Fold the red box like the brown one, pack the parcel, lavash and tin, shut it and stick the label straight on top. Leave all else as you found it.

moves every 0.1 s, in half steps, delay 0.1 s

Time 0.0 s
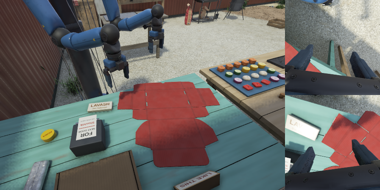C542 R470605395500600500571500571094e400560431 L524603484500600500571500571094e455567518

hold
B500502499
B502507495
B504515489
B506522483
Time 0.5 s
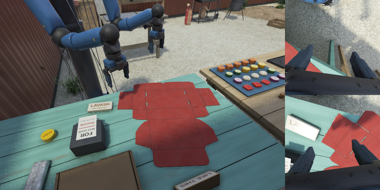C542 R470604395500600500571500570094e400560431 L525602483500600500571500570094e456567518

B507529478
B509536473
B511542469
B513547465
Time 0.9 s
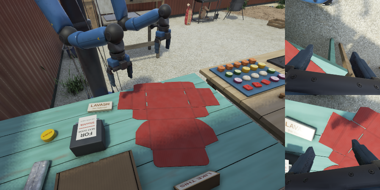C542 R475605397500600500576500565094e407560437 L536602481500600500576500564094e468567520

B514551461
B515556457
B517560455
B518563453
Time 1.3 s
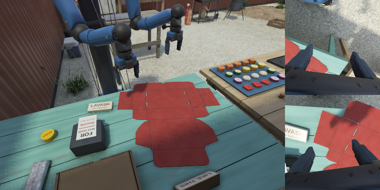C542 R483605399500600500584500555094e420560447 L554602474500600500584500554094e491567522

B519565451
B519566449
B519567448
B519567449
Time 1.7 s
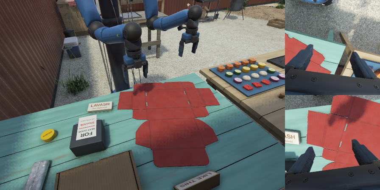C542 R494605400500600500591500541094e438560456 L575603463500600500591500541094e519567520

B519566450
B519565450
B518562452
B517560455
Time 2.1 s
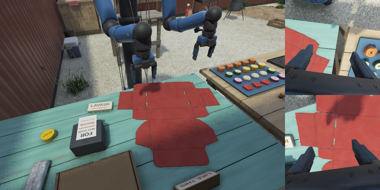C542 R504605399500600500596500526094e458560463 L594603449500600500597500526094e548567513

B515556458
B514552461
B513546464
B511541468
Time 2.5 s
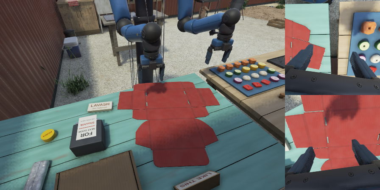C542 R512605396500600500599500514094e475560467 L608603435500600500599500514094e571567504

B509535473
B507529478
B505522484
B503515489
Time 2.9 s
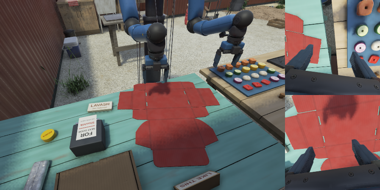C542 R517605395500600500600500506094e487560468 L616603425500600500600500506094e585567497

B502508494
hold
hold
hold
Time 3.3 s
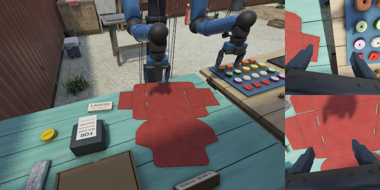C542 R518605394500600500600500505094e490560468 L617603423500600500600500504094e589567495

hold
hold
hold
R505514494500472500500 L479512475499500501497
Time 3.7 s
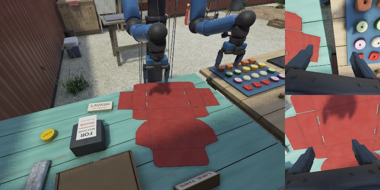C542 R518605394500600500600500505094e489560468 L617603423500600500600500504094e589567495

R508528488500444500495 L456526448499500501492
R508534486500436500500 L440538427499500501500
R507534484500436500493 L429546414496500502486
R508532486500434500500 L424548409
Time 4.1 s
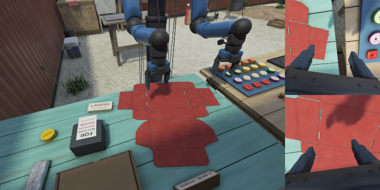C542 R519611392500600500590500543087e490559466 L607609411499600499600501504081e589566489

R509532487500434500500 L422548408496500502495
R509532487500434500500 L422548408494500503500
R509532487499436499496 L424548409496500504495
R509534487499438499500 L429552414497500503500
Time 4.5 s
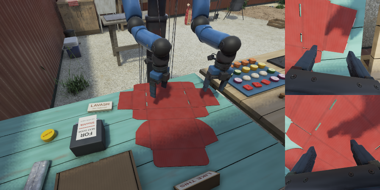C542 R521618389500600500558500581083e492557463 L590621390498600497600502504070e586561474

R508534488500440500500 L437556421496500502500
R509538487500438500500 L457560449
R509546487500438500497 L481560477
R508554491500454500500 L496540493
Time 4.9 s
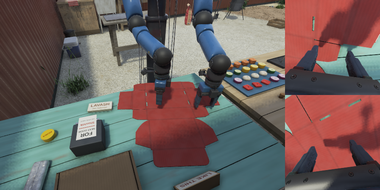C542 R523627386500600501514499599080e494555459 L578634376497600496600503504070e582552457

R504558498499474499500
R502548504497488500500 L501500501
R499532507 L500500500499500501500
R497522509 L500498500
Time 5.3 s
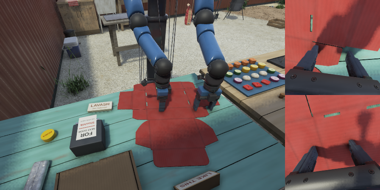C542 R524638385500600500496500600080e496551455 L578637376497600495600503504070e582550454

R498530511
R496532513
hold
hold
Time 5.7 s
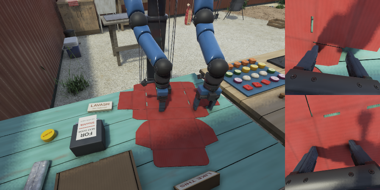C542 R524638386500600500496500600080e496550454 L578637377496600494600504504070e582550454

hold
hold
hold
L500504494
L498504493
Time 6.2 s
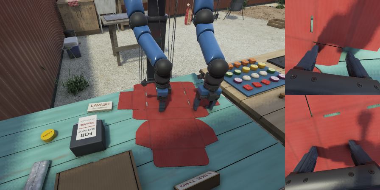C542 R524638386500600500496500600080e496550454 L578637376496600494600504504070e582550454

L498502493
hold
hold
R498532511 L498502493500502500500
R497530509 L498504490
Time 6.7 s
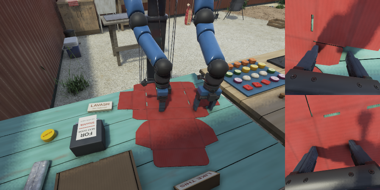C542 R524638386500600500496500600080e496550454 L578637376496600494600504504070e582549453

L496510493
L491516495
L483514495
L476510494
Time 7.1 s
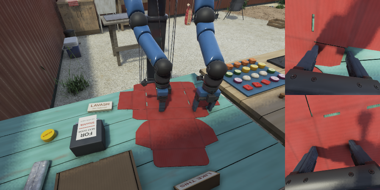C542 R524638386500600500496500600080e496550454 L577638375497600494600504503070e582547451

L479508496
L487508496
L490504496
L490496496
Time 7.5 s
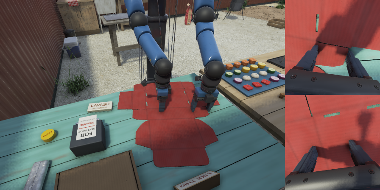C542 R524638386499600500496500600080e496550454 L575638375497600494600503503071e580547450

L489486498500502506500
L487476496499502513500
L484468496498502520500
L481466496497502524500
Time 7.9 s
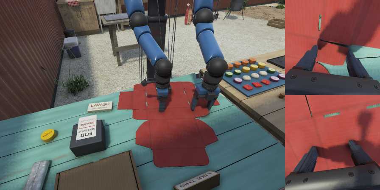C542 R524638386500600500496500600080e496550454 L574634375492600494600508502072e581549453

L481480496
L487496496500500508500
hold
hold
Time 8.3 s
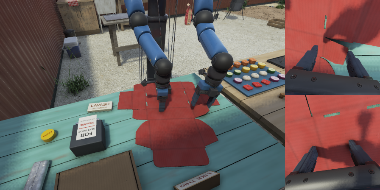C542 R524638386500600500496500600080e496550454 L573629375485599493599516502072e583551456

L474482495499502521500
L457458496500502538500
L445458495500502544500
L438472496500504541486
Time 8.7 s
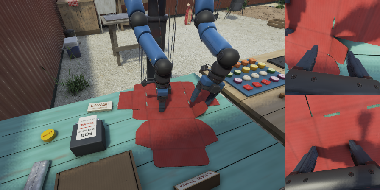C542 R524638386500600500496500600080e496550454 L569622375469595492595531501072e585552457

L435494496499502527500
L436520495499502513472
L439546495499500501500
L447568495498500493471
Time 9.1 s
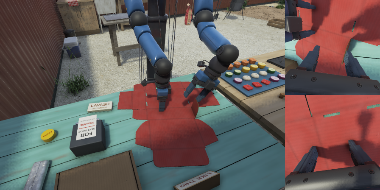C542 R524638386500600499496501600079e497550453 L557617375458590493591542500052e584552457

L463574495500500489500
L471554492500500489500
L480550498
L486542495
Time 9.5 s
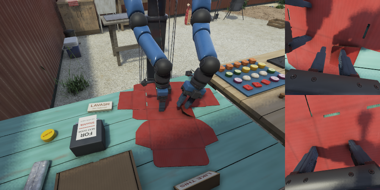C542 R524638386500600500496500600079e496551454 L549630374466594493594534500034e578549453

L493526496
L500506494499500499500
L515482495498498496500
L534458499500500492500
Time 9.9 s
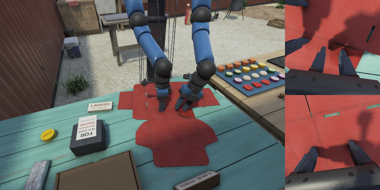C542 R524638386500600500496500600079e496550454 L548633374467594492594533500034e577547450

L554460512498504476500
L565472531496510461507
L547490561496524463500
L521504583496538472512
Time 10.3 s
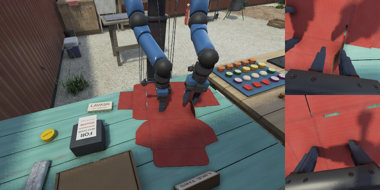C542 R524638386500600500496500600079e496550454 L560625380486599491599513494034e578554461

L501512581498548482500
L488510568500554489504
L481510556501556493500
L478512553503556494505
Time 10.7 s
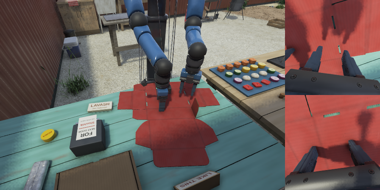C542 R524638386500600500496500600079e496550454 L559627397495600492591501458050e578563478

L476512552503554494500
L476512552501554496504
L475510550501554496500
L476510549501554496505
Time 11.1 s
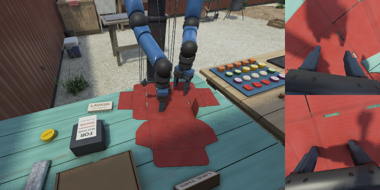C542 R524638386500600500496500600079e496550454 L553629410496600494565498424059e578566488

L478512550503556494500
L478512550503554494504
L475512550501554496500
L475518550501552496500
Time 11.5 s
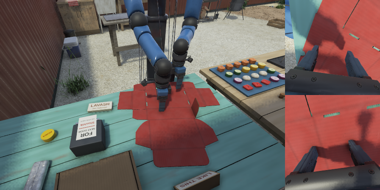C542 R524638386500600500496500600079e496550454 L548630421499600496528497404068e578567496

L477530545500538497500
L478538535501520499500
L486528517501508499500
L496512502
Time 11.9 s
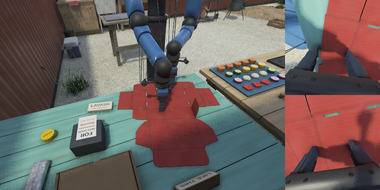C542 R524638386500600500496500600079e496550454 L543636431501600496503496400068e580568502

L500504497501500501500
hold
L501502496
R496530510 L501510493
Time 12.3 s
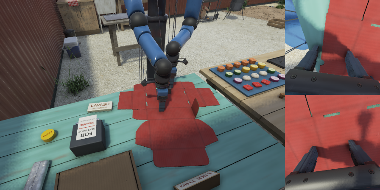C542 R524638386500600500496500600079e496550454 L543637431500600496503496400068e580568503

R493530513 L501516487
L499512477
L500508470500500500503
L501508473
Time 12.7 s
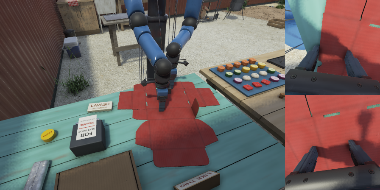C542 R524638386500600500496500600079e496550454 L543638429500600497503497400069e579568501

L501506479
L499502480
L498496482
R495530514 L498484482493500502500
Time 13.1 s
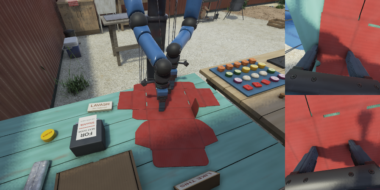C542 R524638386500600500496500600079e496550454 L543638429500600498503498400072e579568500

L498472482486500500500
R495530514500500500500 L498462479480498501500
L498458476476498499500
L496460472475500501500
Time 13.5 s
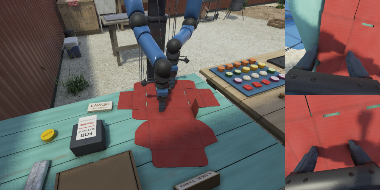C542 R524638386500600500496500600079e496551454 L543632428501599489503489401072e580568503

L498466470476500502500
L496478475482500502500
hold
hold
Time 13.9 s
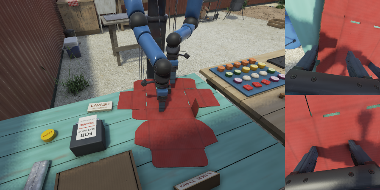C542 R524638386500600500496500600079e496550454 L543626426501597477502477403072e583568507

hold
L497510497507500501500
L498524511518502501500
L501544517521502501500
L501554517518500501500
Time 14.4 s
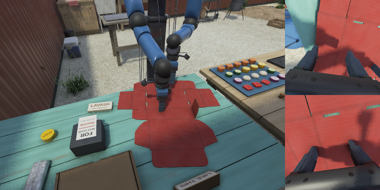C542 R524638386500600500496500600079e496551454 L543629427500599485502485401070e582568506

L500546506514500500500
L500532494510500498500
L500516486506500500500
L499502483499500501500
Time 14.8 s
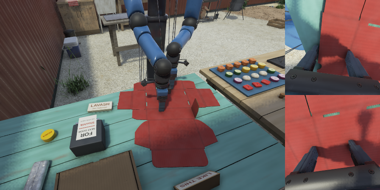C542 R524638386500600500496500600079e496551454 L543638429500600496501496400069e579568501

L499486483483500501500
L499464483467500500500
L499446477459500500500
L499438469459500500500
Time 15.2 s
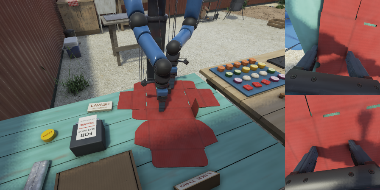C542 R524638386500600500496500600079e496551454 L543635428500599485501485401071e581568505

L500438456460500501500
L500444442463500501500
L501462429476500499500
L499480422
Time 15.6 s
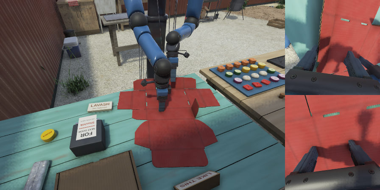C542 R524638386500600500496500600079e496551454 L543622421500591459502459409071e585568512

L499502419501500501500
L500522421508500500500
L501538432514500500500
L500546445514500500500
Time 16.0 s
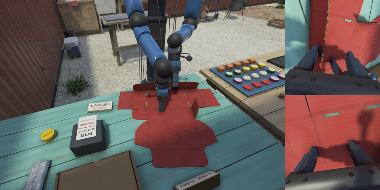C542 R524638386500600500496500600079e496551454 L543622405501591459502459409070e579568500

L499544463507500501500
L499538475501500501500
L499540477
L501540479
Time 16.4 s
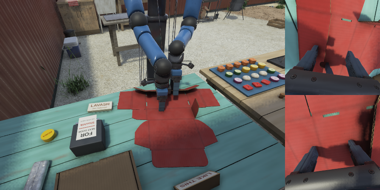C542 R524638386500600499496501600078e496550454 L544627399501595468501468405071e575566489

L501538482
hold
hold
hold
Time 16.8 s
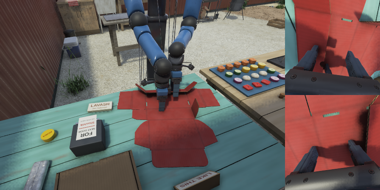C542 R524638386500600499496501600078e496550454 L544629398501595470501470405070e574565488

hold
hold
hold
hold
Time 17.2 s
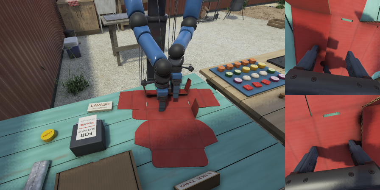C542 R524638386500600500496500600079e496551454 L544631397501595469501469405070e574565488

hold
hold
L500492506492500500500
L501470523486500500500
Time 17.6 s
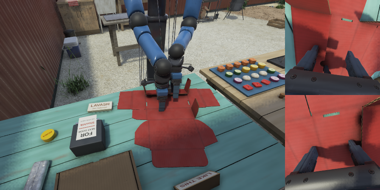C542 R524638386500600500496500600079e496550454 L544631397501595468501468405070e574565488

L509466546483500501500
L518470563486500500500
L526486563500500500500
L530502550518500501500
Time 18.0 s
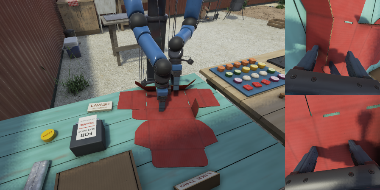C542 R524638386500600500496500600079e496551454 L545624407501591460501460409070e580568502

L529512533530500500500
L525518520535500500500
L527522518538500500500
L537522519538500500500
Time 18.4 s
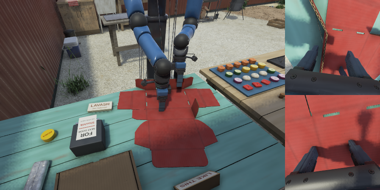C542 R524638386500600500496500600079e496551455 L552625415500597478502478403070e581568502

L560526524528500499500
L580530520517500499500
L582532500508500500500
L571530471
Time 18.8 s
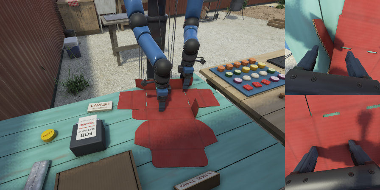C542 R524638386500600500496500600079e496551455 L564631420499600499502499400070e581568499

L552522442
L532514425
L505508419
L479504420
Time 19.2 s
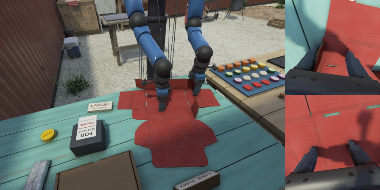C542 R524638386500600500496500600079e496551454 L576636410499600500502500400070e582566489

L453502434
L433500454
L423500483
L424500505
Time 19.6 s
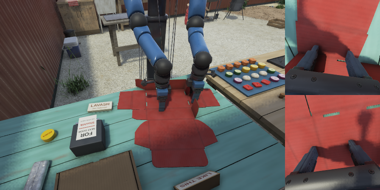C542 R524638386500600500496500600079e496551455 L568636397500600500501500400070e579561474

L439502525
L457502534
L473502535
L484502532
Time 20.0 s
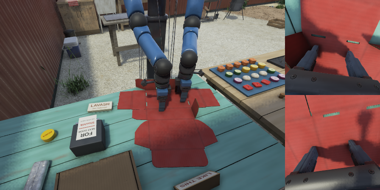C542 R524638386500600500496500600079e496551454 L554636401500600500501500400070e575562476

L492502517
L496504499
L489506479
L483506462
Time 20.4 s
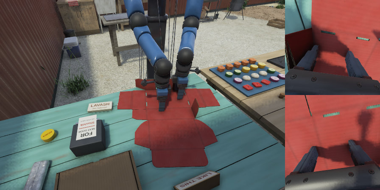C542 R524638386500600500496500600079e496551455 L552636405500600500502500400070e575563480

L488512469
L494520486
L499524499
L499526504
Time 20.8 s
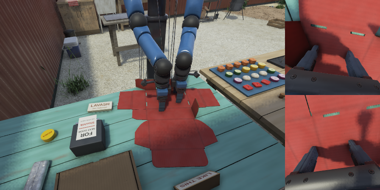C542 R524638386500600500496500600079e496551455 L549638400500600500502500400070e573560474

L500528506
hold
hold
R486496512
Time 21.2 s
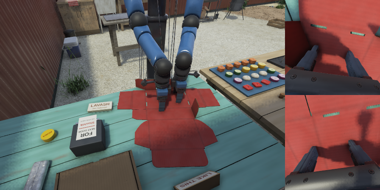C542 R524638386500600500496500600078e496550454 L549638400500600500502500400070e572560473

R478462515501504501500
R477428522
R476416543499504499494
R477428569 L500528506
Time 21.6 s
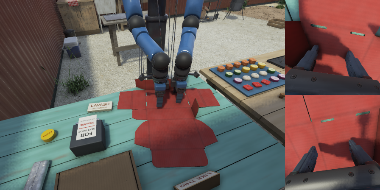C542 R521629390500600500497500600080e492556462 L549638400500600500502500400070e573561474

R479444587501502501491
R479458595
R480476594
R482526574
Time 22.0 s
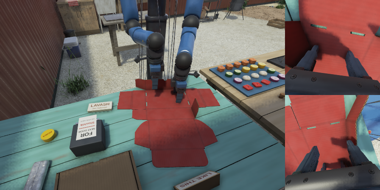C542 R516616408500600499498501600071e485565481 L549638400500600500502500400070e572560474

R478572550
R453580530
R427564514
R422548490
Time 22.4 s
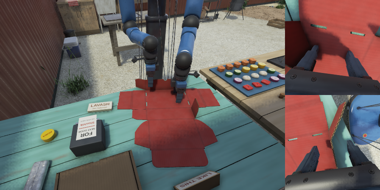C542 R509627420499600500498500600071e480568494 L549638400500600500502500400070e572560474

R428536465
R446524441500500500500
R467516425
R493508417
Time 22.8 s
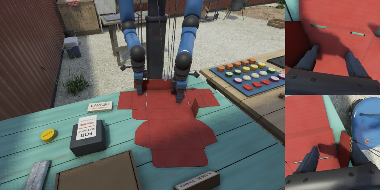C542 R494635414500600500499500600071e478567491 L549638400500600500502500400070e572560474

R519504419
R547502435
R566502453
R577502479
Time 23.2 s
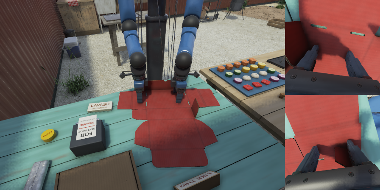C542 R498636398500600500499500600071e482563475 L549638400500600500502500400070e572560474

R575502505
R560502524
R543502533
R527504536
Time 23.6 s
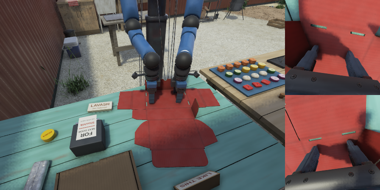C542 R513635399499600500498500600071e487562472 L549638400500600500502500400070e572560474

R516502529
R508502515
R501502499
R498504473
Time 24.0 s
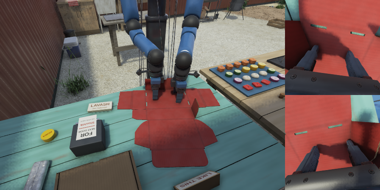C542 R517635405499600499498501600071e487564478 L549638400500600500502500400070e572560474

R493504446
R489504424
R486502416500506500500
R482500426499526499500
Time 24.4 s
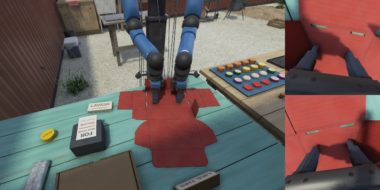C542 R516636396500600500499500600071e489560468 L549638400500600500502500400070e572560474

R476500444500544497500
R473502461500550497500
R475500474500552497500
R477502481500554497500
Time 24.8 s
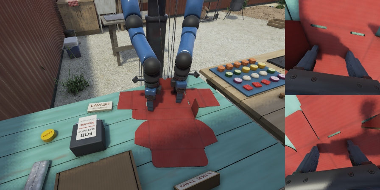C542 R512635383501600500526500596071e490553456 L549638400500600500502500400070e572560474

R477500481499554499500
R477500481500552500500
R475502482501552499500
R475502482500554497500
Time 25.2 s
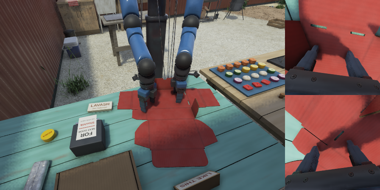C542 R507635380502600498563500578071e488553454 L549638400500600500502500400070e572560474

R477502484500554497500
R477502484500552497500
R478502482500552497500
R477502481500552497500
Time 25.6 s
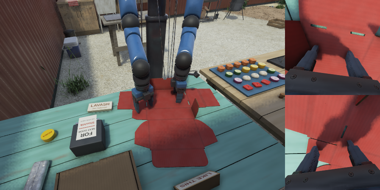C542 R501635377503600497589498546071e485552453 L549638400500600500502500400070e572560474

R474502481500552497500
R470510485499544499500
R469516490500532500500
R480512492501518499500
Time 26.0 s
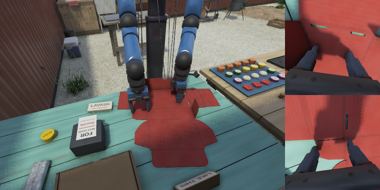C542 R495635373504600494599497510071e483551451 L549638400500600500502500400070e572560474

hold
hold
hold
R500504497
hold
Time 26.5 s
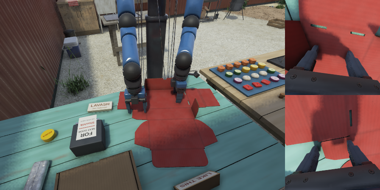C542 R493636373504600495600496502071e482550450 L549638400500600500502500400070e572560474

R498506496
R498508493
hold
hold
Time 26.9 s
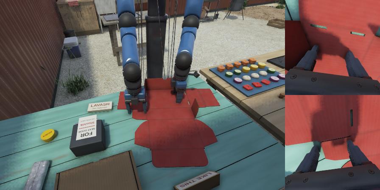C542 R493637373504600495600496502071e482550449 L549638400500600500502500400070e572560474

hold
R501510496 L500528506
R507516496 L502528507
R517514497501500501500
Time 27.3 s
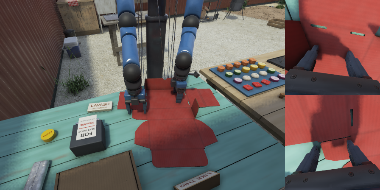C542 R493638372504600494600496502071e482549449 L549638400500600500502500400070e572560474

R524508498
R520508497
R511506497
R510502498
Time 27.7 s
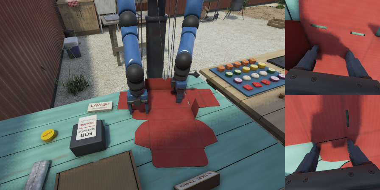C542 R495638372503600495600497502072e484548447 L549638400500600500502500400070e572560474

R508496497
R510484498498500493500
R513474498498500487497
R516468498499498480500
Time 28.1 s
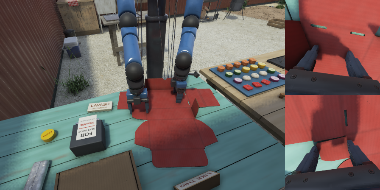C542 R496635372505600494600495502073e483549449 L549638400500600500502500400070e573561474

R518468498498498476500
R516480498498500482500
R513496498
hold
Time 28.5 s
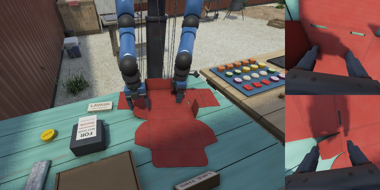C542 R497629372516598493599484503071e481553453 L549638400500600500502500400070e573561474

hold
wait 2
R527482498501498479500
R542458499500498462500
R551456498502498458500
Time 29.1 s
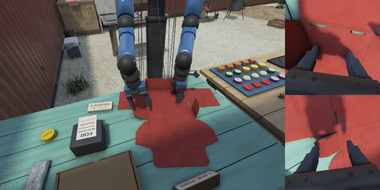C542 R500626373525597493597475504070e480553454 L549638400500600500502500400069e573561474

R549462497502498463488
R549482497501498476500
R551506496501500493472
R548526496500500506500
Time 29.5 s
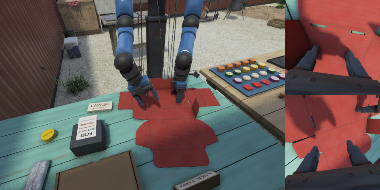C542 R511619373545589494589455505070e479553454 L549638400500600500502500400069e573561474

R544538494500500514464
R534548496499502516500
R525552496500502514500
R517550497
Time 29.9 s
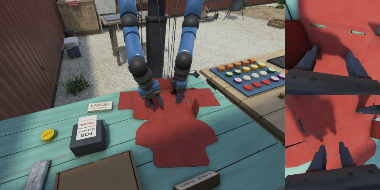C542 R520628373536593494593464504034e484551452 L549638400500600500502500400069e573561474

R513542495500500503500
R508526497
R501506496
R483478495500500503500
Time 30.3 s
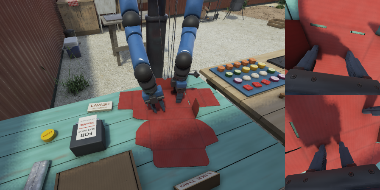C542 R522635373534594494594466504034e487548448 L549638400500600500502500400069e573561474

R463456495499500510497
R442464486495502528500
R428486474493506543500
R441514458491506541500
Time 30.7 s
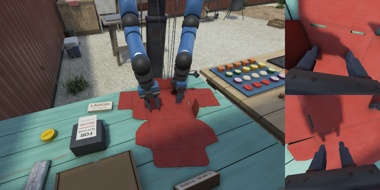C542 R513627371520598491598480504033e486551452 L549638400500600500502500400069e573561474

R459530448490504534476
R479524464494502519500
R494510486497500506500
R498504496
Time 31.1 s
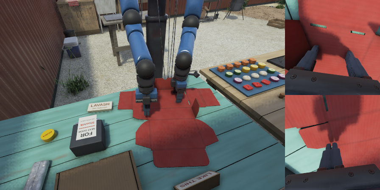C542 R505631364500599484600500502003e489546446 L549638400500600500502500400069e573561474

hold
hold
hold
R501492496501500501523
R501480496501500501540
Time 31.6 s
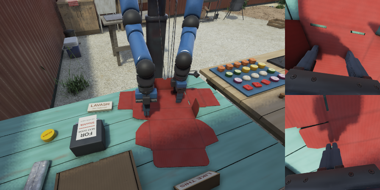C542 R505631364500599484600500502003e489546446 L549638400500600500502500400069e573561474

R501474496500498500540
R497476500501498499540
R475478515507500498540
R451486528513500495534
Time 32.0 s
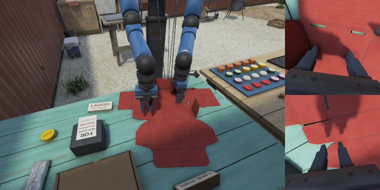C542 R505625364500599484600500503036e488548448 L549638400500600500502500400069e573561474

R443516534515500495500
R449548531514500497500
R472568518
R494566503
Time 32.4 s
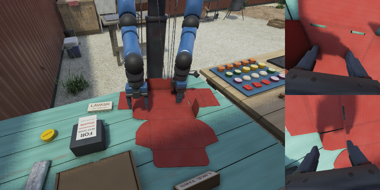C542 R494628371503600494600497502070e482551451 L549638400500600500502500400069e573561474

R501542496
hold
hold
hold
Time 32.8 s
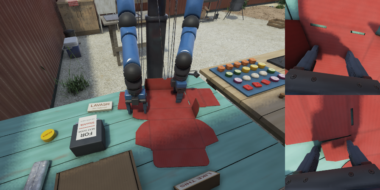C542 R493637372503600495600497502070e482549448 L549638400500600500502500400069e573561474

R503512497
R508518497
R517514497
R525508496
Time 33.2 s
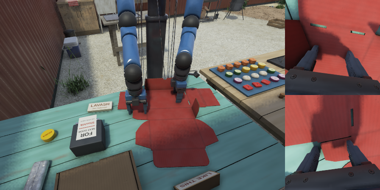C542 R494638372503600495600497502069e483548447 L549638400500600500502500400069e573561474

R521508498
R513508498501500499500
R510502498
R510496498
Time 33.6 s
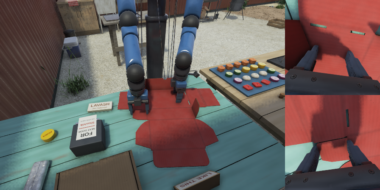C542 R496638372503600495600497502071e484547447 L549638400500600500502500400069e572561474

R510486498500500494500
R513474498498498487500
R516468498499498480500
R518468498499498477500
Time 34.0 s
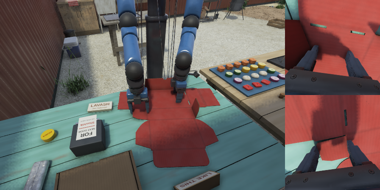C542 R496634372506600494600494503072e483550450 L549638400500600500502500400069e573561474

R517480497499500483500
hold
hold
hold
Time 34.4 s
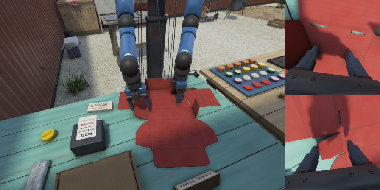C542 R498629372516599494599485504071e481552452 L549638400500600500502500400069e573561474

R527482498501498479500
R542458499500498462500
R555458500500498456500
R562472501500496459487
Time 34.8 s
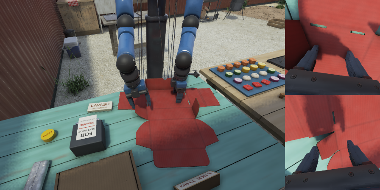C542 R500623372527596494596473504071e479553453 L549638400500600500502500400069e573561474

R566494499502498472500
R564520499501500487472
R559546498500500500500
R549560497500500508489
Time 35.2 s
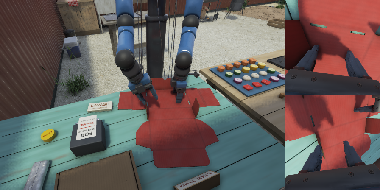C542 R512617373543590495590457505045e480553453 L549638400500600500502500400069e572560473

R538556495499500513500
R528552496499500513500
R521550498
R514542497
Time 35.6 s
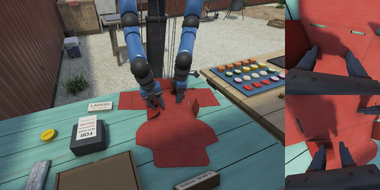C542 R521629373535594495594465505034e486550450 L549638400500600500502500400069e573561474

R507526496
R498506496
R484480496499502504500 L502528507
R464458494499502510497
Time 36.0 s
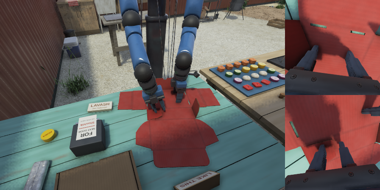C542 R523634373534594494594466505034e488547447 L549638400500600500502500400069e573561474

R443464485497502527500
R430486472493504543492
R441512458490504543500
R457528449488504533472
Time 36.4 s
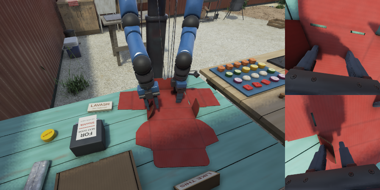C542 R511627370516598490599485504034e487550451 L549638400500600500502500400069e573561474

R478522462492502517500
hold
hold
hold
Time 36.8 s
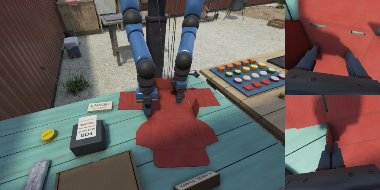C542 R506631364501599485600499503007e489546445 L549638400500600500502500400069e572560474

R498504493499502501500
hold
hold
R499492504500500500500
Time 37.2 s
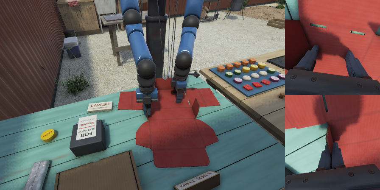C542 R506631364500599484600500503007e489546446 L549638400500600500502500400069e573561474

R499482518
R500476530
R500474538501500501497
R500478544
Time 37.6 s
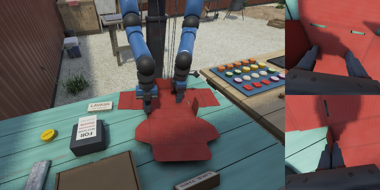C542 R506628368501599484600500503008e488552453 L549638400500600500501500400069e573561474

R501486548
R501496548
R502502551
R503512552
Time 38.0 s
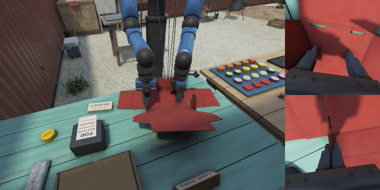C542 R505625378500598483600500502008e486559464 L549638400500600500500500400069e573561474

R503518549
R503528547
R504536539
R502544532
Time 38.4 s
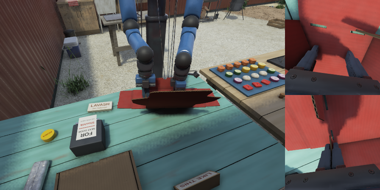C542 R505627387500598482600500502008e484563474 L549638400500600500500500400069e573561474

R504550523507498501500
R502554513508498500500
R500556500508498500500
R498554493508498500504
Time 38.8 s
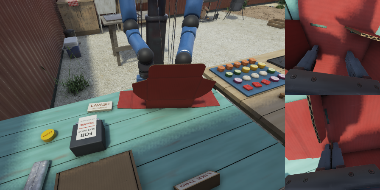C542 R505632393500599483600500502008e483564478 L549638401500600500500500400069e572560473

R500546489 L500526503501498499505
R498534490 L480510495500498500500
L457488487
L456442486500498500500
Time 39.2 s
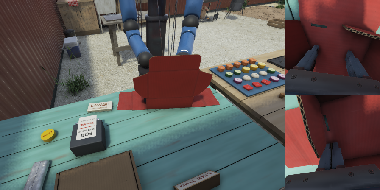C542 R505636393500599484600500502007e484564477 L548638401500600500502500400073e572560473

L477400495500496500500
L504390507501492501500
L526396511500482503500
L551432510499466501500
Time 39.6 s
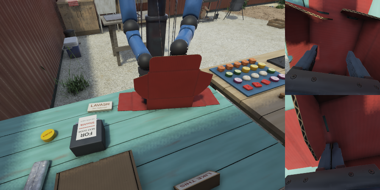C542 R505637392501599485600500503007e484563476 L542620400500600500506500400074e571561475

L571472509499452501500
L580494512499446501500
L580498512499444501497
L578500510497444500500
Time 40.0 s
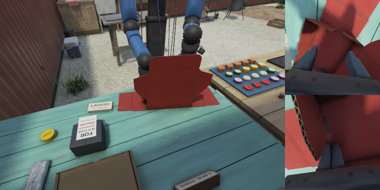C542 R505637392501599485600500503007e484563476 L556610403499600497537498407074e576564481

L578504507497446500500
L575510505499446501500
L571516501500446503500
L566526494503446503500
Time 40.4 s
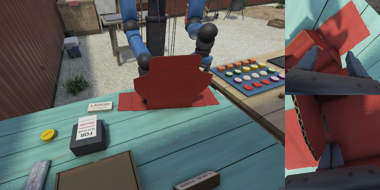C542 R505637392501599485600500503007e484563476 L573610406499600495573497431071e581566487

L562536490504446504500
L557546483504446504500
L553554479506448505500
L552562477507448507500
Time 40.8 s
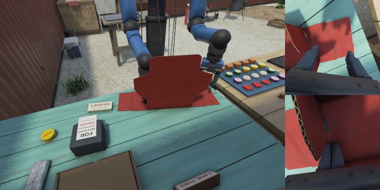C542 R505637392501599485600500503007e484563476 L588618404497600496594501467071e585565486

L547566479507450507500
L531568485504468504500
L512562490501486501500
L503538494
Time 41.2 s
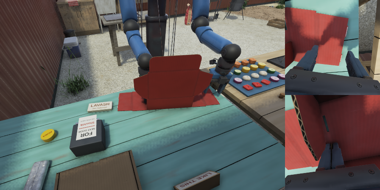C542 R505637392501599485600500503007e484563476 L597632401493600500600507501071e589563479

L499512499501500499500
L499502499
L500502497500500500500
L499504499
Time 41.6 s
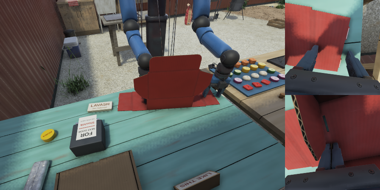C542 R505637392501599485600500503007e484563476 L598637400493600500600507503071e589562477

L493510504500496500500
L489514509500494500500
L482512505
L475510504501498501500
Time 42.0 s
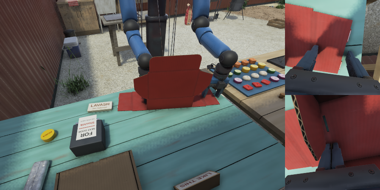C542 R505637392501599485600500503007e484563476 L597638401493600499600507505071e588563479

L477508501
L486506500
L489496500
L487482499
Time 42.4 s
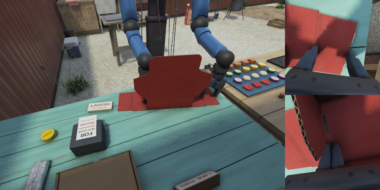C542 R505637392501599485600500503007e484563476 L595638402494600499600506506072e588563479

L484468496
L479464496
L472462495
L463460495
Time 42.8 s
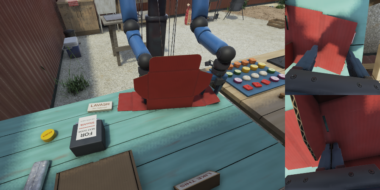C542 R505637392500599486600500503007e484563475 L593632402494600499600506507073e587564481

L457466496
L463476495502502504485
L494490497500502508500
L531500499500500511465
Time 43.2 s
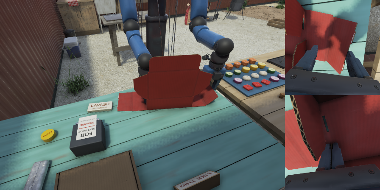C542 R505637392500599486600500503007e484563475 L587623401495600500600505507072e585564481

L561500500500500514500
L574502501499500516460
L567512502499500518460
L552524500499500521460
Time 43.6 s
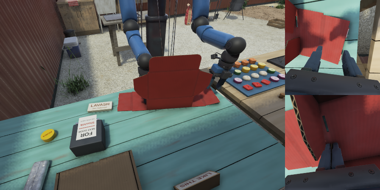C542 R505637392500599486600500503007e484563476 L598623402485599499599515506044e590564480

L542538499498500526471
L531548499498500526500
L516554498499500521500
L501552496501500517500
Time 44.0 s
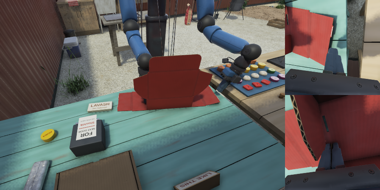C542 R505637392500599486600500503007e484563476 L608631403467594498594533506000e597561476

L497532497500500508500
hold
hold
L500502497500500500500
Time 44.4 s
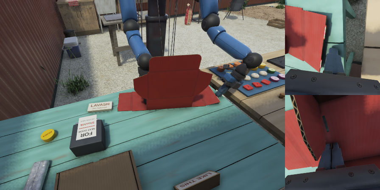C542 R505637392500599486600500503007e484563476 L608638403459591498591541506000e600559473

hold
L486498498500500503500
L462494497500500511500
L448482497499498518500
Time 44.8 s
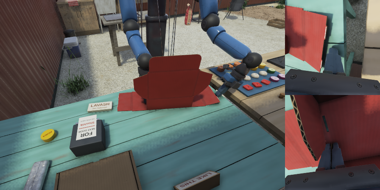C542 R505637392500599486600500503007e484563476 L607637403458591497591542506000e600559473

L449462496498498526500
L438458496499500527500
L438466493500500514500
L447490495501502501500
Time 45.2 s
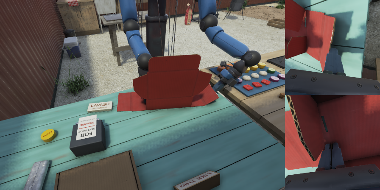C542 R505637392500599486600500503007e484563475 L597630402444583496583556506000e598561475

L465526497501502493500
L482538499505494489510
L493526504511482488500
L497502509517470491528
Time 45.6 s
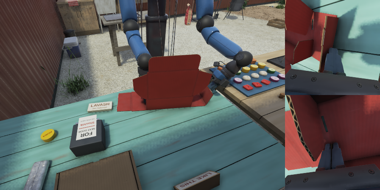C542 R505637392501599485600500502007e484563475 L589632402448585496585553508000e595562477

L500482514521458492500
L499474518521452492526
L495480520518448492500
L491484522515448492521
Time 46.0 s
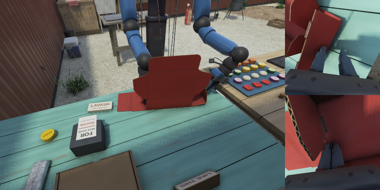C542 R505637392501599486600500502007e484563475 L589629405455589494581544539042e592564484

L489486523514448494500
L485488522511446494516
L477492522507446493500
L468494519504446493513
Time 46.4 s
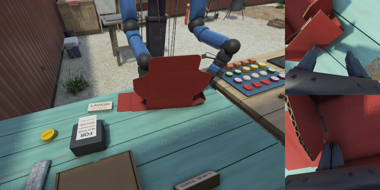C542 R505637392501599485600500502007e484563475 L587626411463592486560535572075e587567495

L464496521504446493500
L462496517500448492507
L461498515498452490500
L462498508498458490500
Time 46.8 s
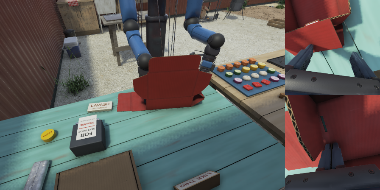C542 R505637392501599485600500502007e484563475 L579624415477594475528531591094e583568509

L462500503498466490500
L460500498498470487500
L462500497498472487500
L460498493498478490500
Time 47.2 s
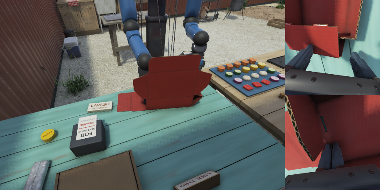C542 R505637392501599485600500502007e484563475 L571622417493594468504533594094e584568515

L461498488500486494500
L464500480500492497500
L469502468
L471504464
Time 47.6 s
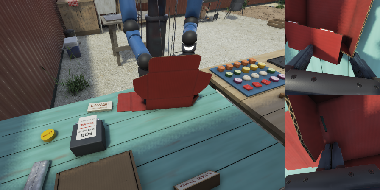C542 R505637392501599485600500502007e484563475 L562621415502594465493535594094e584568511

L471506464
L468510473503500500500
L461514483507500501500
L463524490514500502500
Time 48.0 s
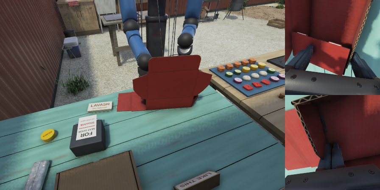C542 R505637392501599486600500502007e484563475 L556622409503594467493533594094e582568504

L473538494519500504500
L491544495524500503500
L515540495530500503500
L527528506528500502500
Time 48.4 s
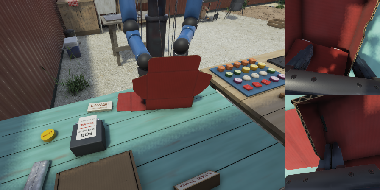C542 R505637392501599485600500502007e484563475 L551629408502598480494520598094e578567494

L529520522524502501500
L528512529517512499500
L528508529510528498500
L528506523503540497497
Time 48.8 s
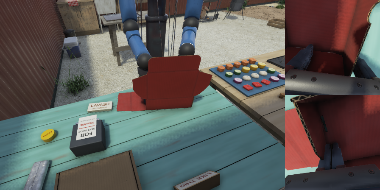C542 R505637392501599485600499502007e484563475 L555633412499600497499503600094e578566490

L529506510500548497500
L528506499498550496491
L525506491494552495500
L522504485490552493488
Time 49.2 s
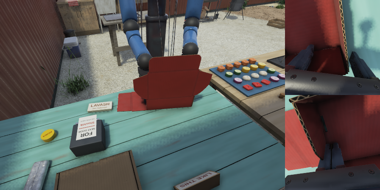C542 R505637392501599485600500503007e484563475 L560633414499600497534503594086e580567493

L518504475487550491500
L518504473486550489489
L515502467481550491500
L513502468481548488489
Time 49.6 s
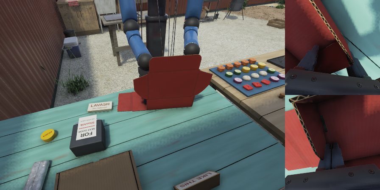C542 R506637392501599486600499502007e484563475 L563634410501599487569508572064e580567495

L508502469480548486500
L506502470477546484489
L503502470477546481500
L503500470475546480489
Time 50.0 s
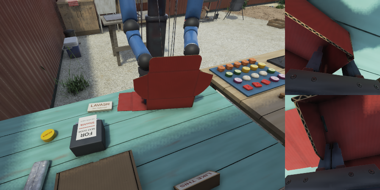C542 R506637392501599486600499502007e484563475 L564634405502596472591510540043e581568498

L500500470474546481500
L502500477480534484475
L502500486
L505500491496504496500
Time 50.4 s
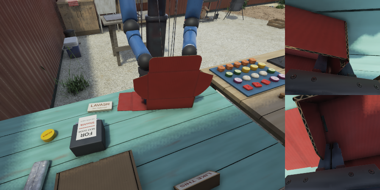C542 R506637392501599486600499502007e484563475 L563634400502590456600502508020e582568502

hold
hold
hold
hold
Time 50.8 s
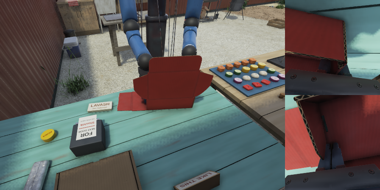C542 R506637392501599486600499502007e484563475 L564634400502589455600500506014e582568502

hold
hold
hold
hold
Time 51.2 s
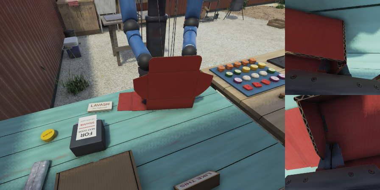C542 R506637392501599486600499502007e484563475 L564634400502589455600500506013e582568502

L500500494499498499506
hold
L500502494
L500512494
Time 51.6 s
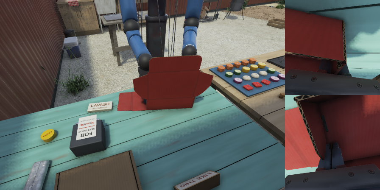C542 R506637392501599486600499502007e484563475 L564634400503589455600500506013e582568502

L501524496
L500536497
L501546499500498500500
L501546499
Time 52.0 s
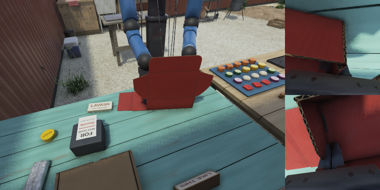C542 R506637392501599486600499502007e484563474 L564635400503589455600500506014e582568501

L501538499
L501520496
L500506494
L500502494
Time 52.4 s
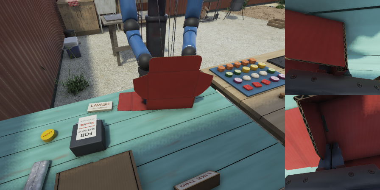C542 R506637392501599486600499502007e484563475 L564636400503590456600500507014e581568501

hold
hold
R493510504
R493500504500498503515
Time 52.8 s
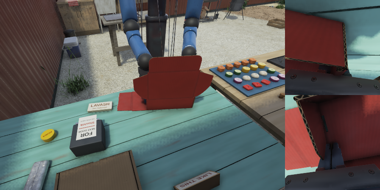C542 R506637392501599486600499502007e484563475 L564636400503590456600500507014e582568501

hold
R500500500
R501500501
R500500500500498500500
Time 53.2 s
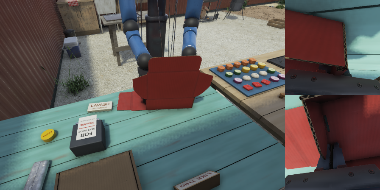C542 R505637392500599486600500502018e484564476 L564636399503590456600500506014e582568502

hold
R499496499501500501506
R497466497503500500500
R494434497504498498511
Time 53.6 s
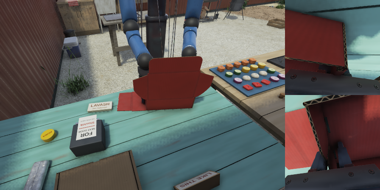C542 R505637392500599486600500503028e484564476 L564636399503590456600500507014e582568501

R482414499506498500500
R466410501507498498514
R438434505510498495500
R411468510511500494512
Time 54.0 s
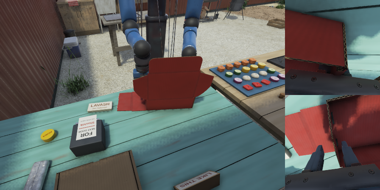C542 R501619392501599490600499504053e482564476 L564636399503590456600500507014e582568501

R400504510511500494500
R403536507510500495505
R418564505508500497500
R439582503507500498500
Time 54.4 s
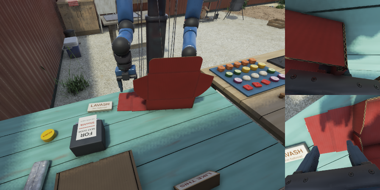C542 R480619394506600498600494504070e476564475 L564636399503590456600500507014e582568501

R466580501
R487566499
R496538499
R499512499
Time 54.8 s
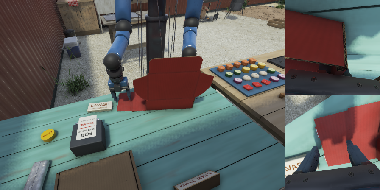C542 R471635394507600501600493504070e473562472 L564636399503590456600500507014e582568501

hold
hold
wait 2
R501498501
R500496503
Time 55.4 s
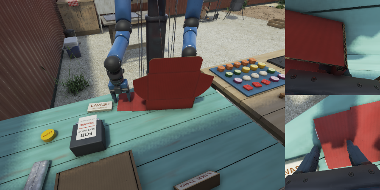C542 R471637394507600501600493504070e473562472 L564636399503590456600500507014e582568501

hold
R500500500
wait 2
R503508497
R507516496
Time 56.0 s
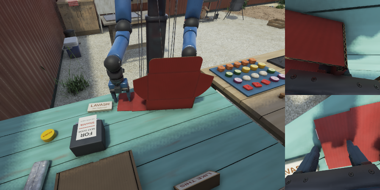C542 R471636395507600501600493504070e473563472 L564636399503590456600500507014e582568501

R514512497
R520504499
R520504499
R511504500500498497500
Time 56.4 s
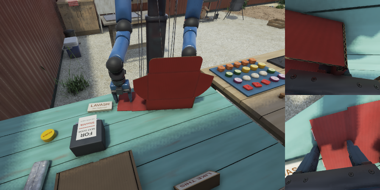C542 R474638394506600500600494504070e474562472 L564636399503590456600500507014e582568501

R511494500
R511482500
R514470500
R518462501
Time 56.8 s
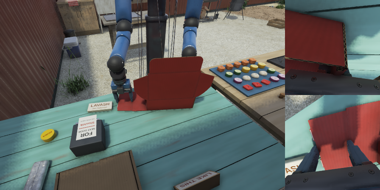C542 R474636394506600500600494505071e474563472 L564636399503590456600500507014e582568501

R526458502
R533458503
R538466503
R538474503501500496486
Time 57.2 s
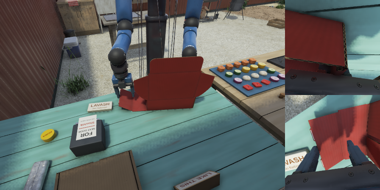C542 R478627394505600500600495505071e475563474 L565636399503590456600500507014e582568501

R510484504501500493500
R473496505501500490466
R442500506501500487500
R428500506501500484464
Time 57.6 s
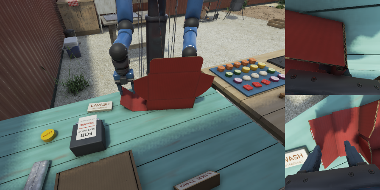C542 R479623395508600501600492505052e475563474 L564636399503590456600500507014e582568501

R431508506501500482500
R442518506501500479477
R455534504501500476500
R466548504501500473500
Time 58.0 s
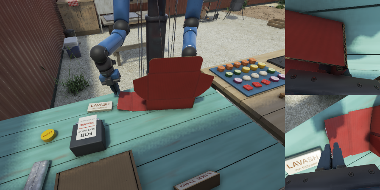C542 R464625396522597501597478505002e469563473 L564636399503590456600500506014e582568501

R482552502501502476500
R496552502501500482500
R503534500500500492500
hold
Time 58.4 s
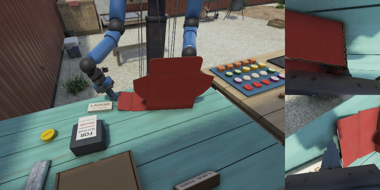C542 R460636397540592502592460504000e463560468 L564636399503590456600500506014e582568501

R501502501500500500500
R500500500
hold
hold
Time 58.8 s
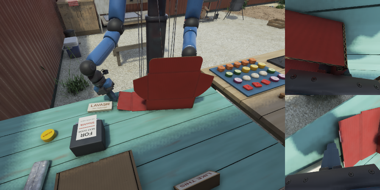C542 R460637397541591502591459504000e462559467 L564636399503590456600500506014e582568501

hold
R524494498500500492500
R548484496499500480500
R554468493501500476500
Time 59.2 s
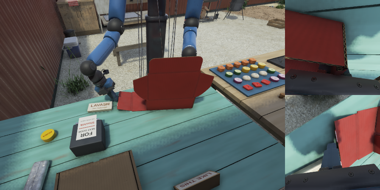C542 R464636396545589502589455504000e463559467 L564636399503590456600500507014e582568501

R558456491502500474500
R562464492501500482500
R556478493
R541510497502500504500
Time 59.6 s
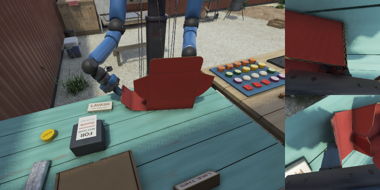C542 R475628395557582502582443504000e464560467 L564636399503590457600500507014e582568501

R527536498500500511510
R518530498499500513508
R511506497498502511520
R510482498495502511500
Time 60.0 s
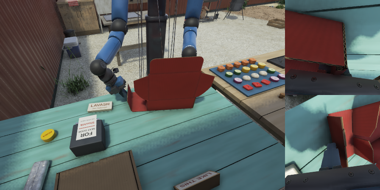C542 R480632394550587503586450504000e467560468 L564636399503590457600500507014e582568501

R514464500493500513539
R518460498489500514500
R523464496484502517540
R529466492479504522540
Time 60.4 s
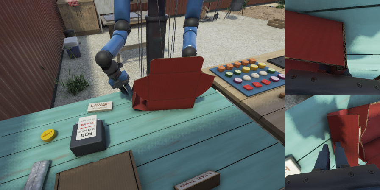C542 R483625394541591496591460507025e471563474 L564636399504590456600500507014e582568501

R535466489478504526540
R539468490477504528528
R544472492475506529515
R548480493477508528500
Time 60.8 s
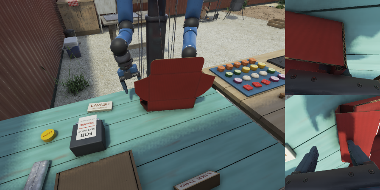C542 R491617393522595479597480509076e476566484 L565636399504590457600500508014e581568501

R552488494480510525500
R552502494481508520500
R551516493481506515496
R539532493483504506500
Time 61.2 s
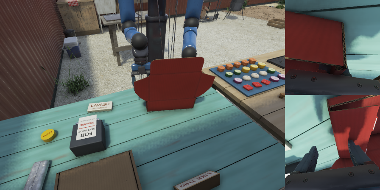C542 R503616392504593464600498505076e479567490 L564636399504590457600500508014e581568501

R528542493484500502481
R513548493486500500500
R498548493492500500461
R487540493
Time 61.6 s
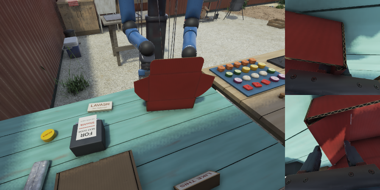C542 R508625391502589454600500505052e480568493 L564636399503590457600500507014e581568501

R483536495
R484534499
R487532505503500500500
R489522506
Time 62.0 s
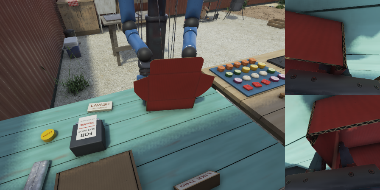C542 R505632390503588453600500505034e480568493 L564636399503590457600500507014e581568501

hold
R496506502501500501497
R496504502501500501473
hold
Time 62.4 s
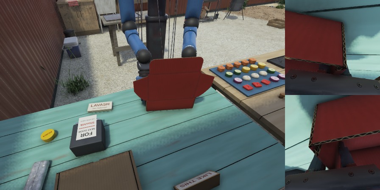C542 R505634391503589454600499505034e479568493 L564636399503590457600500507014e581568501

hold
hold
R496500499 L504504498
hold
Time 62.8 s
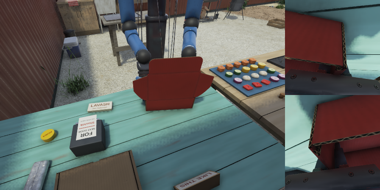C542 R504634391503589455600499505015e479568493 L564636399503590456600500506014e581568501

R499500499500502503495
hold
hold
R500510500
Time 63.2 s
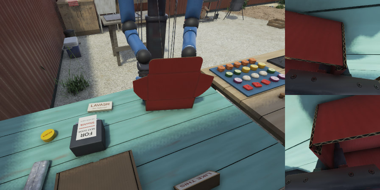C542 R504634391502589455600500505014e479568493 L564636399503590456600500506014e581568501

R499522501
R500534503
R499544504
R499544504
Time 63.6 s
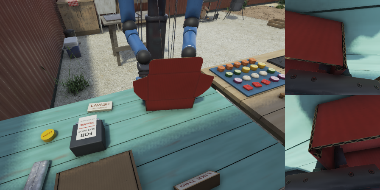C542 R504635391502589454600500505014e480567492 L564636399503590457600500507014e581568500

R499540504
R499522501
R500506500
R501504499497500500500
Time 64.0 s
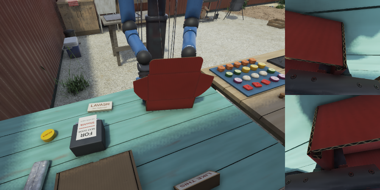C542 R504636391502590456600500505014e480567491 L564636400503590456600500507014e581568501

R501502499
hold
hold
R501498499497500500490
R500494497
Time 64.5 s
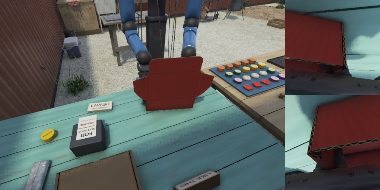C542 R504636391502589455600500505014e480568492 L564636400503590456600500507014e582568501

R500492497
R501494499499500501506
hold
R501500499499500499500
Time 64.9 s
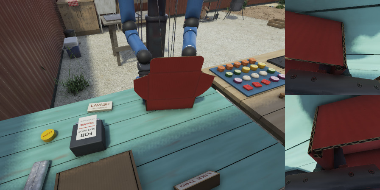C542 R504634391502589455600501505013e480568492 L564636399502590455600501507014e582568502

R500510500
R500522500
R499528501
R500536503
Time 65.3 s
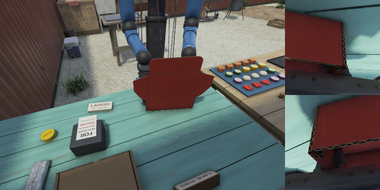C542 R504635391502590456600500505014e480567492 L564636399503590456600500507014e581568501

R499538504
R497532503
R499518501
R497504500
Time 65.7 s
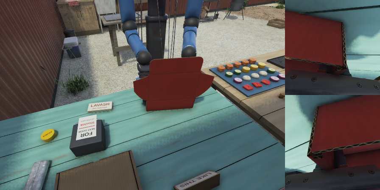C542 R504636391502590456600500505014e480567491 L564636400503590456600500507014e581568501

R499500499
hold
hold
L500500500500500500500
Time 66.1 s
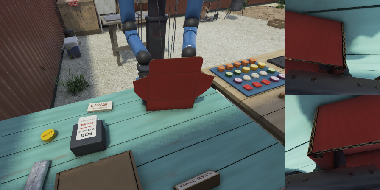C542 R504636391503590456600500505014e480568492 L564636399503590456600500507014e582568501

hold
hold
L500500500500500500500
hold
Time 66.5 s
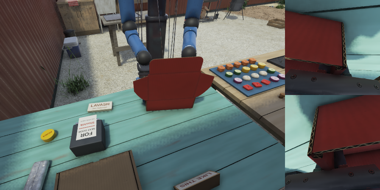C542 R504636391502590456600500505014e480568492 L564636399503590457600500507014e582568501

hold
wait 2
R499502499497502500524 L500500500500500500525
hold
hold
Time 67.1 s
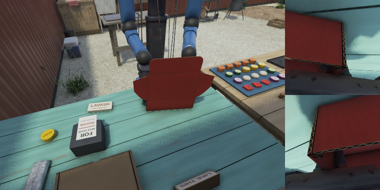C542 R504636391503589455600500505014e480567492 L564636399503590456600500507015e581568501

hold
hold
R500504500
R500496500 L500494500
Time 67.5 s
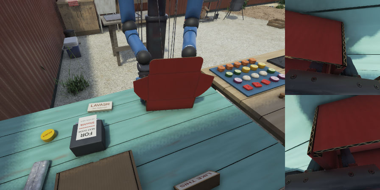C542 R504635391502589455600500505038e480567492 L564635400503590457600500507039e581568501

R500466500 L500464497496500499500
R497430500 L501428496
R496398502500500500500 L504396498
R483388503503502500507 L520388502503504500507
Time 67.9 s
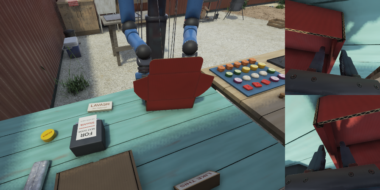C542 R504625391502589455600500504038e479568494 L564624399503589455600500507039e582568503

R439422503508508500500 L567424505510516498500
R394466502516512498514 L611466505514526497514
R376488501517514497500 L629488506518530495500
R368496503518514498519 L633494507518532495513
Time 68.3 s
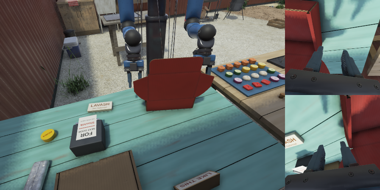C542 R488610392501592461600498498048e478568493 L581610400499592462600499493052e583568502

R367500507518514498500 L633494507518532495500
R367498507518516498507 L633494510520532494507
R367500507518516498500 L633494510520532494500
R369498506518514498507 L628496510518530495503
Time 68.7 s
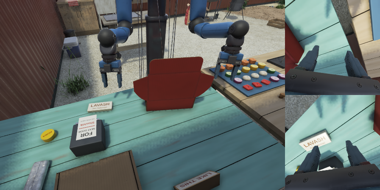C542 R459610392499597474599497487066e473567486 L610609403494597476595498468067e588567493

R369498506518514498500 L606496507515524495500
R367498504518516498507 L577496506511516497500
R366498506518516498500 L540498504507508498500
R370502507518514498505
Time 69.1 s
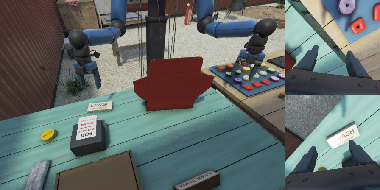C542 R430610393500599488597497475080e464563475 L630608404492599487589501454070e597563482

R379520507517514499500
R398540506514512500500 L500500500
R442554503507506501500
R483556501
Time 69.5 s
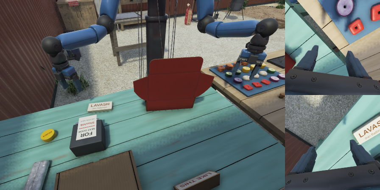C542 R406616394501600499594499466085e450554462 L631608404493599488588501453070e598563481

R500534500
R503510500
hold
hold
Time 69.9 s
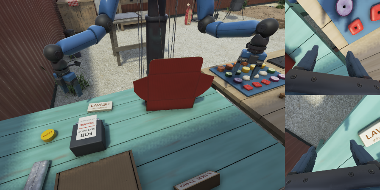C542 R405622394500600500594500466085e448552461 L631608404493599488588501453070e598563481

hold
hold
L500498503
hold
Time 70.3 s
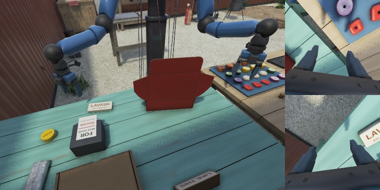C542 R405622394500600500594500466085e448553461 L631608404493599488588501453070e598563481

L500498503
hold
hold
hold
B501498502
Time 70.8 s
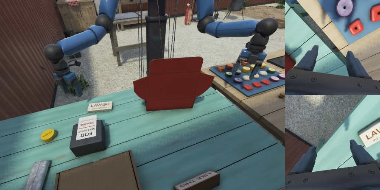C542 R405622394500600499594500466085e448553461 L631608405493599488588501453070e598563482

B503492507
B505482514
B508473522
R493504499501500499500 B512464529
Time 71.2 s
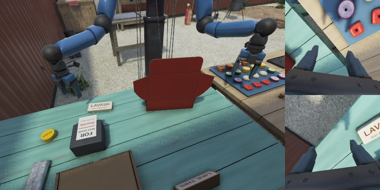C542 R405621389499600499595500469085e446553458 L630608406493599488590501456070e595563482

B515457534
B517451539
B518446545
B520442549
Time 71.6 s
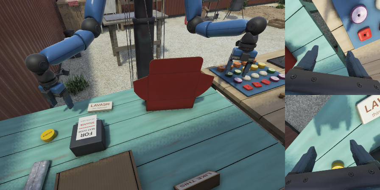C542 R401622368500600500598500480085e435552442 L623607410495599487594501466070e582563482

B522439551
B523437552
B522437552
B522438551
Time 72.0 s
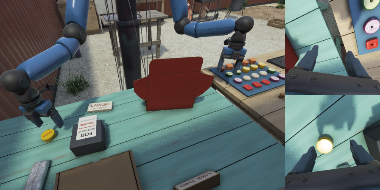C542 R401622338500600500600500496085e423552417 L613607415497599486598501482070e562563479

B521440549
B520444546
B517449543
B515455538
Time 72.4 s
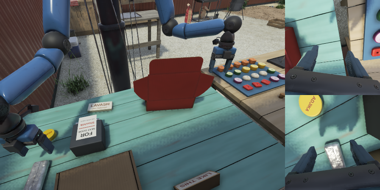C542 R405622309500600500599500511085e415552391 L603607417499599486600500497070e543563473

B513462532
B510469525
B507478518
B504487511
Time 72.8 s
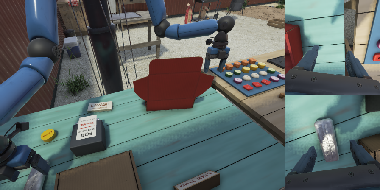C542 R410622292500600500598500520085e413552373 L598607418500599486600500506070e531563468

hold
hold
hold
hold
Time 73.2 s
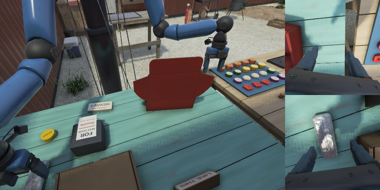C542 R411622291500600500598500521085e412552370 L597608419500599486600501507070e529563467

R499502499
hold
hold
hold
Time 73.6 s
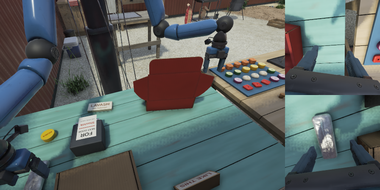C542 R411622291500600500598500521085e412552370 L597608419500599486600501507070e529563467

hold
hold
R485500505500502500500
R469504507
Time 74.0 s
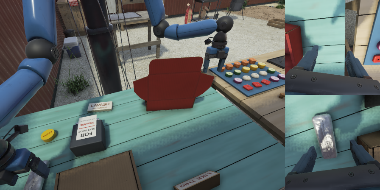C542 R411622291500600500598500521085e412552370 L597608419500599486600501507070e529563467

R476518505500502500500
R493536502
R500550500
R501556501
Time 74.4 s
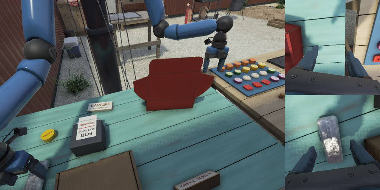C542 R407628292500600500598500520085e411553370 L597607419500599486600501507070e529563467

R500548500
R499530499
R500514500
hold
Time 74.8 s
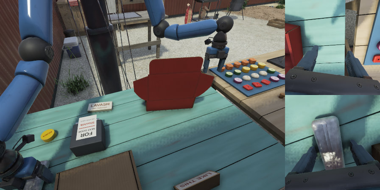C542 R407637292500600500598500520085e410550367 L597608419500599486600501507070e529563467

hold
R500498500500500500466
hold
R500500500
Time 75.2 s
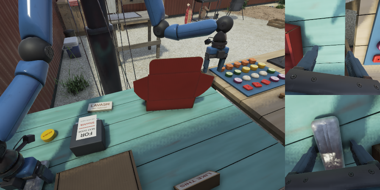C542 R407637292500600500598500520085e410550366 L597608419500599486600501507070e529563467

hold
hold
hold
hold
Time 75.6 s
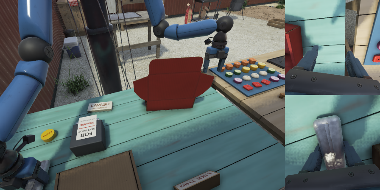C542 R407637292500600500598500520054e410550366 L597608419500599486600501507070e529563467

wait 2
R500464500
R500426503
R503396508500496500500
R512384522500492500500
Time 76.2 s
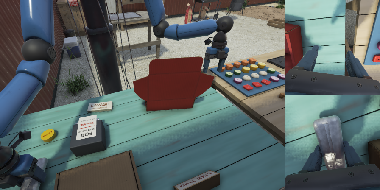C542 R407630292500600500598500520053e411552370 L597608419500599486600501507070e529563467

R530404556500480500500
R547440591500468500500
R556472610500460500500
R560490617503458500500
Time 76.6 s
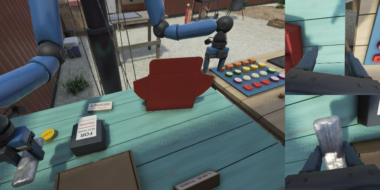C542 R413610303500600499594500534053e413560383 L597608419500599486600501507070e529563467

R562498618503458500500
R560500617500456500500
R560500620500456500500
R562500618501456499500
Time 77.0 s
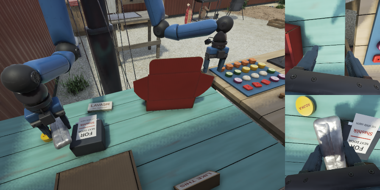C542 R426609329500600499578501562053e415567407 L597608419500599486600501507070e529563467

R562500618501456499500
R562500618503458500500
R562500618503458500500
R562500618501456499500
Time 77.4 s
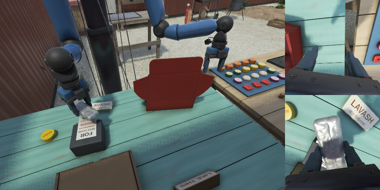C542 R439609355500600500554501584053e411568428 L597608419500599486600501507070e529563467

R563498617501456499500
R570498612501458499500
R584500601501462499500
R597500586501468499500
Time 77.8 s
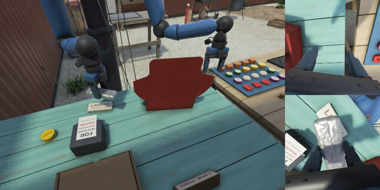C542 R453609380499600500525501597053e399566436 L597608419500599486600501507070e529563467

R612500564501474499500
R623498544501480499500
R630498529501486499500
R632498520501492499500
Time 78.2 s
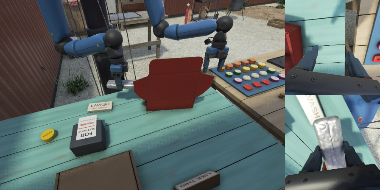C542 R476609395500600499504501600053e404568425 L597607419500599486600501507070e529563467

R633496516501494499500
R633494513501492499500
R632496511501492499500
R632500511501494499500
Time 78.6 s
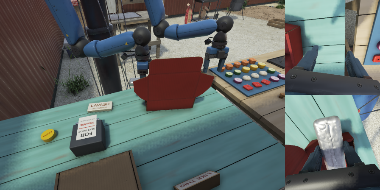C542 R505609399499600500498500600053e429567418 L597608419500599486600501507070e529563467

R619514510499494499500
R601532510499494499500
R562558507
R523578502
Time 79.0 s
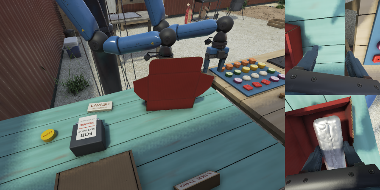C542 R530613401499600500493500600053e452559415 L597608419500599486600501507070e529563467

R503584500
R500580500
R500562500
R501542501501500499516
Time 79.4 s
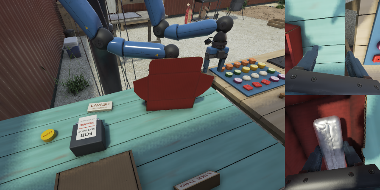C542 R533631402499600500493500600053e456557414 L597607419500599486600501507070e529563467

R501520501
hold
hold
hold
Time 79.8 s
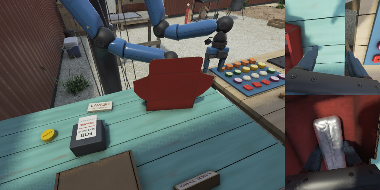C542 R534637402500600500493500600053e458556414 L597608419500599486600501507070e529563467

hold
R500494500
R500468500
R500436500
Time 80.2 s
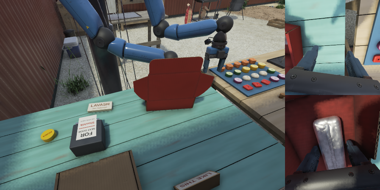C542 R533636402500600500493500600069e457557414 L597608419500599486600501507070e529563467

R494406500
R482392499500500500503
R442416495499498501500
R403450489499498501506
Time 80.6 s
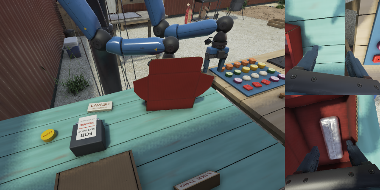C542 R532617402501600500493500600069e453559415 L597608419500599486600501507070e529563467

R382478488
R374494488501498501505
R371500486
R372502484499498501503
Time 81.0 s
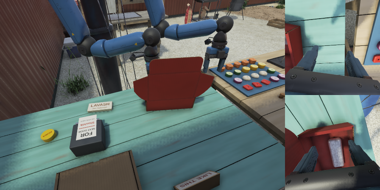C542 R508610399501600500492500600078e432566417 L597608419500599486600501507070e529563467

R375502481499498501500
R376500477501498501503
R376498474501498501500
R376498471499498501503
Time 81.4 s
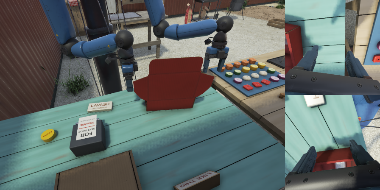C542 R481610394501600500490500600084e408568424 L597608419500599486600501507070e529563467

R376498468499498501500
R380504467499498501500
R392526469
R410548473499498501500
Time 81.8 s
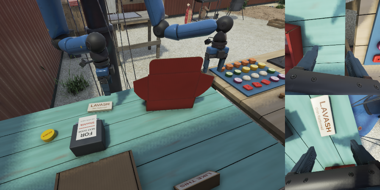C542 R454610387501600501489499599087e394565438 L597607419500599486600501507070e529563467

R446560485
R480560495499500501503
R497538497
R499512499499500501500
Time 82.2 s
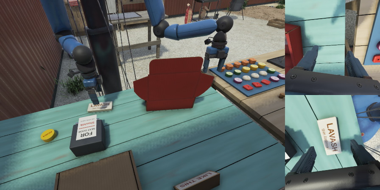C542 R442622384501600500488500599087e394563447 L597608419500599486600501507070e529563467

hold
hold
hold
hold
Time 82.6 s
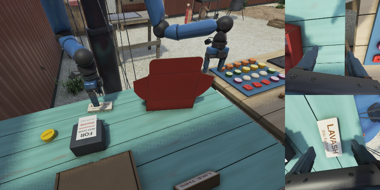C542 R442623383500600500488500599090e394562447 L597608419500599486600501507070e529563467

R501536496
R503568491
R501566493
R500548497
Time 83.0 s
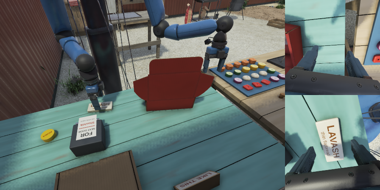C542 R442631382500600500488500599090e395563446 L597608419500599486600501507070e529563467

R500524500
R500506500
hold
R500500500500500500465
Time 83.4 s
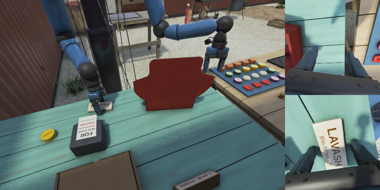C542 R442637382500600500488500599090e396563445 L597608419500599486600501507070e529563467

hold
hold
hold
hold
hold
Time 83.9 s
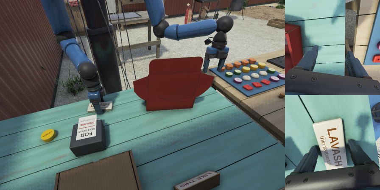C542 R442637382500600500488500599071e396563445 L597608419500599486600501507070e529563467

hold
hold
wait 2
R500464500
R501426501
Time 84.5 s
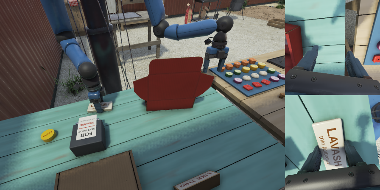C542 R442637382500600500488500599058e396563445 L597608419500599486600501507070e529563467

R507398504
R522388509
R559408519
R594442528501502501500
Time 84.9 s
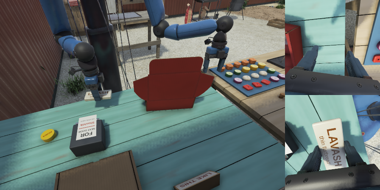C542 R446614384500600499488501599058e394563445 L597607419500599486600501507070e529563467

R616472535
R626492536
R628500536501502499500
R630500534501504499500
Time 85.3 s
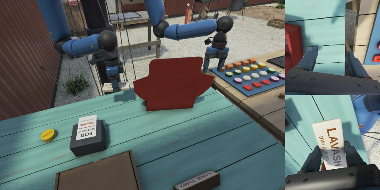C542 R471609391499600500489500599058e400567429 L597608419500599486600501507070e529563467

R631498530
R631498524
R632498520501502499500
R633498516
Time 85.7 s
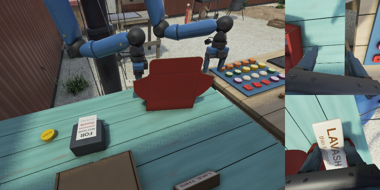C542 R499609398499600500491500600058e421568419 L597607419500599486600501507070e529563467

R633498513
R628504513500502497500
R601530512
R570558508500502500500
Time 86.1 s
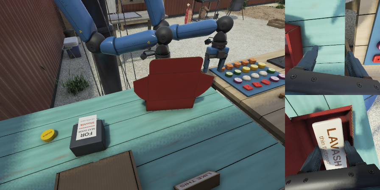C542 R527610401500600500492500600058e447562415 L597608419500599486600501507070e529563467

R535574503
R511576500500500497500
R500564500
R500542500500500497516
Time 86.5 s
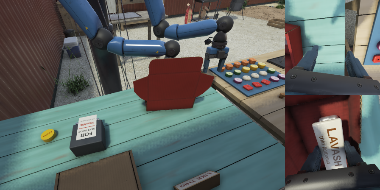C542 R534626402499600500493500600058e456558414 L597608419500599486600501507070e529563467

R500520500
R500506500500500500500
hold
hold
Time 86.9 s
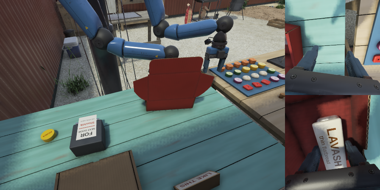C542 R534630401500600500493500600072e456557414 L597608419500599486600501507070e529563467

hold
R499494501
R499466501
R497434500
R479414499499506499500
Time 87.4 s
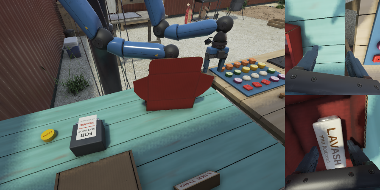C542 R533627402500600500493500600074e455558415 L597608419500599486600501507070e529563467

R452416499499512499500
R419446498498518496500
R395482498498524496503
R384500498497526497500
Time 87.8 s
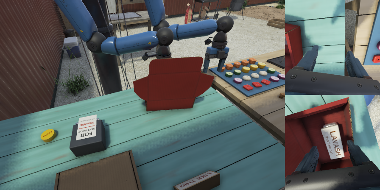C542 R524611401503600499501501600074e444563416 L597608419500599486600501507070e529563467

R382502497496526496504
R382502494497526494500
R382500491498526496500
R385500480497526497500
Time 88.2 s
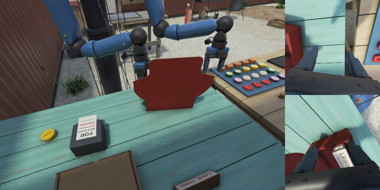C542 R498611400506600496521503598078e418568420 L597608419500599486600501507070e529563467

R386502464496526496503
R388500444497526494500
R390498427497526494500
R396500416496524496500
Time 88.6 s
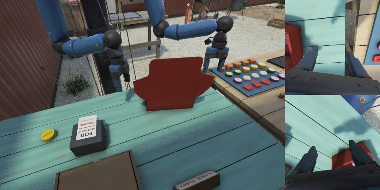C542 R473610392509599493540503592081e396567429 L597608419500599486600501507070e529563467

R402500408494524497500
R404500407496522499500
R402498405497520497503
R399498405497520497500
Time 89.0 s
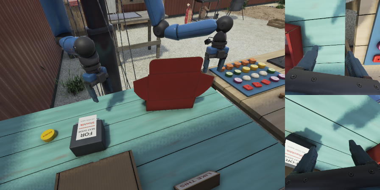C542 R451610372511599489556503583081e398565442 L597607419500599486600501507070e529563467

R392500407497522497500
R387500410496522496504
R382498424494524497500
R379498441496524499500
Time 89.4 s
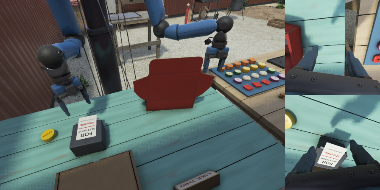C542 R428610352514598485569501573085e411567439 L597608419500599486600501507070e529563467

R385498455497524497500
R394502461496526496500
R410522467497524497500
R428544474497520497503
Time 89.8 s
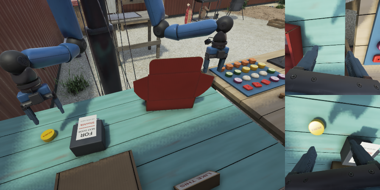C542 R403610342514597480581501558085e415568429 L597608419500599486600501507070e529563467

R458558483499512499500
R486562495
R499540499
hold
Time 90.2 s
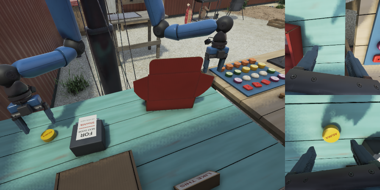C542 R394621338514597478587499550088e414568425 L597608419500599486600501507070e529563467

R500500500
hold
hold
hold
R499532499
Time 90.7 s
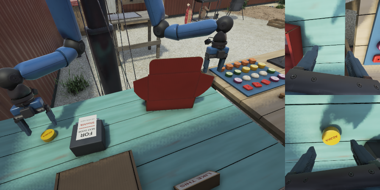C542 R394623338513597478586500550088e415568426 L597608419500599486600501507070e529563467

R499564499
R497564500
R497548500
R500526500
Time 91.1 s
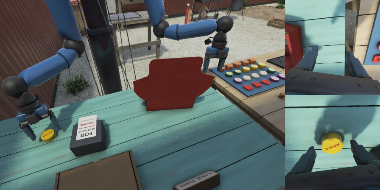C542 R393633338513597478586500550088e414568425 L597608419500599486600501507070e529563467

hold
hold
R500498500500500500465
hold
hold
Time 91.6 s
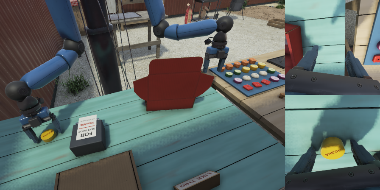C542 R393637338513597478586500550088e414568425 L597608419500599486600501507070e529563467

hold
hold
hold
hold
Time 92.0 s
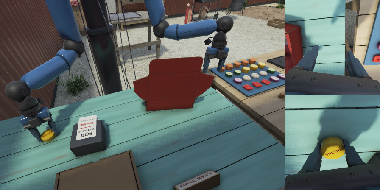C542 R393637338513597478586500550055e414568424 L597608419500599486600501507070e529563467

hold
R499464501
R500426500
R505398491
R515388487500502500500
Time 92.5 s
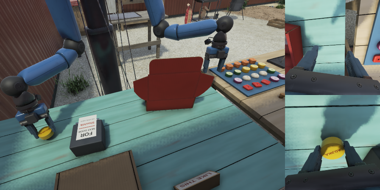C542 R393629338513597478587500550055e414568425 L597608419500599486600501507070e529563467

R548410499500506500500
R584446516500510500500
R611476528500510500500
R624492534499510499500
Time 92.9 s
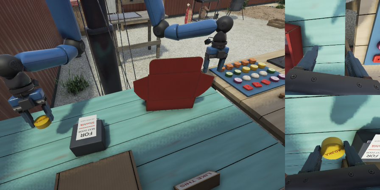C542 R403610338511597477589501546055e414568428 L597608419500599486600501507070e529563467

R628498551500512497500
R627502567501512499500
R620502574501510499500
R614500574500508497500
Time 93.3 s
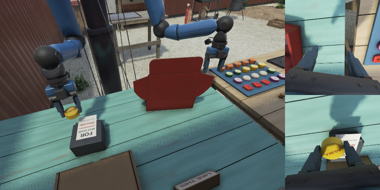C542 R431609349509597476592501538055e409566440 L597608419500599486600501507070e529563467

R608502574500508497500
R606502577500508497500
R606502577501510499500
R609502580501510499500
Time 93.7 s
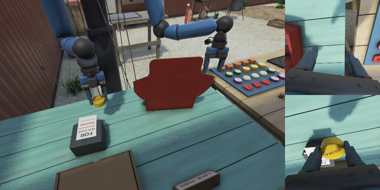C542 R455609366508597475595501532055e397565439 L597608419500599486600501507070e529563467

R612500586501510499500
R614500577501512499500
R617500563501512499500
R619500543501512499500
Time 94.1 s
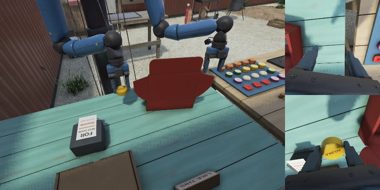C542 R478609383506596474597501523055e402568426 L597607419500599486600501507070e529563467

R620500522501512499500
R620500501501512499500
R617500484501512499500
R608510475501510499500
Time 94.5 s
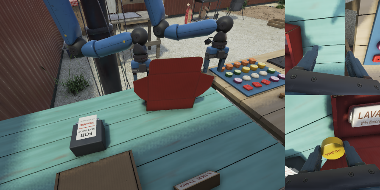C542 R504609389503596474599500514055e425568419 L597608419500599486600501507070e529563467

R593526477500508500500
R555554486500506500500
R518578495
R497588500
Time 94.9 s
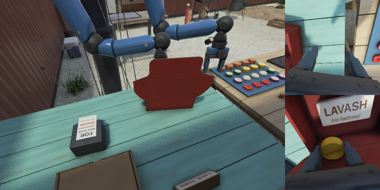C542 R524616385501596474600501507055e444563415 L597608419500599486600501507070e529563467

R496582502
R497566500
R500546500501500499516
R500524500
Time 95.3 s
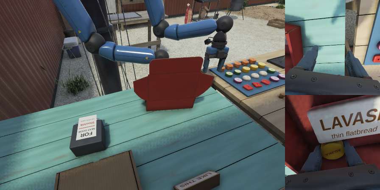C542 R523633385501597474600501507055e446562415 L597607419500599486600501507070e529563467

hold
hold
hold
hold
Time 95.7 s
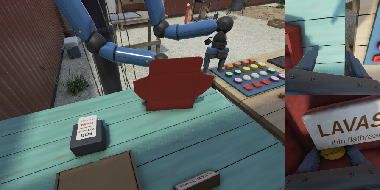C542 R524636385502597474600500507071e446562415 L597608419500599486600501507070e529563467

R500496500
R500468500
R500434500
R497404500
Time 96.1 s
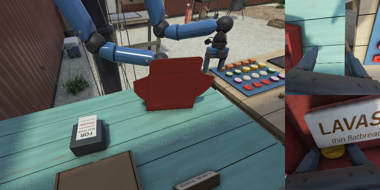C542 R523633385502597474600500507071e445562415 L597608419500599486600501507070e529563467

R490388502500498500500
R451412514501496501500
R406452524501494501500
R381480528503492503500
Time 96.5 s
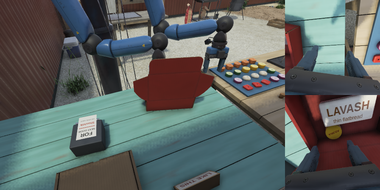C542 R519612386502597475600500508071e440564416 L597608419500599486600501507070e529563467

R372490522504490501500
R370496504504490501500
R372498481504490504500
R384498454504490504500
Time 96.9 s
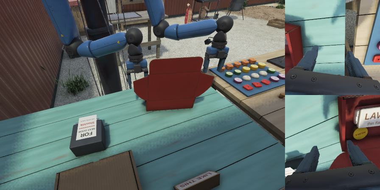C542 R492609390504597478599499515071e414568421 L597607419500599486600501507070e529563467

R395498431504490501500
R404498415504490501500
R411498405503490503500
R413498402503490503500
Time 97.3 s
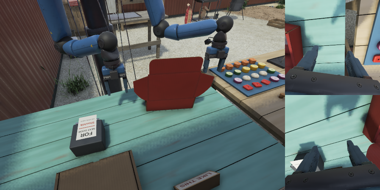C542 R469608376505598482597500523071e401567430 L597608419500599486600501507070e529563467

R415498401503490503500
R416498402503492503500
R418498404501492501500
R430498420501492501500
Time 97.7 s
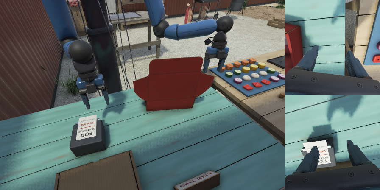C542 R451608354505599486595499530071e408568430 L597608419500599486600501507070e529563467

R449500441500494503500
R471500467
R488500489500500503500
hold
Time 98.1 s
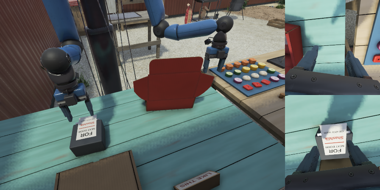C542 R439608341505599487594499535071e413568423 L597608419500599486600501507070e529563467

hold
hold
B499503499
B498508496
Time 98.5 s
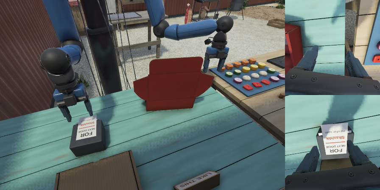C542 R439607341504599487594500534071e413568422 L597608419500599486600501507070e529563467

B496514493
B494521490
B492527488
B491532486
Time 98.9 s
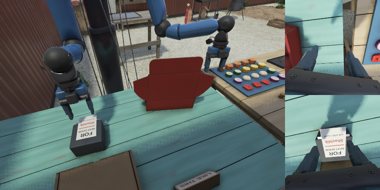C542 R440608345504599487595500532071e416568427 L600607420500599486600500505070e533563470

B490536484
B489540481
B488543480
B488546479
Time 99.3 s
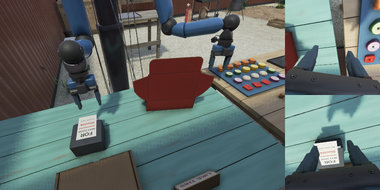C542 R445608358504599487596500528071e424568442 L608607425499599486600501500070e543563478

B487549478
B487550477
B486550476
B487550477
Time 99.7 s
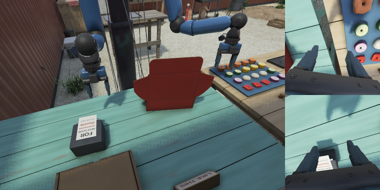C542 R452607375503599486598500521071e437568460 L619607431498599486600501493070e558563488

B487549478
B487546478
B488543479
B489540481
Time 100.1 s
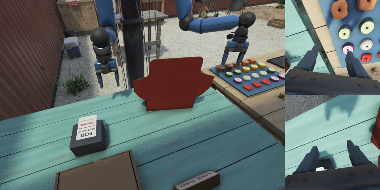C542 R460607392502599486599500514071e451568477 L631608436497599486599501486070e574563497

B490537483
B491532485
B493527488
B494521491
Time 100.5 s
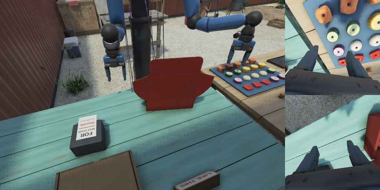C542 R468607405501599486600500509071e463568490 L640608439497599486598501481070e587563503

B495515493
B497509495
hold
hold
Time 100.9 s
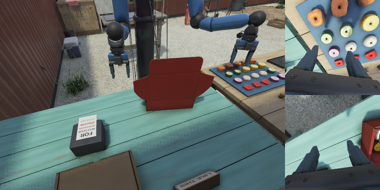C542 R471607410500599486600501506071e468568496 L645608440496599486598501479070e592563506

hold
hold
hold
hold
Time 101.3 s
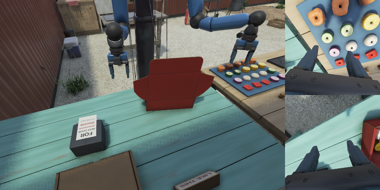C542 R470608409501599486600500506071e468568495 L644607440496599486598501479070e592563505

R515470487499518483497 L477484475493512504500
R529440472500538465500 L447466448485524510500
R536424462504548455500 L427452426481532515500
R538418456504552449500 L412446412478540518500
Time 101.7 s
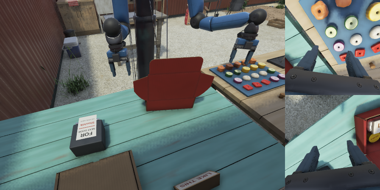C542 R474601407511598485599487492071e468568491 L639604435491598481595503470070e592563504

R541412456505552447495 L408440408474542519500
R541410459510550446495 L407440410474542519497
R541410459517550444500 L408438411475542521500
R540410458522552444500 L408438411475542521500
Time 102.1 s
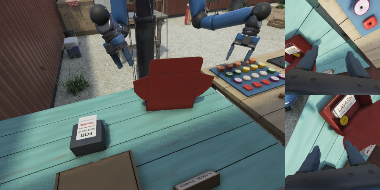C542 R483582397542588480576454455063e467567480 L619592414471591470581506441070e593560496

R541410456525552444500 L408438411474542519500
R544418453527552445497 L407446412474542519500
R562452449533546454500 L404484421479532516500
R579490445537536466500 L409526434486520512500
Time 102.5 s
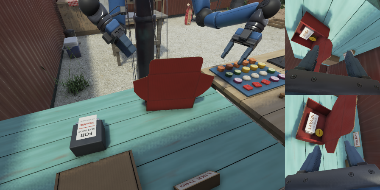C542 R492562388566570473529443423060e464565470 L599579395448579467557503418067e594553483

R574518457532520483500 L429548453
R556532473524506495500 L454548470
R528522488513502498500 L477530487500500500500
R507508498
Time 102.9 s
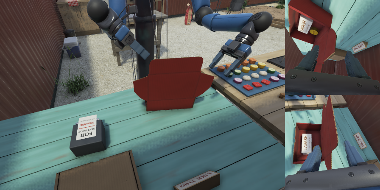C542 R508564378572565478507461408060e467562462 L583587383441574468549501413067e590551477

hold
L500500503
hold
hold
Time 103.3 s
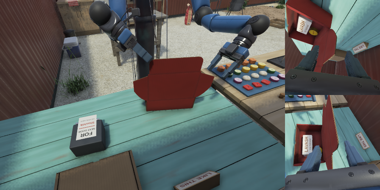C542 R509565378572565478506463407060e468562462 L582588383441574468549500413067e590550477

hold
hold
hold
R518514495500500500480
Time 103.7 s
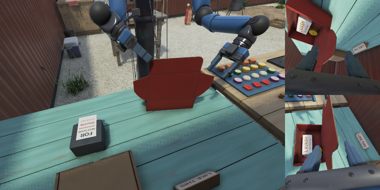C542 R509565378572566478506463407060e468562462 L582588383441574468549501413067e590551477

R534532490500500500460 L500500500
R537536493497500500500
R531530502492500500460
R516522515476500499460
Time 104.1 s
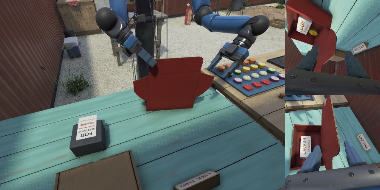C542 R514571376572565478506462408052e469563463 L582588383441574468549501413067e590550477

R502520527458500498471
R499530527446500499500
R501536517441500499500
R503540506436500498500 L501504493500500500500
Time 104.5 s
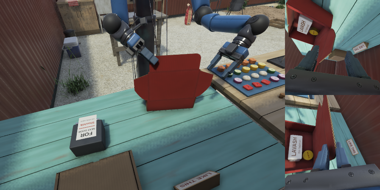C542 R516571381574553459505435424014e469567480 L582587384441574467549500413067e590550477

R504532501433500498500
R504526504438500499500
R502520507441500499500
R500518506443500496500
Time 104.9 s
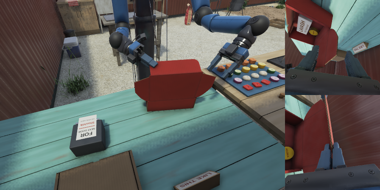C542 R516577383576526440503407464009e468568498 L582588383441574467549500413067e590551477

R500520503443502496500
R499520499445502497500 L499500499
R498520496445500497500
R500518492443500496500
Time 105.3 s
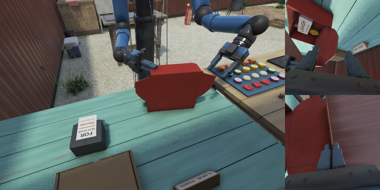C542 R516581384576496435500400506009e468568500 L582588383441574467549500413067e590551477

R500518492440502496500
R498516493438502496517
R496506499473502499500
R493492504526500502500
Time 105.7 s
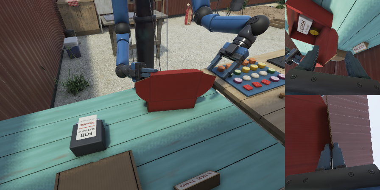C542 R516585383575466444497413548009e469568487 L582588383441574467549500413067e590551477

R489484514552500503533
R484480520558500502500
R479478522557500504534
R470476524554500504500
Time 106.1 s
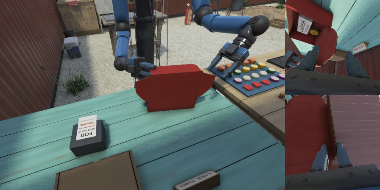C542 R514582385576486436499402520033e468568499 L582588383441574467549500413067e590551477

R461472527554500504500
R457472523539492514505
R454476514510476534500
R455486504486464544500
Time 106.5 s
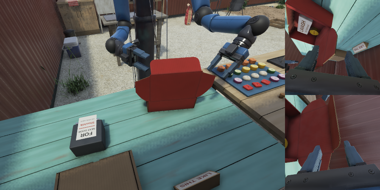C542 R506576391577515438506401484058e470568507 L582588383441574467549500413067e590551477

R462494494472460545500
R467498488466460542503
R471498487462460541500
R473498488462460541500
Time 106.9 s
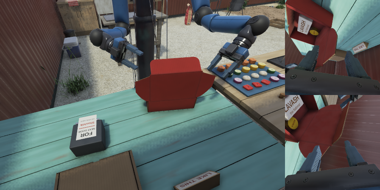C542 R497574390583532455540409508061e468568493 L582588383441574467549500413067e590551477

R470500488462460541500
R467500488462460541500
R467498488462460541500
R468500487463462542504
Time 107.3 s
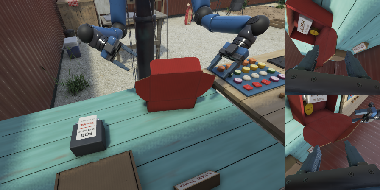C542 R490574387583547469556433548061e464567479 L582588383441574467549500413067e590551477

R468500484462462541500
R470504483462462541505
R473508482462462541500
R489522479464464538500
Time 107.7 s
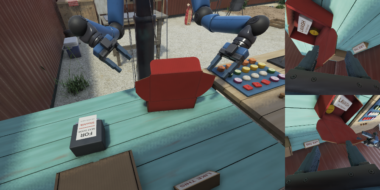C542 R483575384573563476552469580066e461565470 L582588383441574467549500413067e590551477

R512544473471470531500
R530556474481482520500
R538552478
R529536486
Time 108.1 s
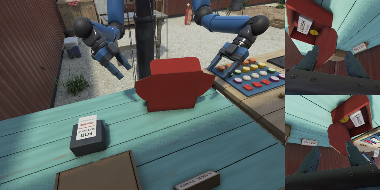C542 R485583378563574476536499593066e463564467 L582588383441574467549500413067e590551477

R513516495500500500500
hold
hold
hold
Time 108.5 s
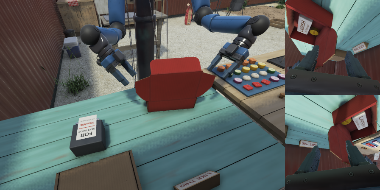C542 R489588376563574476536500593066e464564467 L582588383441574467549500413067e590551477

hold
R517516491500500500480 L490516493500500500478
R535532483500498500460 L478532485500498500460
R538534486500498500460 L476536488500496500460
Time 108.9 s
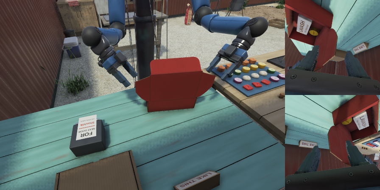C542 R491591375563574476536500593066e464564467 L581590382441574467549500413066e589550477

R532528495500502500460 L479528499500494500460
R523516516499512501460 L479516519500486500462
R515502536499522501471 L481504535499476499475
R512496536500536500500 L483498536500464500500
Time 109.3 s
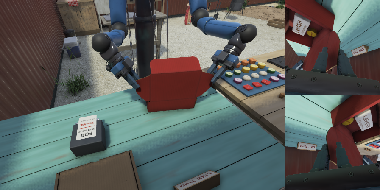C542 R498596376561575473541500591016e467565469 L576596383445574463556500417027e586553480

R514498526500546500495 L482496525500454500477
R515498519500550500500 L482498516500450500500
R515500517499552499500 L483500512499448501500
R516502512499552499500 L480500509499448501500
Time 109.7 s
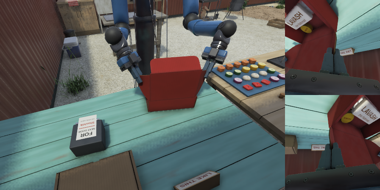C542 R500595382548575454570500572007e469568485 L572596388461574446581500442006e579562496

R519500512499552499500 L478500509497448500500
R519498515497552500500 L478498509497448500500
R519500515496550499500 L476500511496450502500
R520502514493550496500 L478502509493450502500
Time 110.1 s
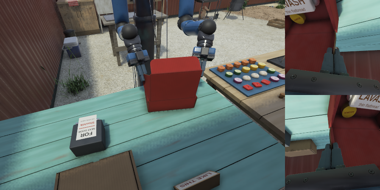C542 R504596385526574438592501539007e468568496 L568596390485573434598500478006e573566507

R520506514490550496500 L478504509490450502500
R517510516480542495500 L479510513482458502500
R512516522470532494500 L484516520472468501500
R504524528462518494500 L491526527460482498500
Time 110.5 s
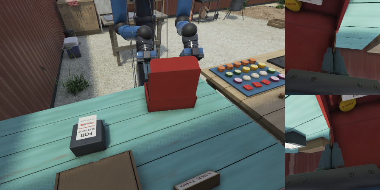C542 R508597388505564424600500506007e465568500 L564597393509565424599501512006e570567515

R498530531457506496500 L494532530456494497500
R497532527459500497500 L497534527460500496500
R498530517466498498500 L499532518466502495500
R499524513473496499500 L499528513473504497500
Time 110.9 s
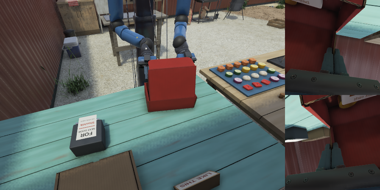C542 R508603395503537407600497502007e457567509 L563602400514537408599503517006e571568530

R497522509479498499500 L497524509480504498500
R497518506482498499500 L499522507484502496500
R497516506483498501500 L500522506484502496500
R496516504483500501500 L502522504484502496500
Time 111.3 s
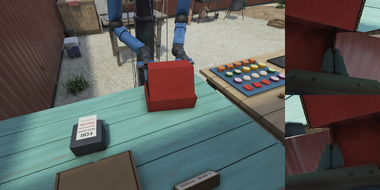C542 R508607397505521402600497505007e455566510 L562607402513521403599503514006e572568533

R496516504483500501500 L502522504484502496500
R499514504483498501500 L500520506486502498500
R500508503 L500514503493502499500
hold
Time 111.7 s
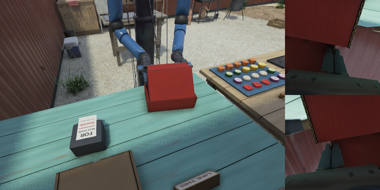C542 R507611399506509401600498506007e456566508 L562610404511509401599503511006e572568531

L501504499500500500500
hold
hold
L500500500
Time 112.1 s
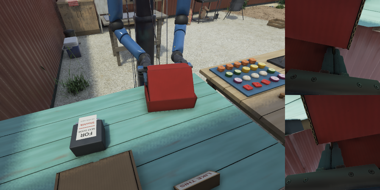C542 R507611399506509401600498506007e456567508 L562610404511508401599503511006e572568531

hold
hold
hold
L500500500
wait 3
L500500500500500500520
hold
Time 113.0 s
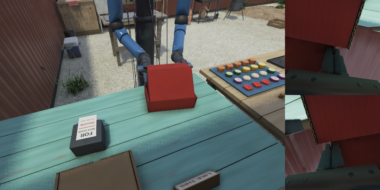C542 R507611399506509401600498506007e456567508 L562610404511509401599503511006e572568531

hold
hold
hold
L500498500
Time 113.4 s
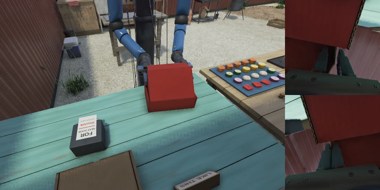C542 R507610398506509401600498506007e456567508 L562610404511509401599503511026e572568531

L501498501
L499500521
L496502551500498500500
L494502565
L492500564500498500503
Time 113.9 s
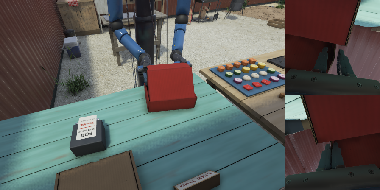C542 R507610398506509401600498506007e456566508 L562610409512509401599503512026e573568536

L501496542507496496500
L515490519517494491506
L520488505522492488500
L520488502525492488508
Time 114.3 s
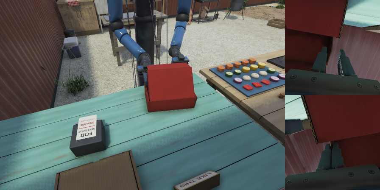C542 R507610399506509401600498506007e456566508 L562609419515515402599499515032e577567545

L523486502526490486500
L526484505531490485500
L527482506533490485500
L526480508536494482509
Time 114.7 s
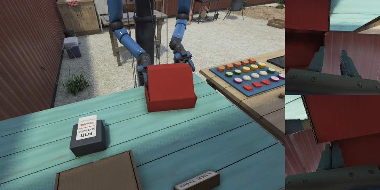C542 R507610399506509401600498506007e456566508 L567606420524532408597485520040e577566547

L521472506542502476500
L514462505546510472508
L500454503547524470500
L487450502544536470509
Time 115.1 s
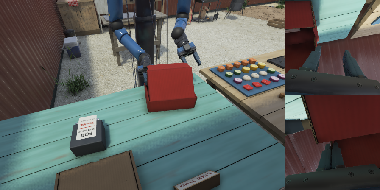C542 R507610399506509401600498506007e456566508 L572599421531554422592464512057e576567544

L483448501544540470500
L480448498544542470506
L470452491540546472500
L460460484537548475500
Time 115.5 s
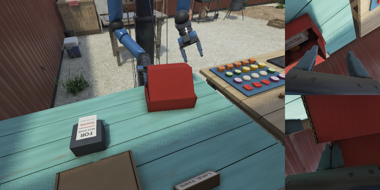C542 R507610399506509401600498506007e456567508 L569588421524572435580448471072e572568534

L443474473533552476500
L425484463529558481503
L418490456526560484500
L417494454525558485500
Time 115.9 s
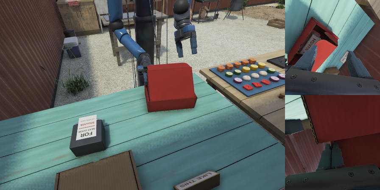C542 R507610399506509401600498506007e456566508 L556582416514584448550449430075e567567515

L424508461525552488500
L438524469525542491500
L465540478520524497500
L490550490514508500500
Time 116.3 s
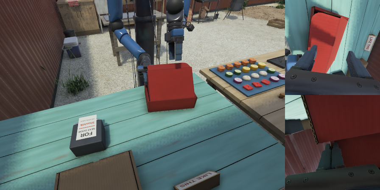C542 R507610399506509401600498506007e456566508 L540584407505592462513462408075e561563498

L501550496511502502500
L503542494510500501500
L503524497507500501500
hold
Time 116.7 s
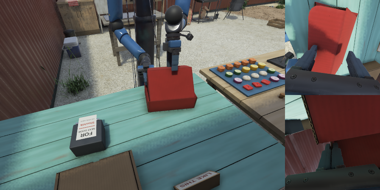C542 R507610399506509401600498506007e456566508 L538594405503596471510471405075e560561494

L500502500
hold
hold
R501498499500500500520
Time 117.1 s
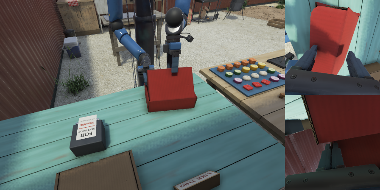C542 R507610399506509401600498506007e456566508 L538595405502596473510473404075e560561494

hold
hold
hold
hold
hold
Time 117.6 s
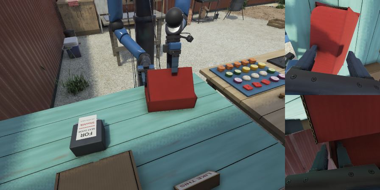C542 R507610398506509401600498506027e456567508 L538595405502596473510473404075e560561494

R499502504
R499500527
R497498552500498500500
R496498562
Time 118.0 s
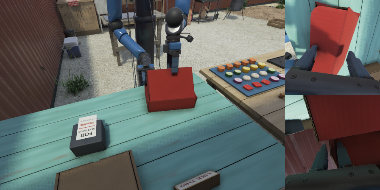C542 R507610403507509401600498506027e454566509 L538595405502596473510473404075e560561494

R495500555500498497500
R476504513511502477500
R455508466523506455500
R446506446525508444500
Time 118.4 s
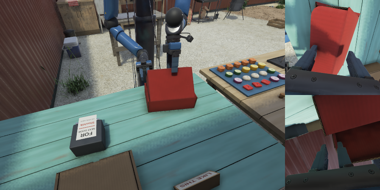C542 R503611409508514401599485505027e447564513 L538595405502596473510473404075e560561494

R447500445522508441500 L501502499500500500495
R452494443517506441500 L503516497503500500500
R454488443511506444500 L503532497504500501488
R453486445507506452500 L503538497500500500500
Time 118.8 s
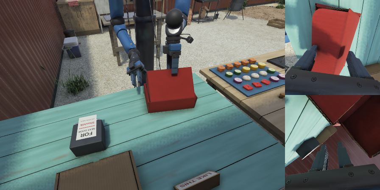C542 R492611397512526404583444495027e456564521 L538597405502597474510474404075e560561494

R452486446503504456500 L503538497493500499482
R446486444502504458500 L501534496480500498500
R437486441499504458500 L501530499470500497492
R422488437499502458500 L500524500465500497500
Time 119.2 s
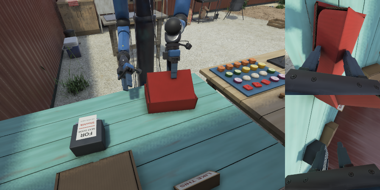C542 R481607384517523404559419491027e467566517 L539604404503594465510465407052e561563498

R407490435499502455500 L500522500465500497500
R396496438499502455500 L499514499477500498500
R391500444499502460500 L499504499490500499500
R397506455500502465500
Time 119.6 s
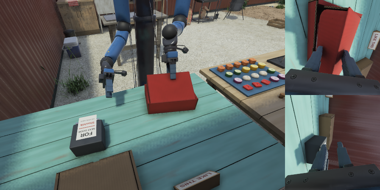C542 R459605370522515404528404492027e470568500 L539608405505585447509447416050e564566509

R406510466502504469500
R417510477503504476500
R433508484502502480500
R460506493
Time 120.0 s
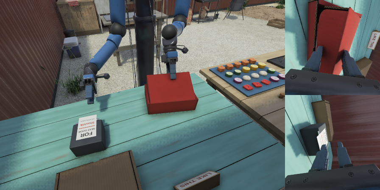C542 R439607363524511403506401490027e463568484 L539608404506584447509446416050e564566510

R486502498500500497500
hold
hold
hold
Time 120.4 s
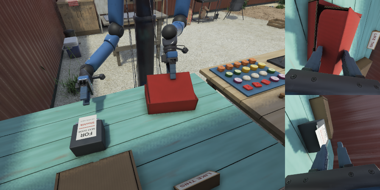C542 R436608362524510403503401490027e460567480 L539608404506584447509446416050e564566510

hold
hold
R503500500
hold
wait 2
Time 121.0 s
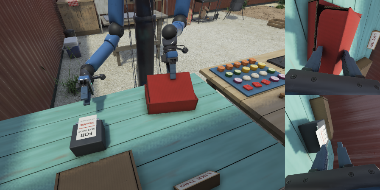C542 R437608363524510403503401490027e460567481 L539608404506584447509446416050e564566510

L498502490
L499504483497500500500
L499504480
L498506482
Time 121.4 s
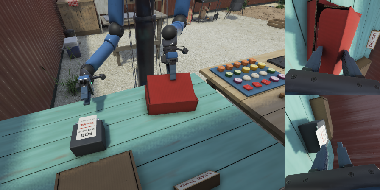C542 R437608363524510403503401490027e460567481 L539608403506584446509446417050e564566509

hold
L501502493497500500500
hold
R500500500
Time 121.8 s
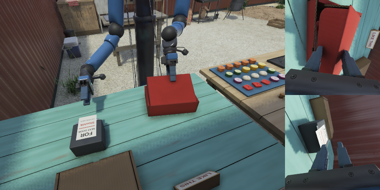C542 R437608362524510403503401490027e460567481 L538608400505583445509445417050e563566507

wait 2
L501502493
L501502484497500500497
L501502479496500499509
L501502479496500499500
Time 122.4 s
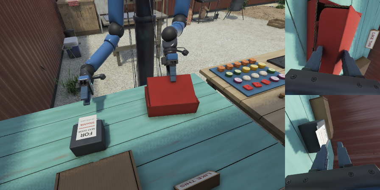C542 R436608363524510403503401490027e460567481 L538608399505583444508444418050e563565506

hold
hold
hold
L500500500499500501490
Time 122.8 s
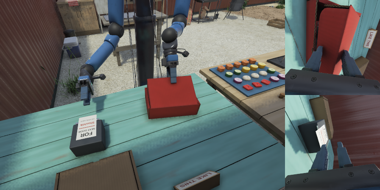C542 R436608362524510403503401490027e460567481 L538609396506582443508443418049e563565505

L500500497499500501509
L500500497
hold
hold
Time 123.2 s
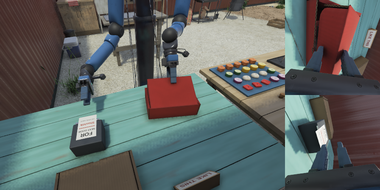C542 R437608363524510403503401490027e460567481 L538608396505582442508442419041e563565505

hold
hold
L501500496489500498495
L501500493477500498490
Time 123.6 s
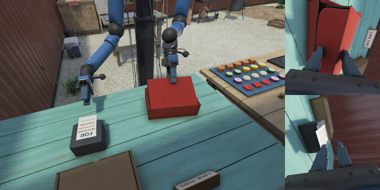C542 R437608363524510403503401490027e460567481 L538609396505582443508442419049e563565505

L501502493474500498490
L501500493474500498492
L501502496483500498500
hold
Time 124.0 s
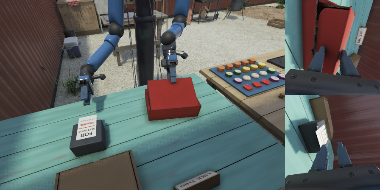C542 R436608363524510403503401490027e460567481 L539608395507570429507429430039e564567511

hold
hold
hold
hold
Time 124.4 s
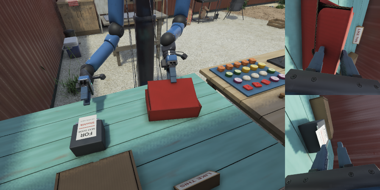C542 R437608362524510403503401490027e460567481 L539609395507568427506427432041e564567512

L500504500499500501500
L500508500494500500500
L500510500493500499500
L500510500493500499500
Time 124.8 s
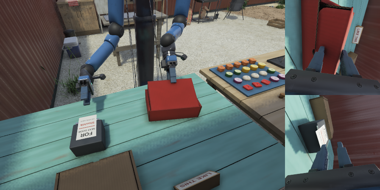C542 R437608363524510403503401490027e460567481 L539610395507567426506425434041e565567512

L500510500492500500500
L500510500492500500500
hold
L500504500
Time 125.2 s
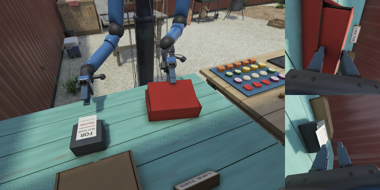C542 R436608363524510403503401490027e460567481 L539611395507562422506422438041e565567514

hold
hold
R502532489 L502506504523500502508
R506560476 L500510511544500503517
R509556462 L496512513551500504500
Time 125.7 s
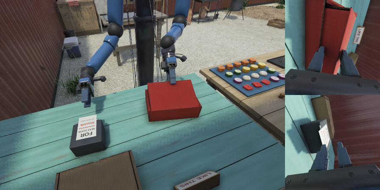C542 R437613361524510403503401490027e459566478 L539612396507570429507429430041e565567513

R510538452 L496514513551500504524
R511520453 L498514514550500506500
R511510459503500500474 L499514516550500506503
R506502476 L500518514548502504500
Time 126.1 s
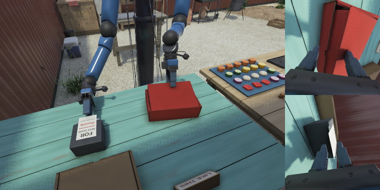C542 R439620351524510403503400490027e452561463 L538615399504592461509460409069e562564500

L500522508547502503500
L500526506537500502500
R500500500 L500524503523498502500
L500516503511500502500
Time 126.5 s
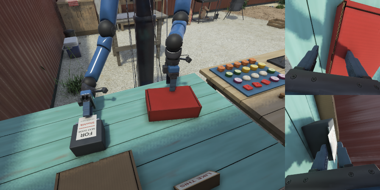C542 R440620349524511404503401489027e451559459 L538620401501599490509490401068e559557485

L501500501504500501496
L506476497
R500494500 L512454487499500499473
R501478499500500500500 L532454469
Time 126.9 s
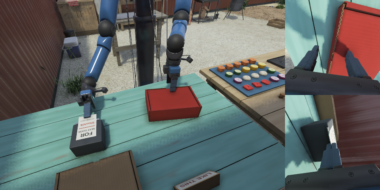C542 R440619349524510403503401490000e451559459 L539617401500600493509493401068e559555482

R501450499 L551464455497500500460
R501432501496500499500 L562470449497500500471
R502428504493500499500 L564474450497500500467
R500454503 L557478454496500499500
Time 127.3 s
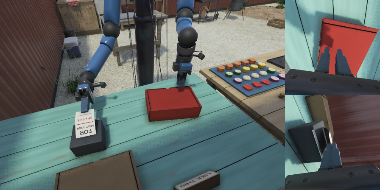C542 R440608349524509403502400492000e455563467 L550610391501600492509492401012e562552476

R499484501 L545480460
L526488475
R499500499499500499500
L500500500
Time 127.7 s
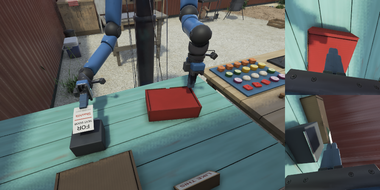C542 R440604349524508403502400493000e457564470 L559606384501600490509490401000e566547470

hold
hold
hold
hold
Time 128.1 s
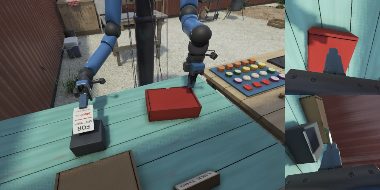C542 R440604349524507403502400493000e457564470 L559606384501599490509490401000e566547470

L499498501
L500498503
hold
hold
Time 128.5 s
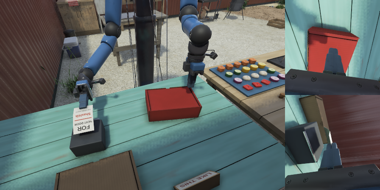C542 R440604349524507403501400493000e457564470 L558606384501599490509490401000e566547470

hold
R500488500
R500478500
R501482501
hold
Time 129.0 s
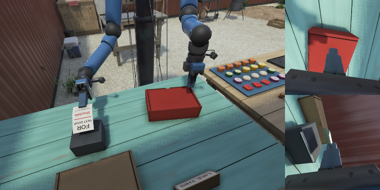C542 R440602349524507403502400493000e457565471 L559606384501599490509490401000e566547470

hold
hold
B501500499
B505500494
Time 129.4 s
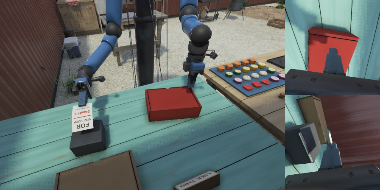C542 R440601349524507403502400493000e457565472 L559606384501599490509490401000e566547470

B512501484
B519501476
B521501475
R500504494 B517501481
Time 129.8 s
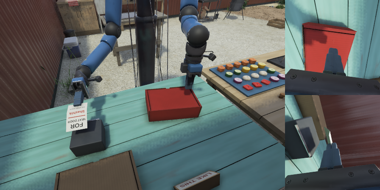C542 R434601349520507402501400493000e457565470 L554606379501599489505489401000e565547464

B508501490
L500496506499500501500
hold
L499492510
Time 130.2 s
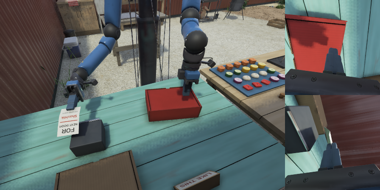C542 R429602345516508402501400493000e456565467 L550607371500600490501490400000e564547457

hold
hold
hold
hold
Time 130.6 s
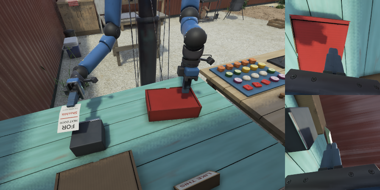C542 R429601347516507402501400493000e456565468 L550606373500599489501489401000e564548458

hold
hold
R530498515497500500500
R563500524494502500500
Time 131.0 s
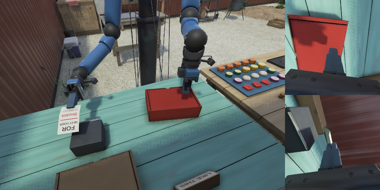C542 R429601347516507402501400493000e456565468 L550606373500599490501490401000e564548458

R587500530493502499500
R602500535491502497500
R605500541490502499500
R605500541490500499500
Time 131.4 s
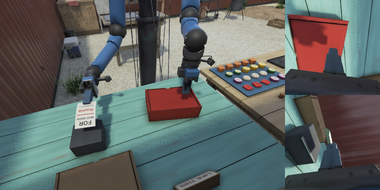C542 R446601353515502401500400498000e465568479 L550606373500599490501490401000e564548458

R603500539493500499500
R602500538493502499500
R596500535
R590502533497500500500
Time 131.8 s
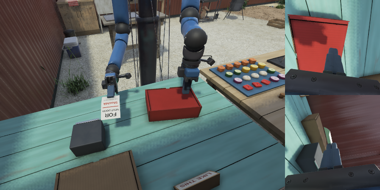C542 R469601362514496401499400504000e469568492 L550606373500599490501490401000e564548458

R587502533497500500500
R584502533
R583500531500502500500
R586502531503502500500
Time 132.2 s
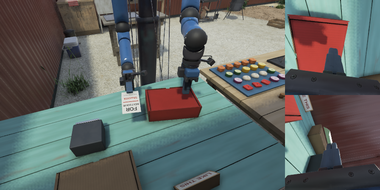C542 R489602370513495401499400505000e467568498 L550606373500599490501490401000e564548458

R589504531503502500500
R594504534504502501500
R600504537507502501500
R603506539507500501500
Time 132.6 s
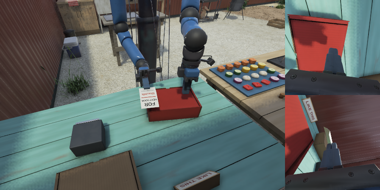C542 R509603378511497401500400503000e465568496 L550606373500599490501490401000e564548458

R603506539507500501500
R589504531506502500500
R569504523506500500500 L499500501
R539518514503500500500 L482500508503496500500
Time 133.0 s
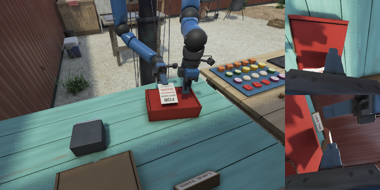C542 R530604386510502400500400498000e469568490 L550606373500599490501490401000e564548458

R512536508 L461500518507492501500
R500540506508500500500 L444508524510490501500
R497538509523500502500 L437520526511490500500
R497530509531498502500 L455530518507492498500
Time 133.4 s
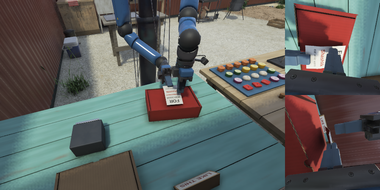C542 R536610389509506401500400494000e473568487 L542607376500600494506494400000e561547457

R499524507533498503500 L482536508
R502516504523500502500 L497526503
L501510501
hold
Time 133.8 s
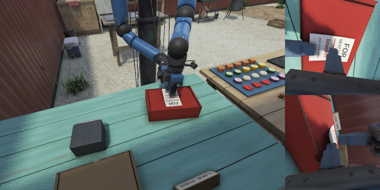C542 R535616390509527404502404473000e470568489 L536614379501600497510497401000e558545457

hold
hold
hold
R500498500 L501500499
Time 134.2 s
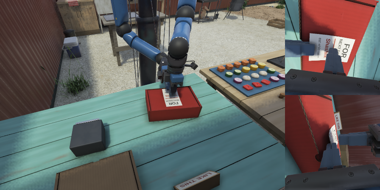C542 R535616390509527404502404473000e470568489 L536614379501600497510497401000e558546457

hold
L501498499
hold
hold
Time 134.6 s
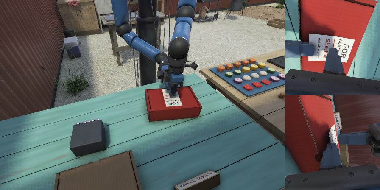C542 R535616390509527404502404473000e470568489 L537614378500600497510497401000e558545456

L500516500
L500532500
L500532500
R500498497500500500515 L499524499
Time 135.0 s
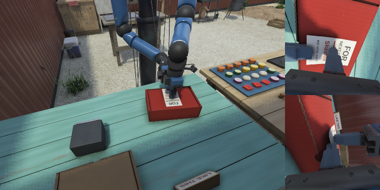C542 R535616390509527404503404473000e470568489 L537618378501600497510497401000e558545456

R500488494 L501518499
R503480494
R501482496 L501516501
hold
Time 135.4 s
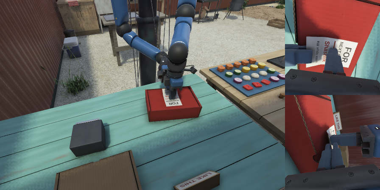C542 R536614389509528404503404472013e470568489 L537619378501600498510498400000e557543455

hold
R500500503
R495492528
R488484557500500500514
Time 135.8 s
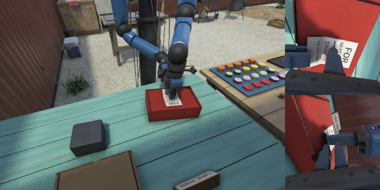C542 R535613391509527404502404473016e470568489 L537619378501600497510497401000e557544455

R468474575
R450468577500500500525 L499508499
R444470565 L499500499
R451476550 L500492500501500501540
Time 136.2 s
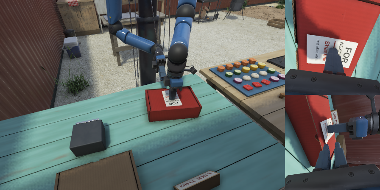C542 R527607407509527404503404473022e456567497 L537619378501600497510497401000e557544455

R471486528500500500500 L500488503501500501540
L500490506500500500540
L499496507499500501540
R500500500 L500500506500500500540
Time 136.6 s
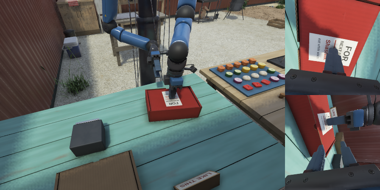C542 R522605412510528404503404473041e447565500 L536618379500600497510497400006e558545456

L501510501500500500533
L499518499
L500516500
L499508501
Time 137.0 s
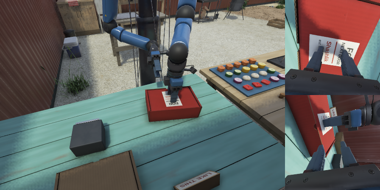C542 R522605412509527404503404473041e447565500 L537619379500600497510497401046e558545456

L500500503
L500492503500500500540
L500488500500500500540
L499490499500500500528
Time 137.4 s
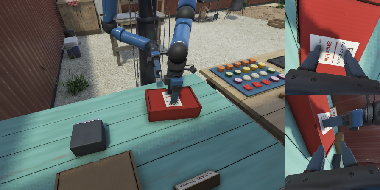C542 R522605412509528404503404473041e447565500 L537619379500600497510497401067e558546457

hold
L499502501
L501512501
L501518501
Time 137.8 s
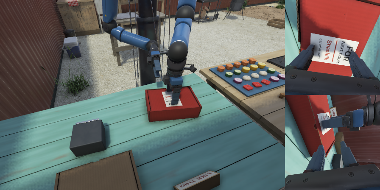C542 R522605412509527404503404473041e447565500 L536618379500600497510497401088e558546457

L500512500
L501504501
L504474504
L513438509497500500500
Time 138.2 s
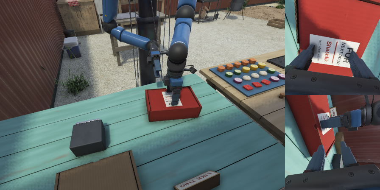C542 R522605412509527404503404473041e447565500 L537619379500600497510497401088e558545456

L540420516492500500500
L570422525487500499500
L574432526487500499500
L560450521490502499500
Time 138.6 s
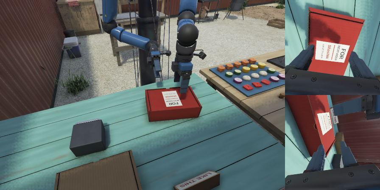C542 R522605412510527404503404473041e447565500 L547602383500599490510490401088e563553465

L537472510
L514490502499500499500
hold
R500500500
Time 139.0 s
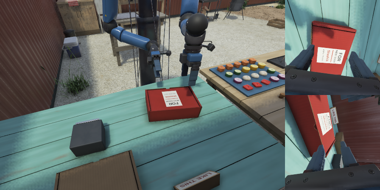C542 R522605412509528404503404473041e447565500 L554597385501599486509486401088e566556470

hold
hold
hold
R501500501
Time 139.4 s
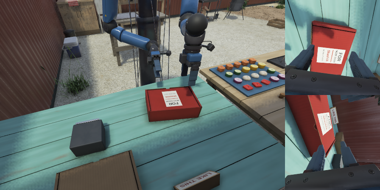C542 R522605412509527404503404473041e447565500 L554597385501599486509486401088e566556470

hold
hold
hold
hold
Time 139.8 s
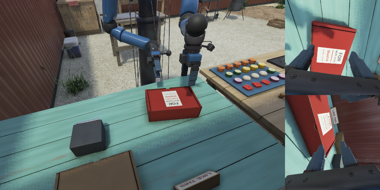C542 R522605412509528404503404473041e447565500 L554597385501599486509486401088e566556470

hold
hold
hold
hold
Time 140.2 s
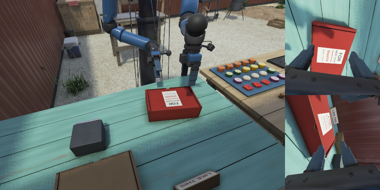C542 R522605412509527404503404473041e447565500 L554597385501599486509486401088e566556470

hold
hold
hold
hold
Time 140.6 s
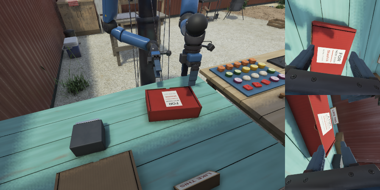C542 R522605412509527404503404473041e447565500 L554597385501599486509486401088e566556470

done
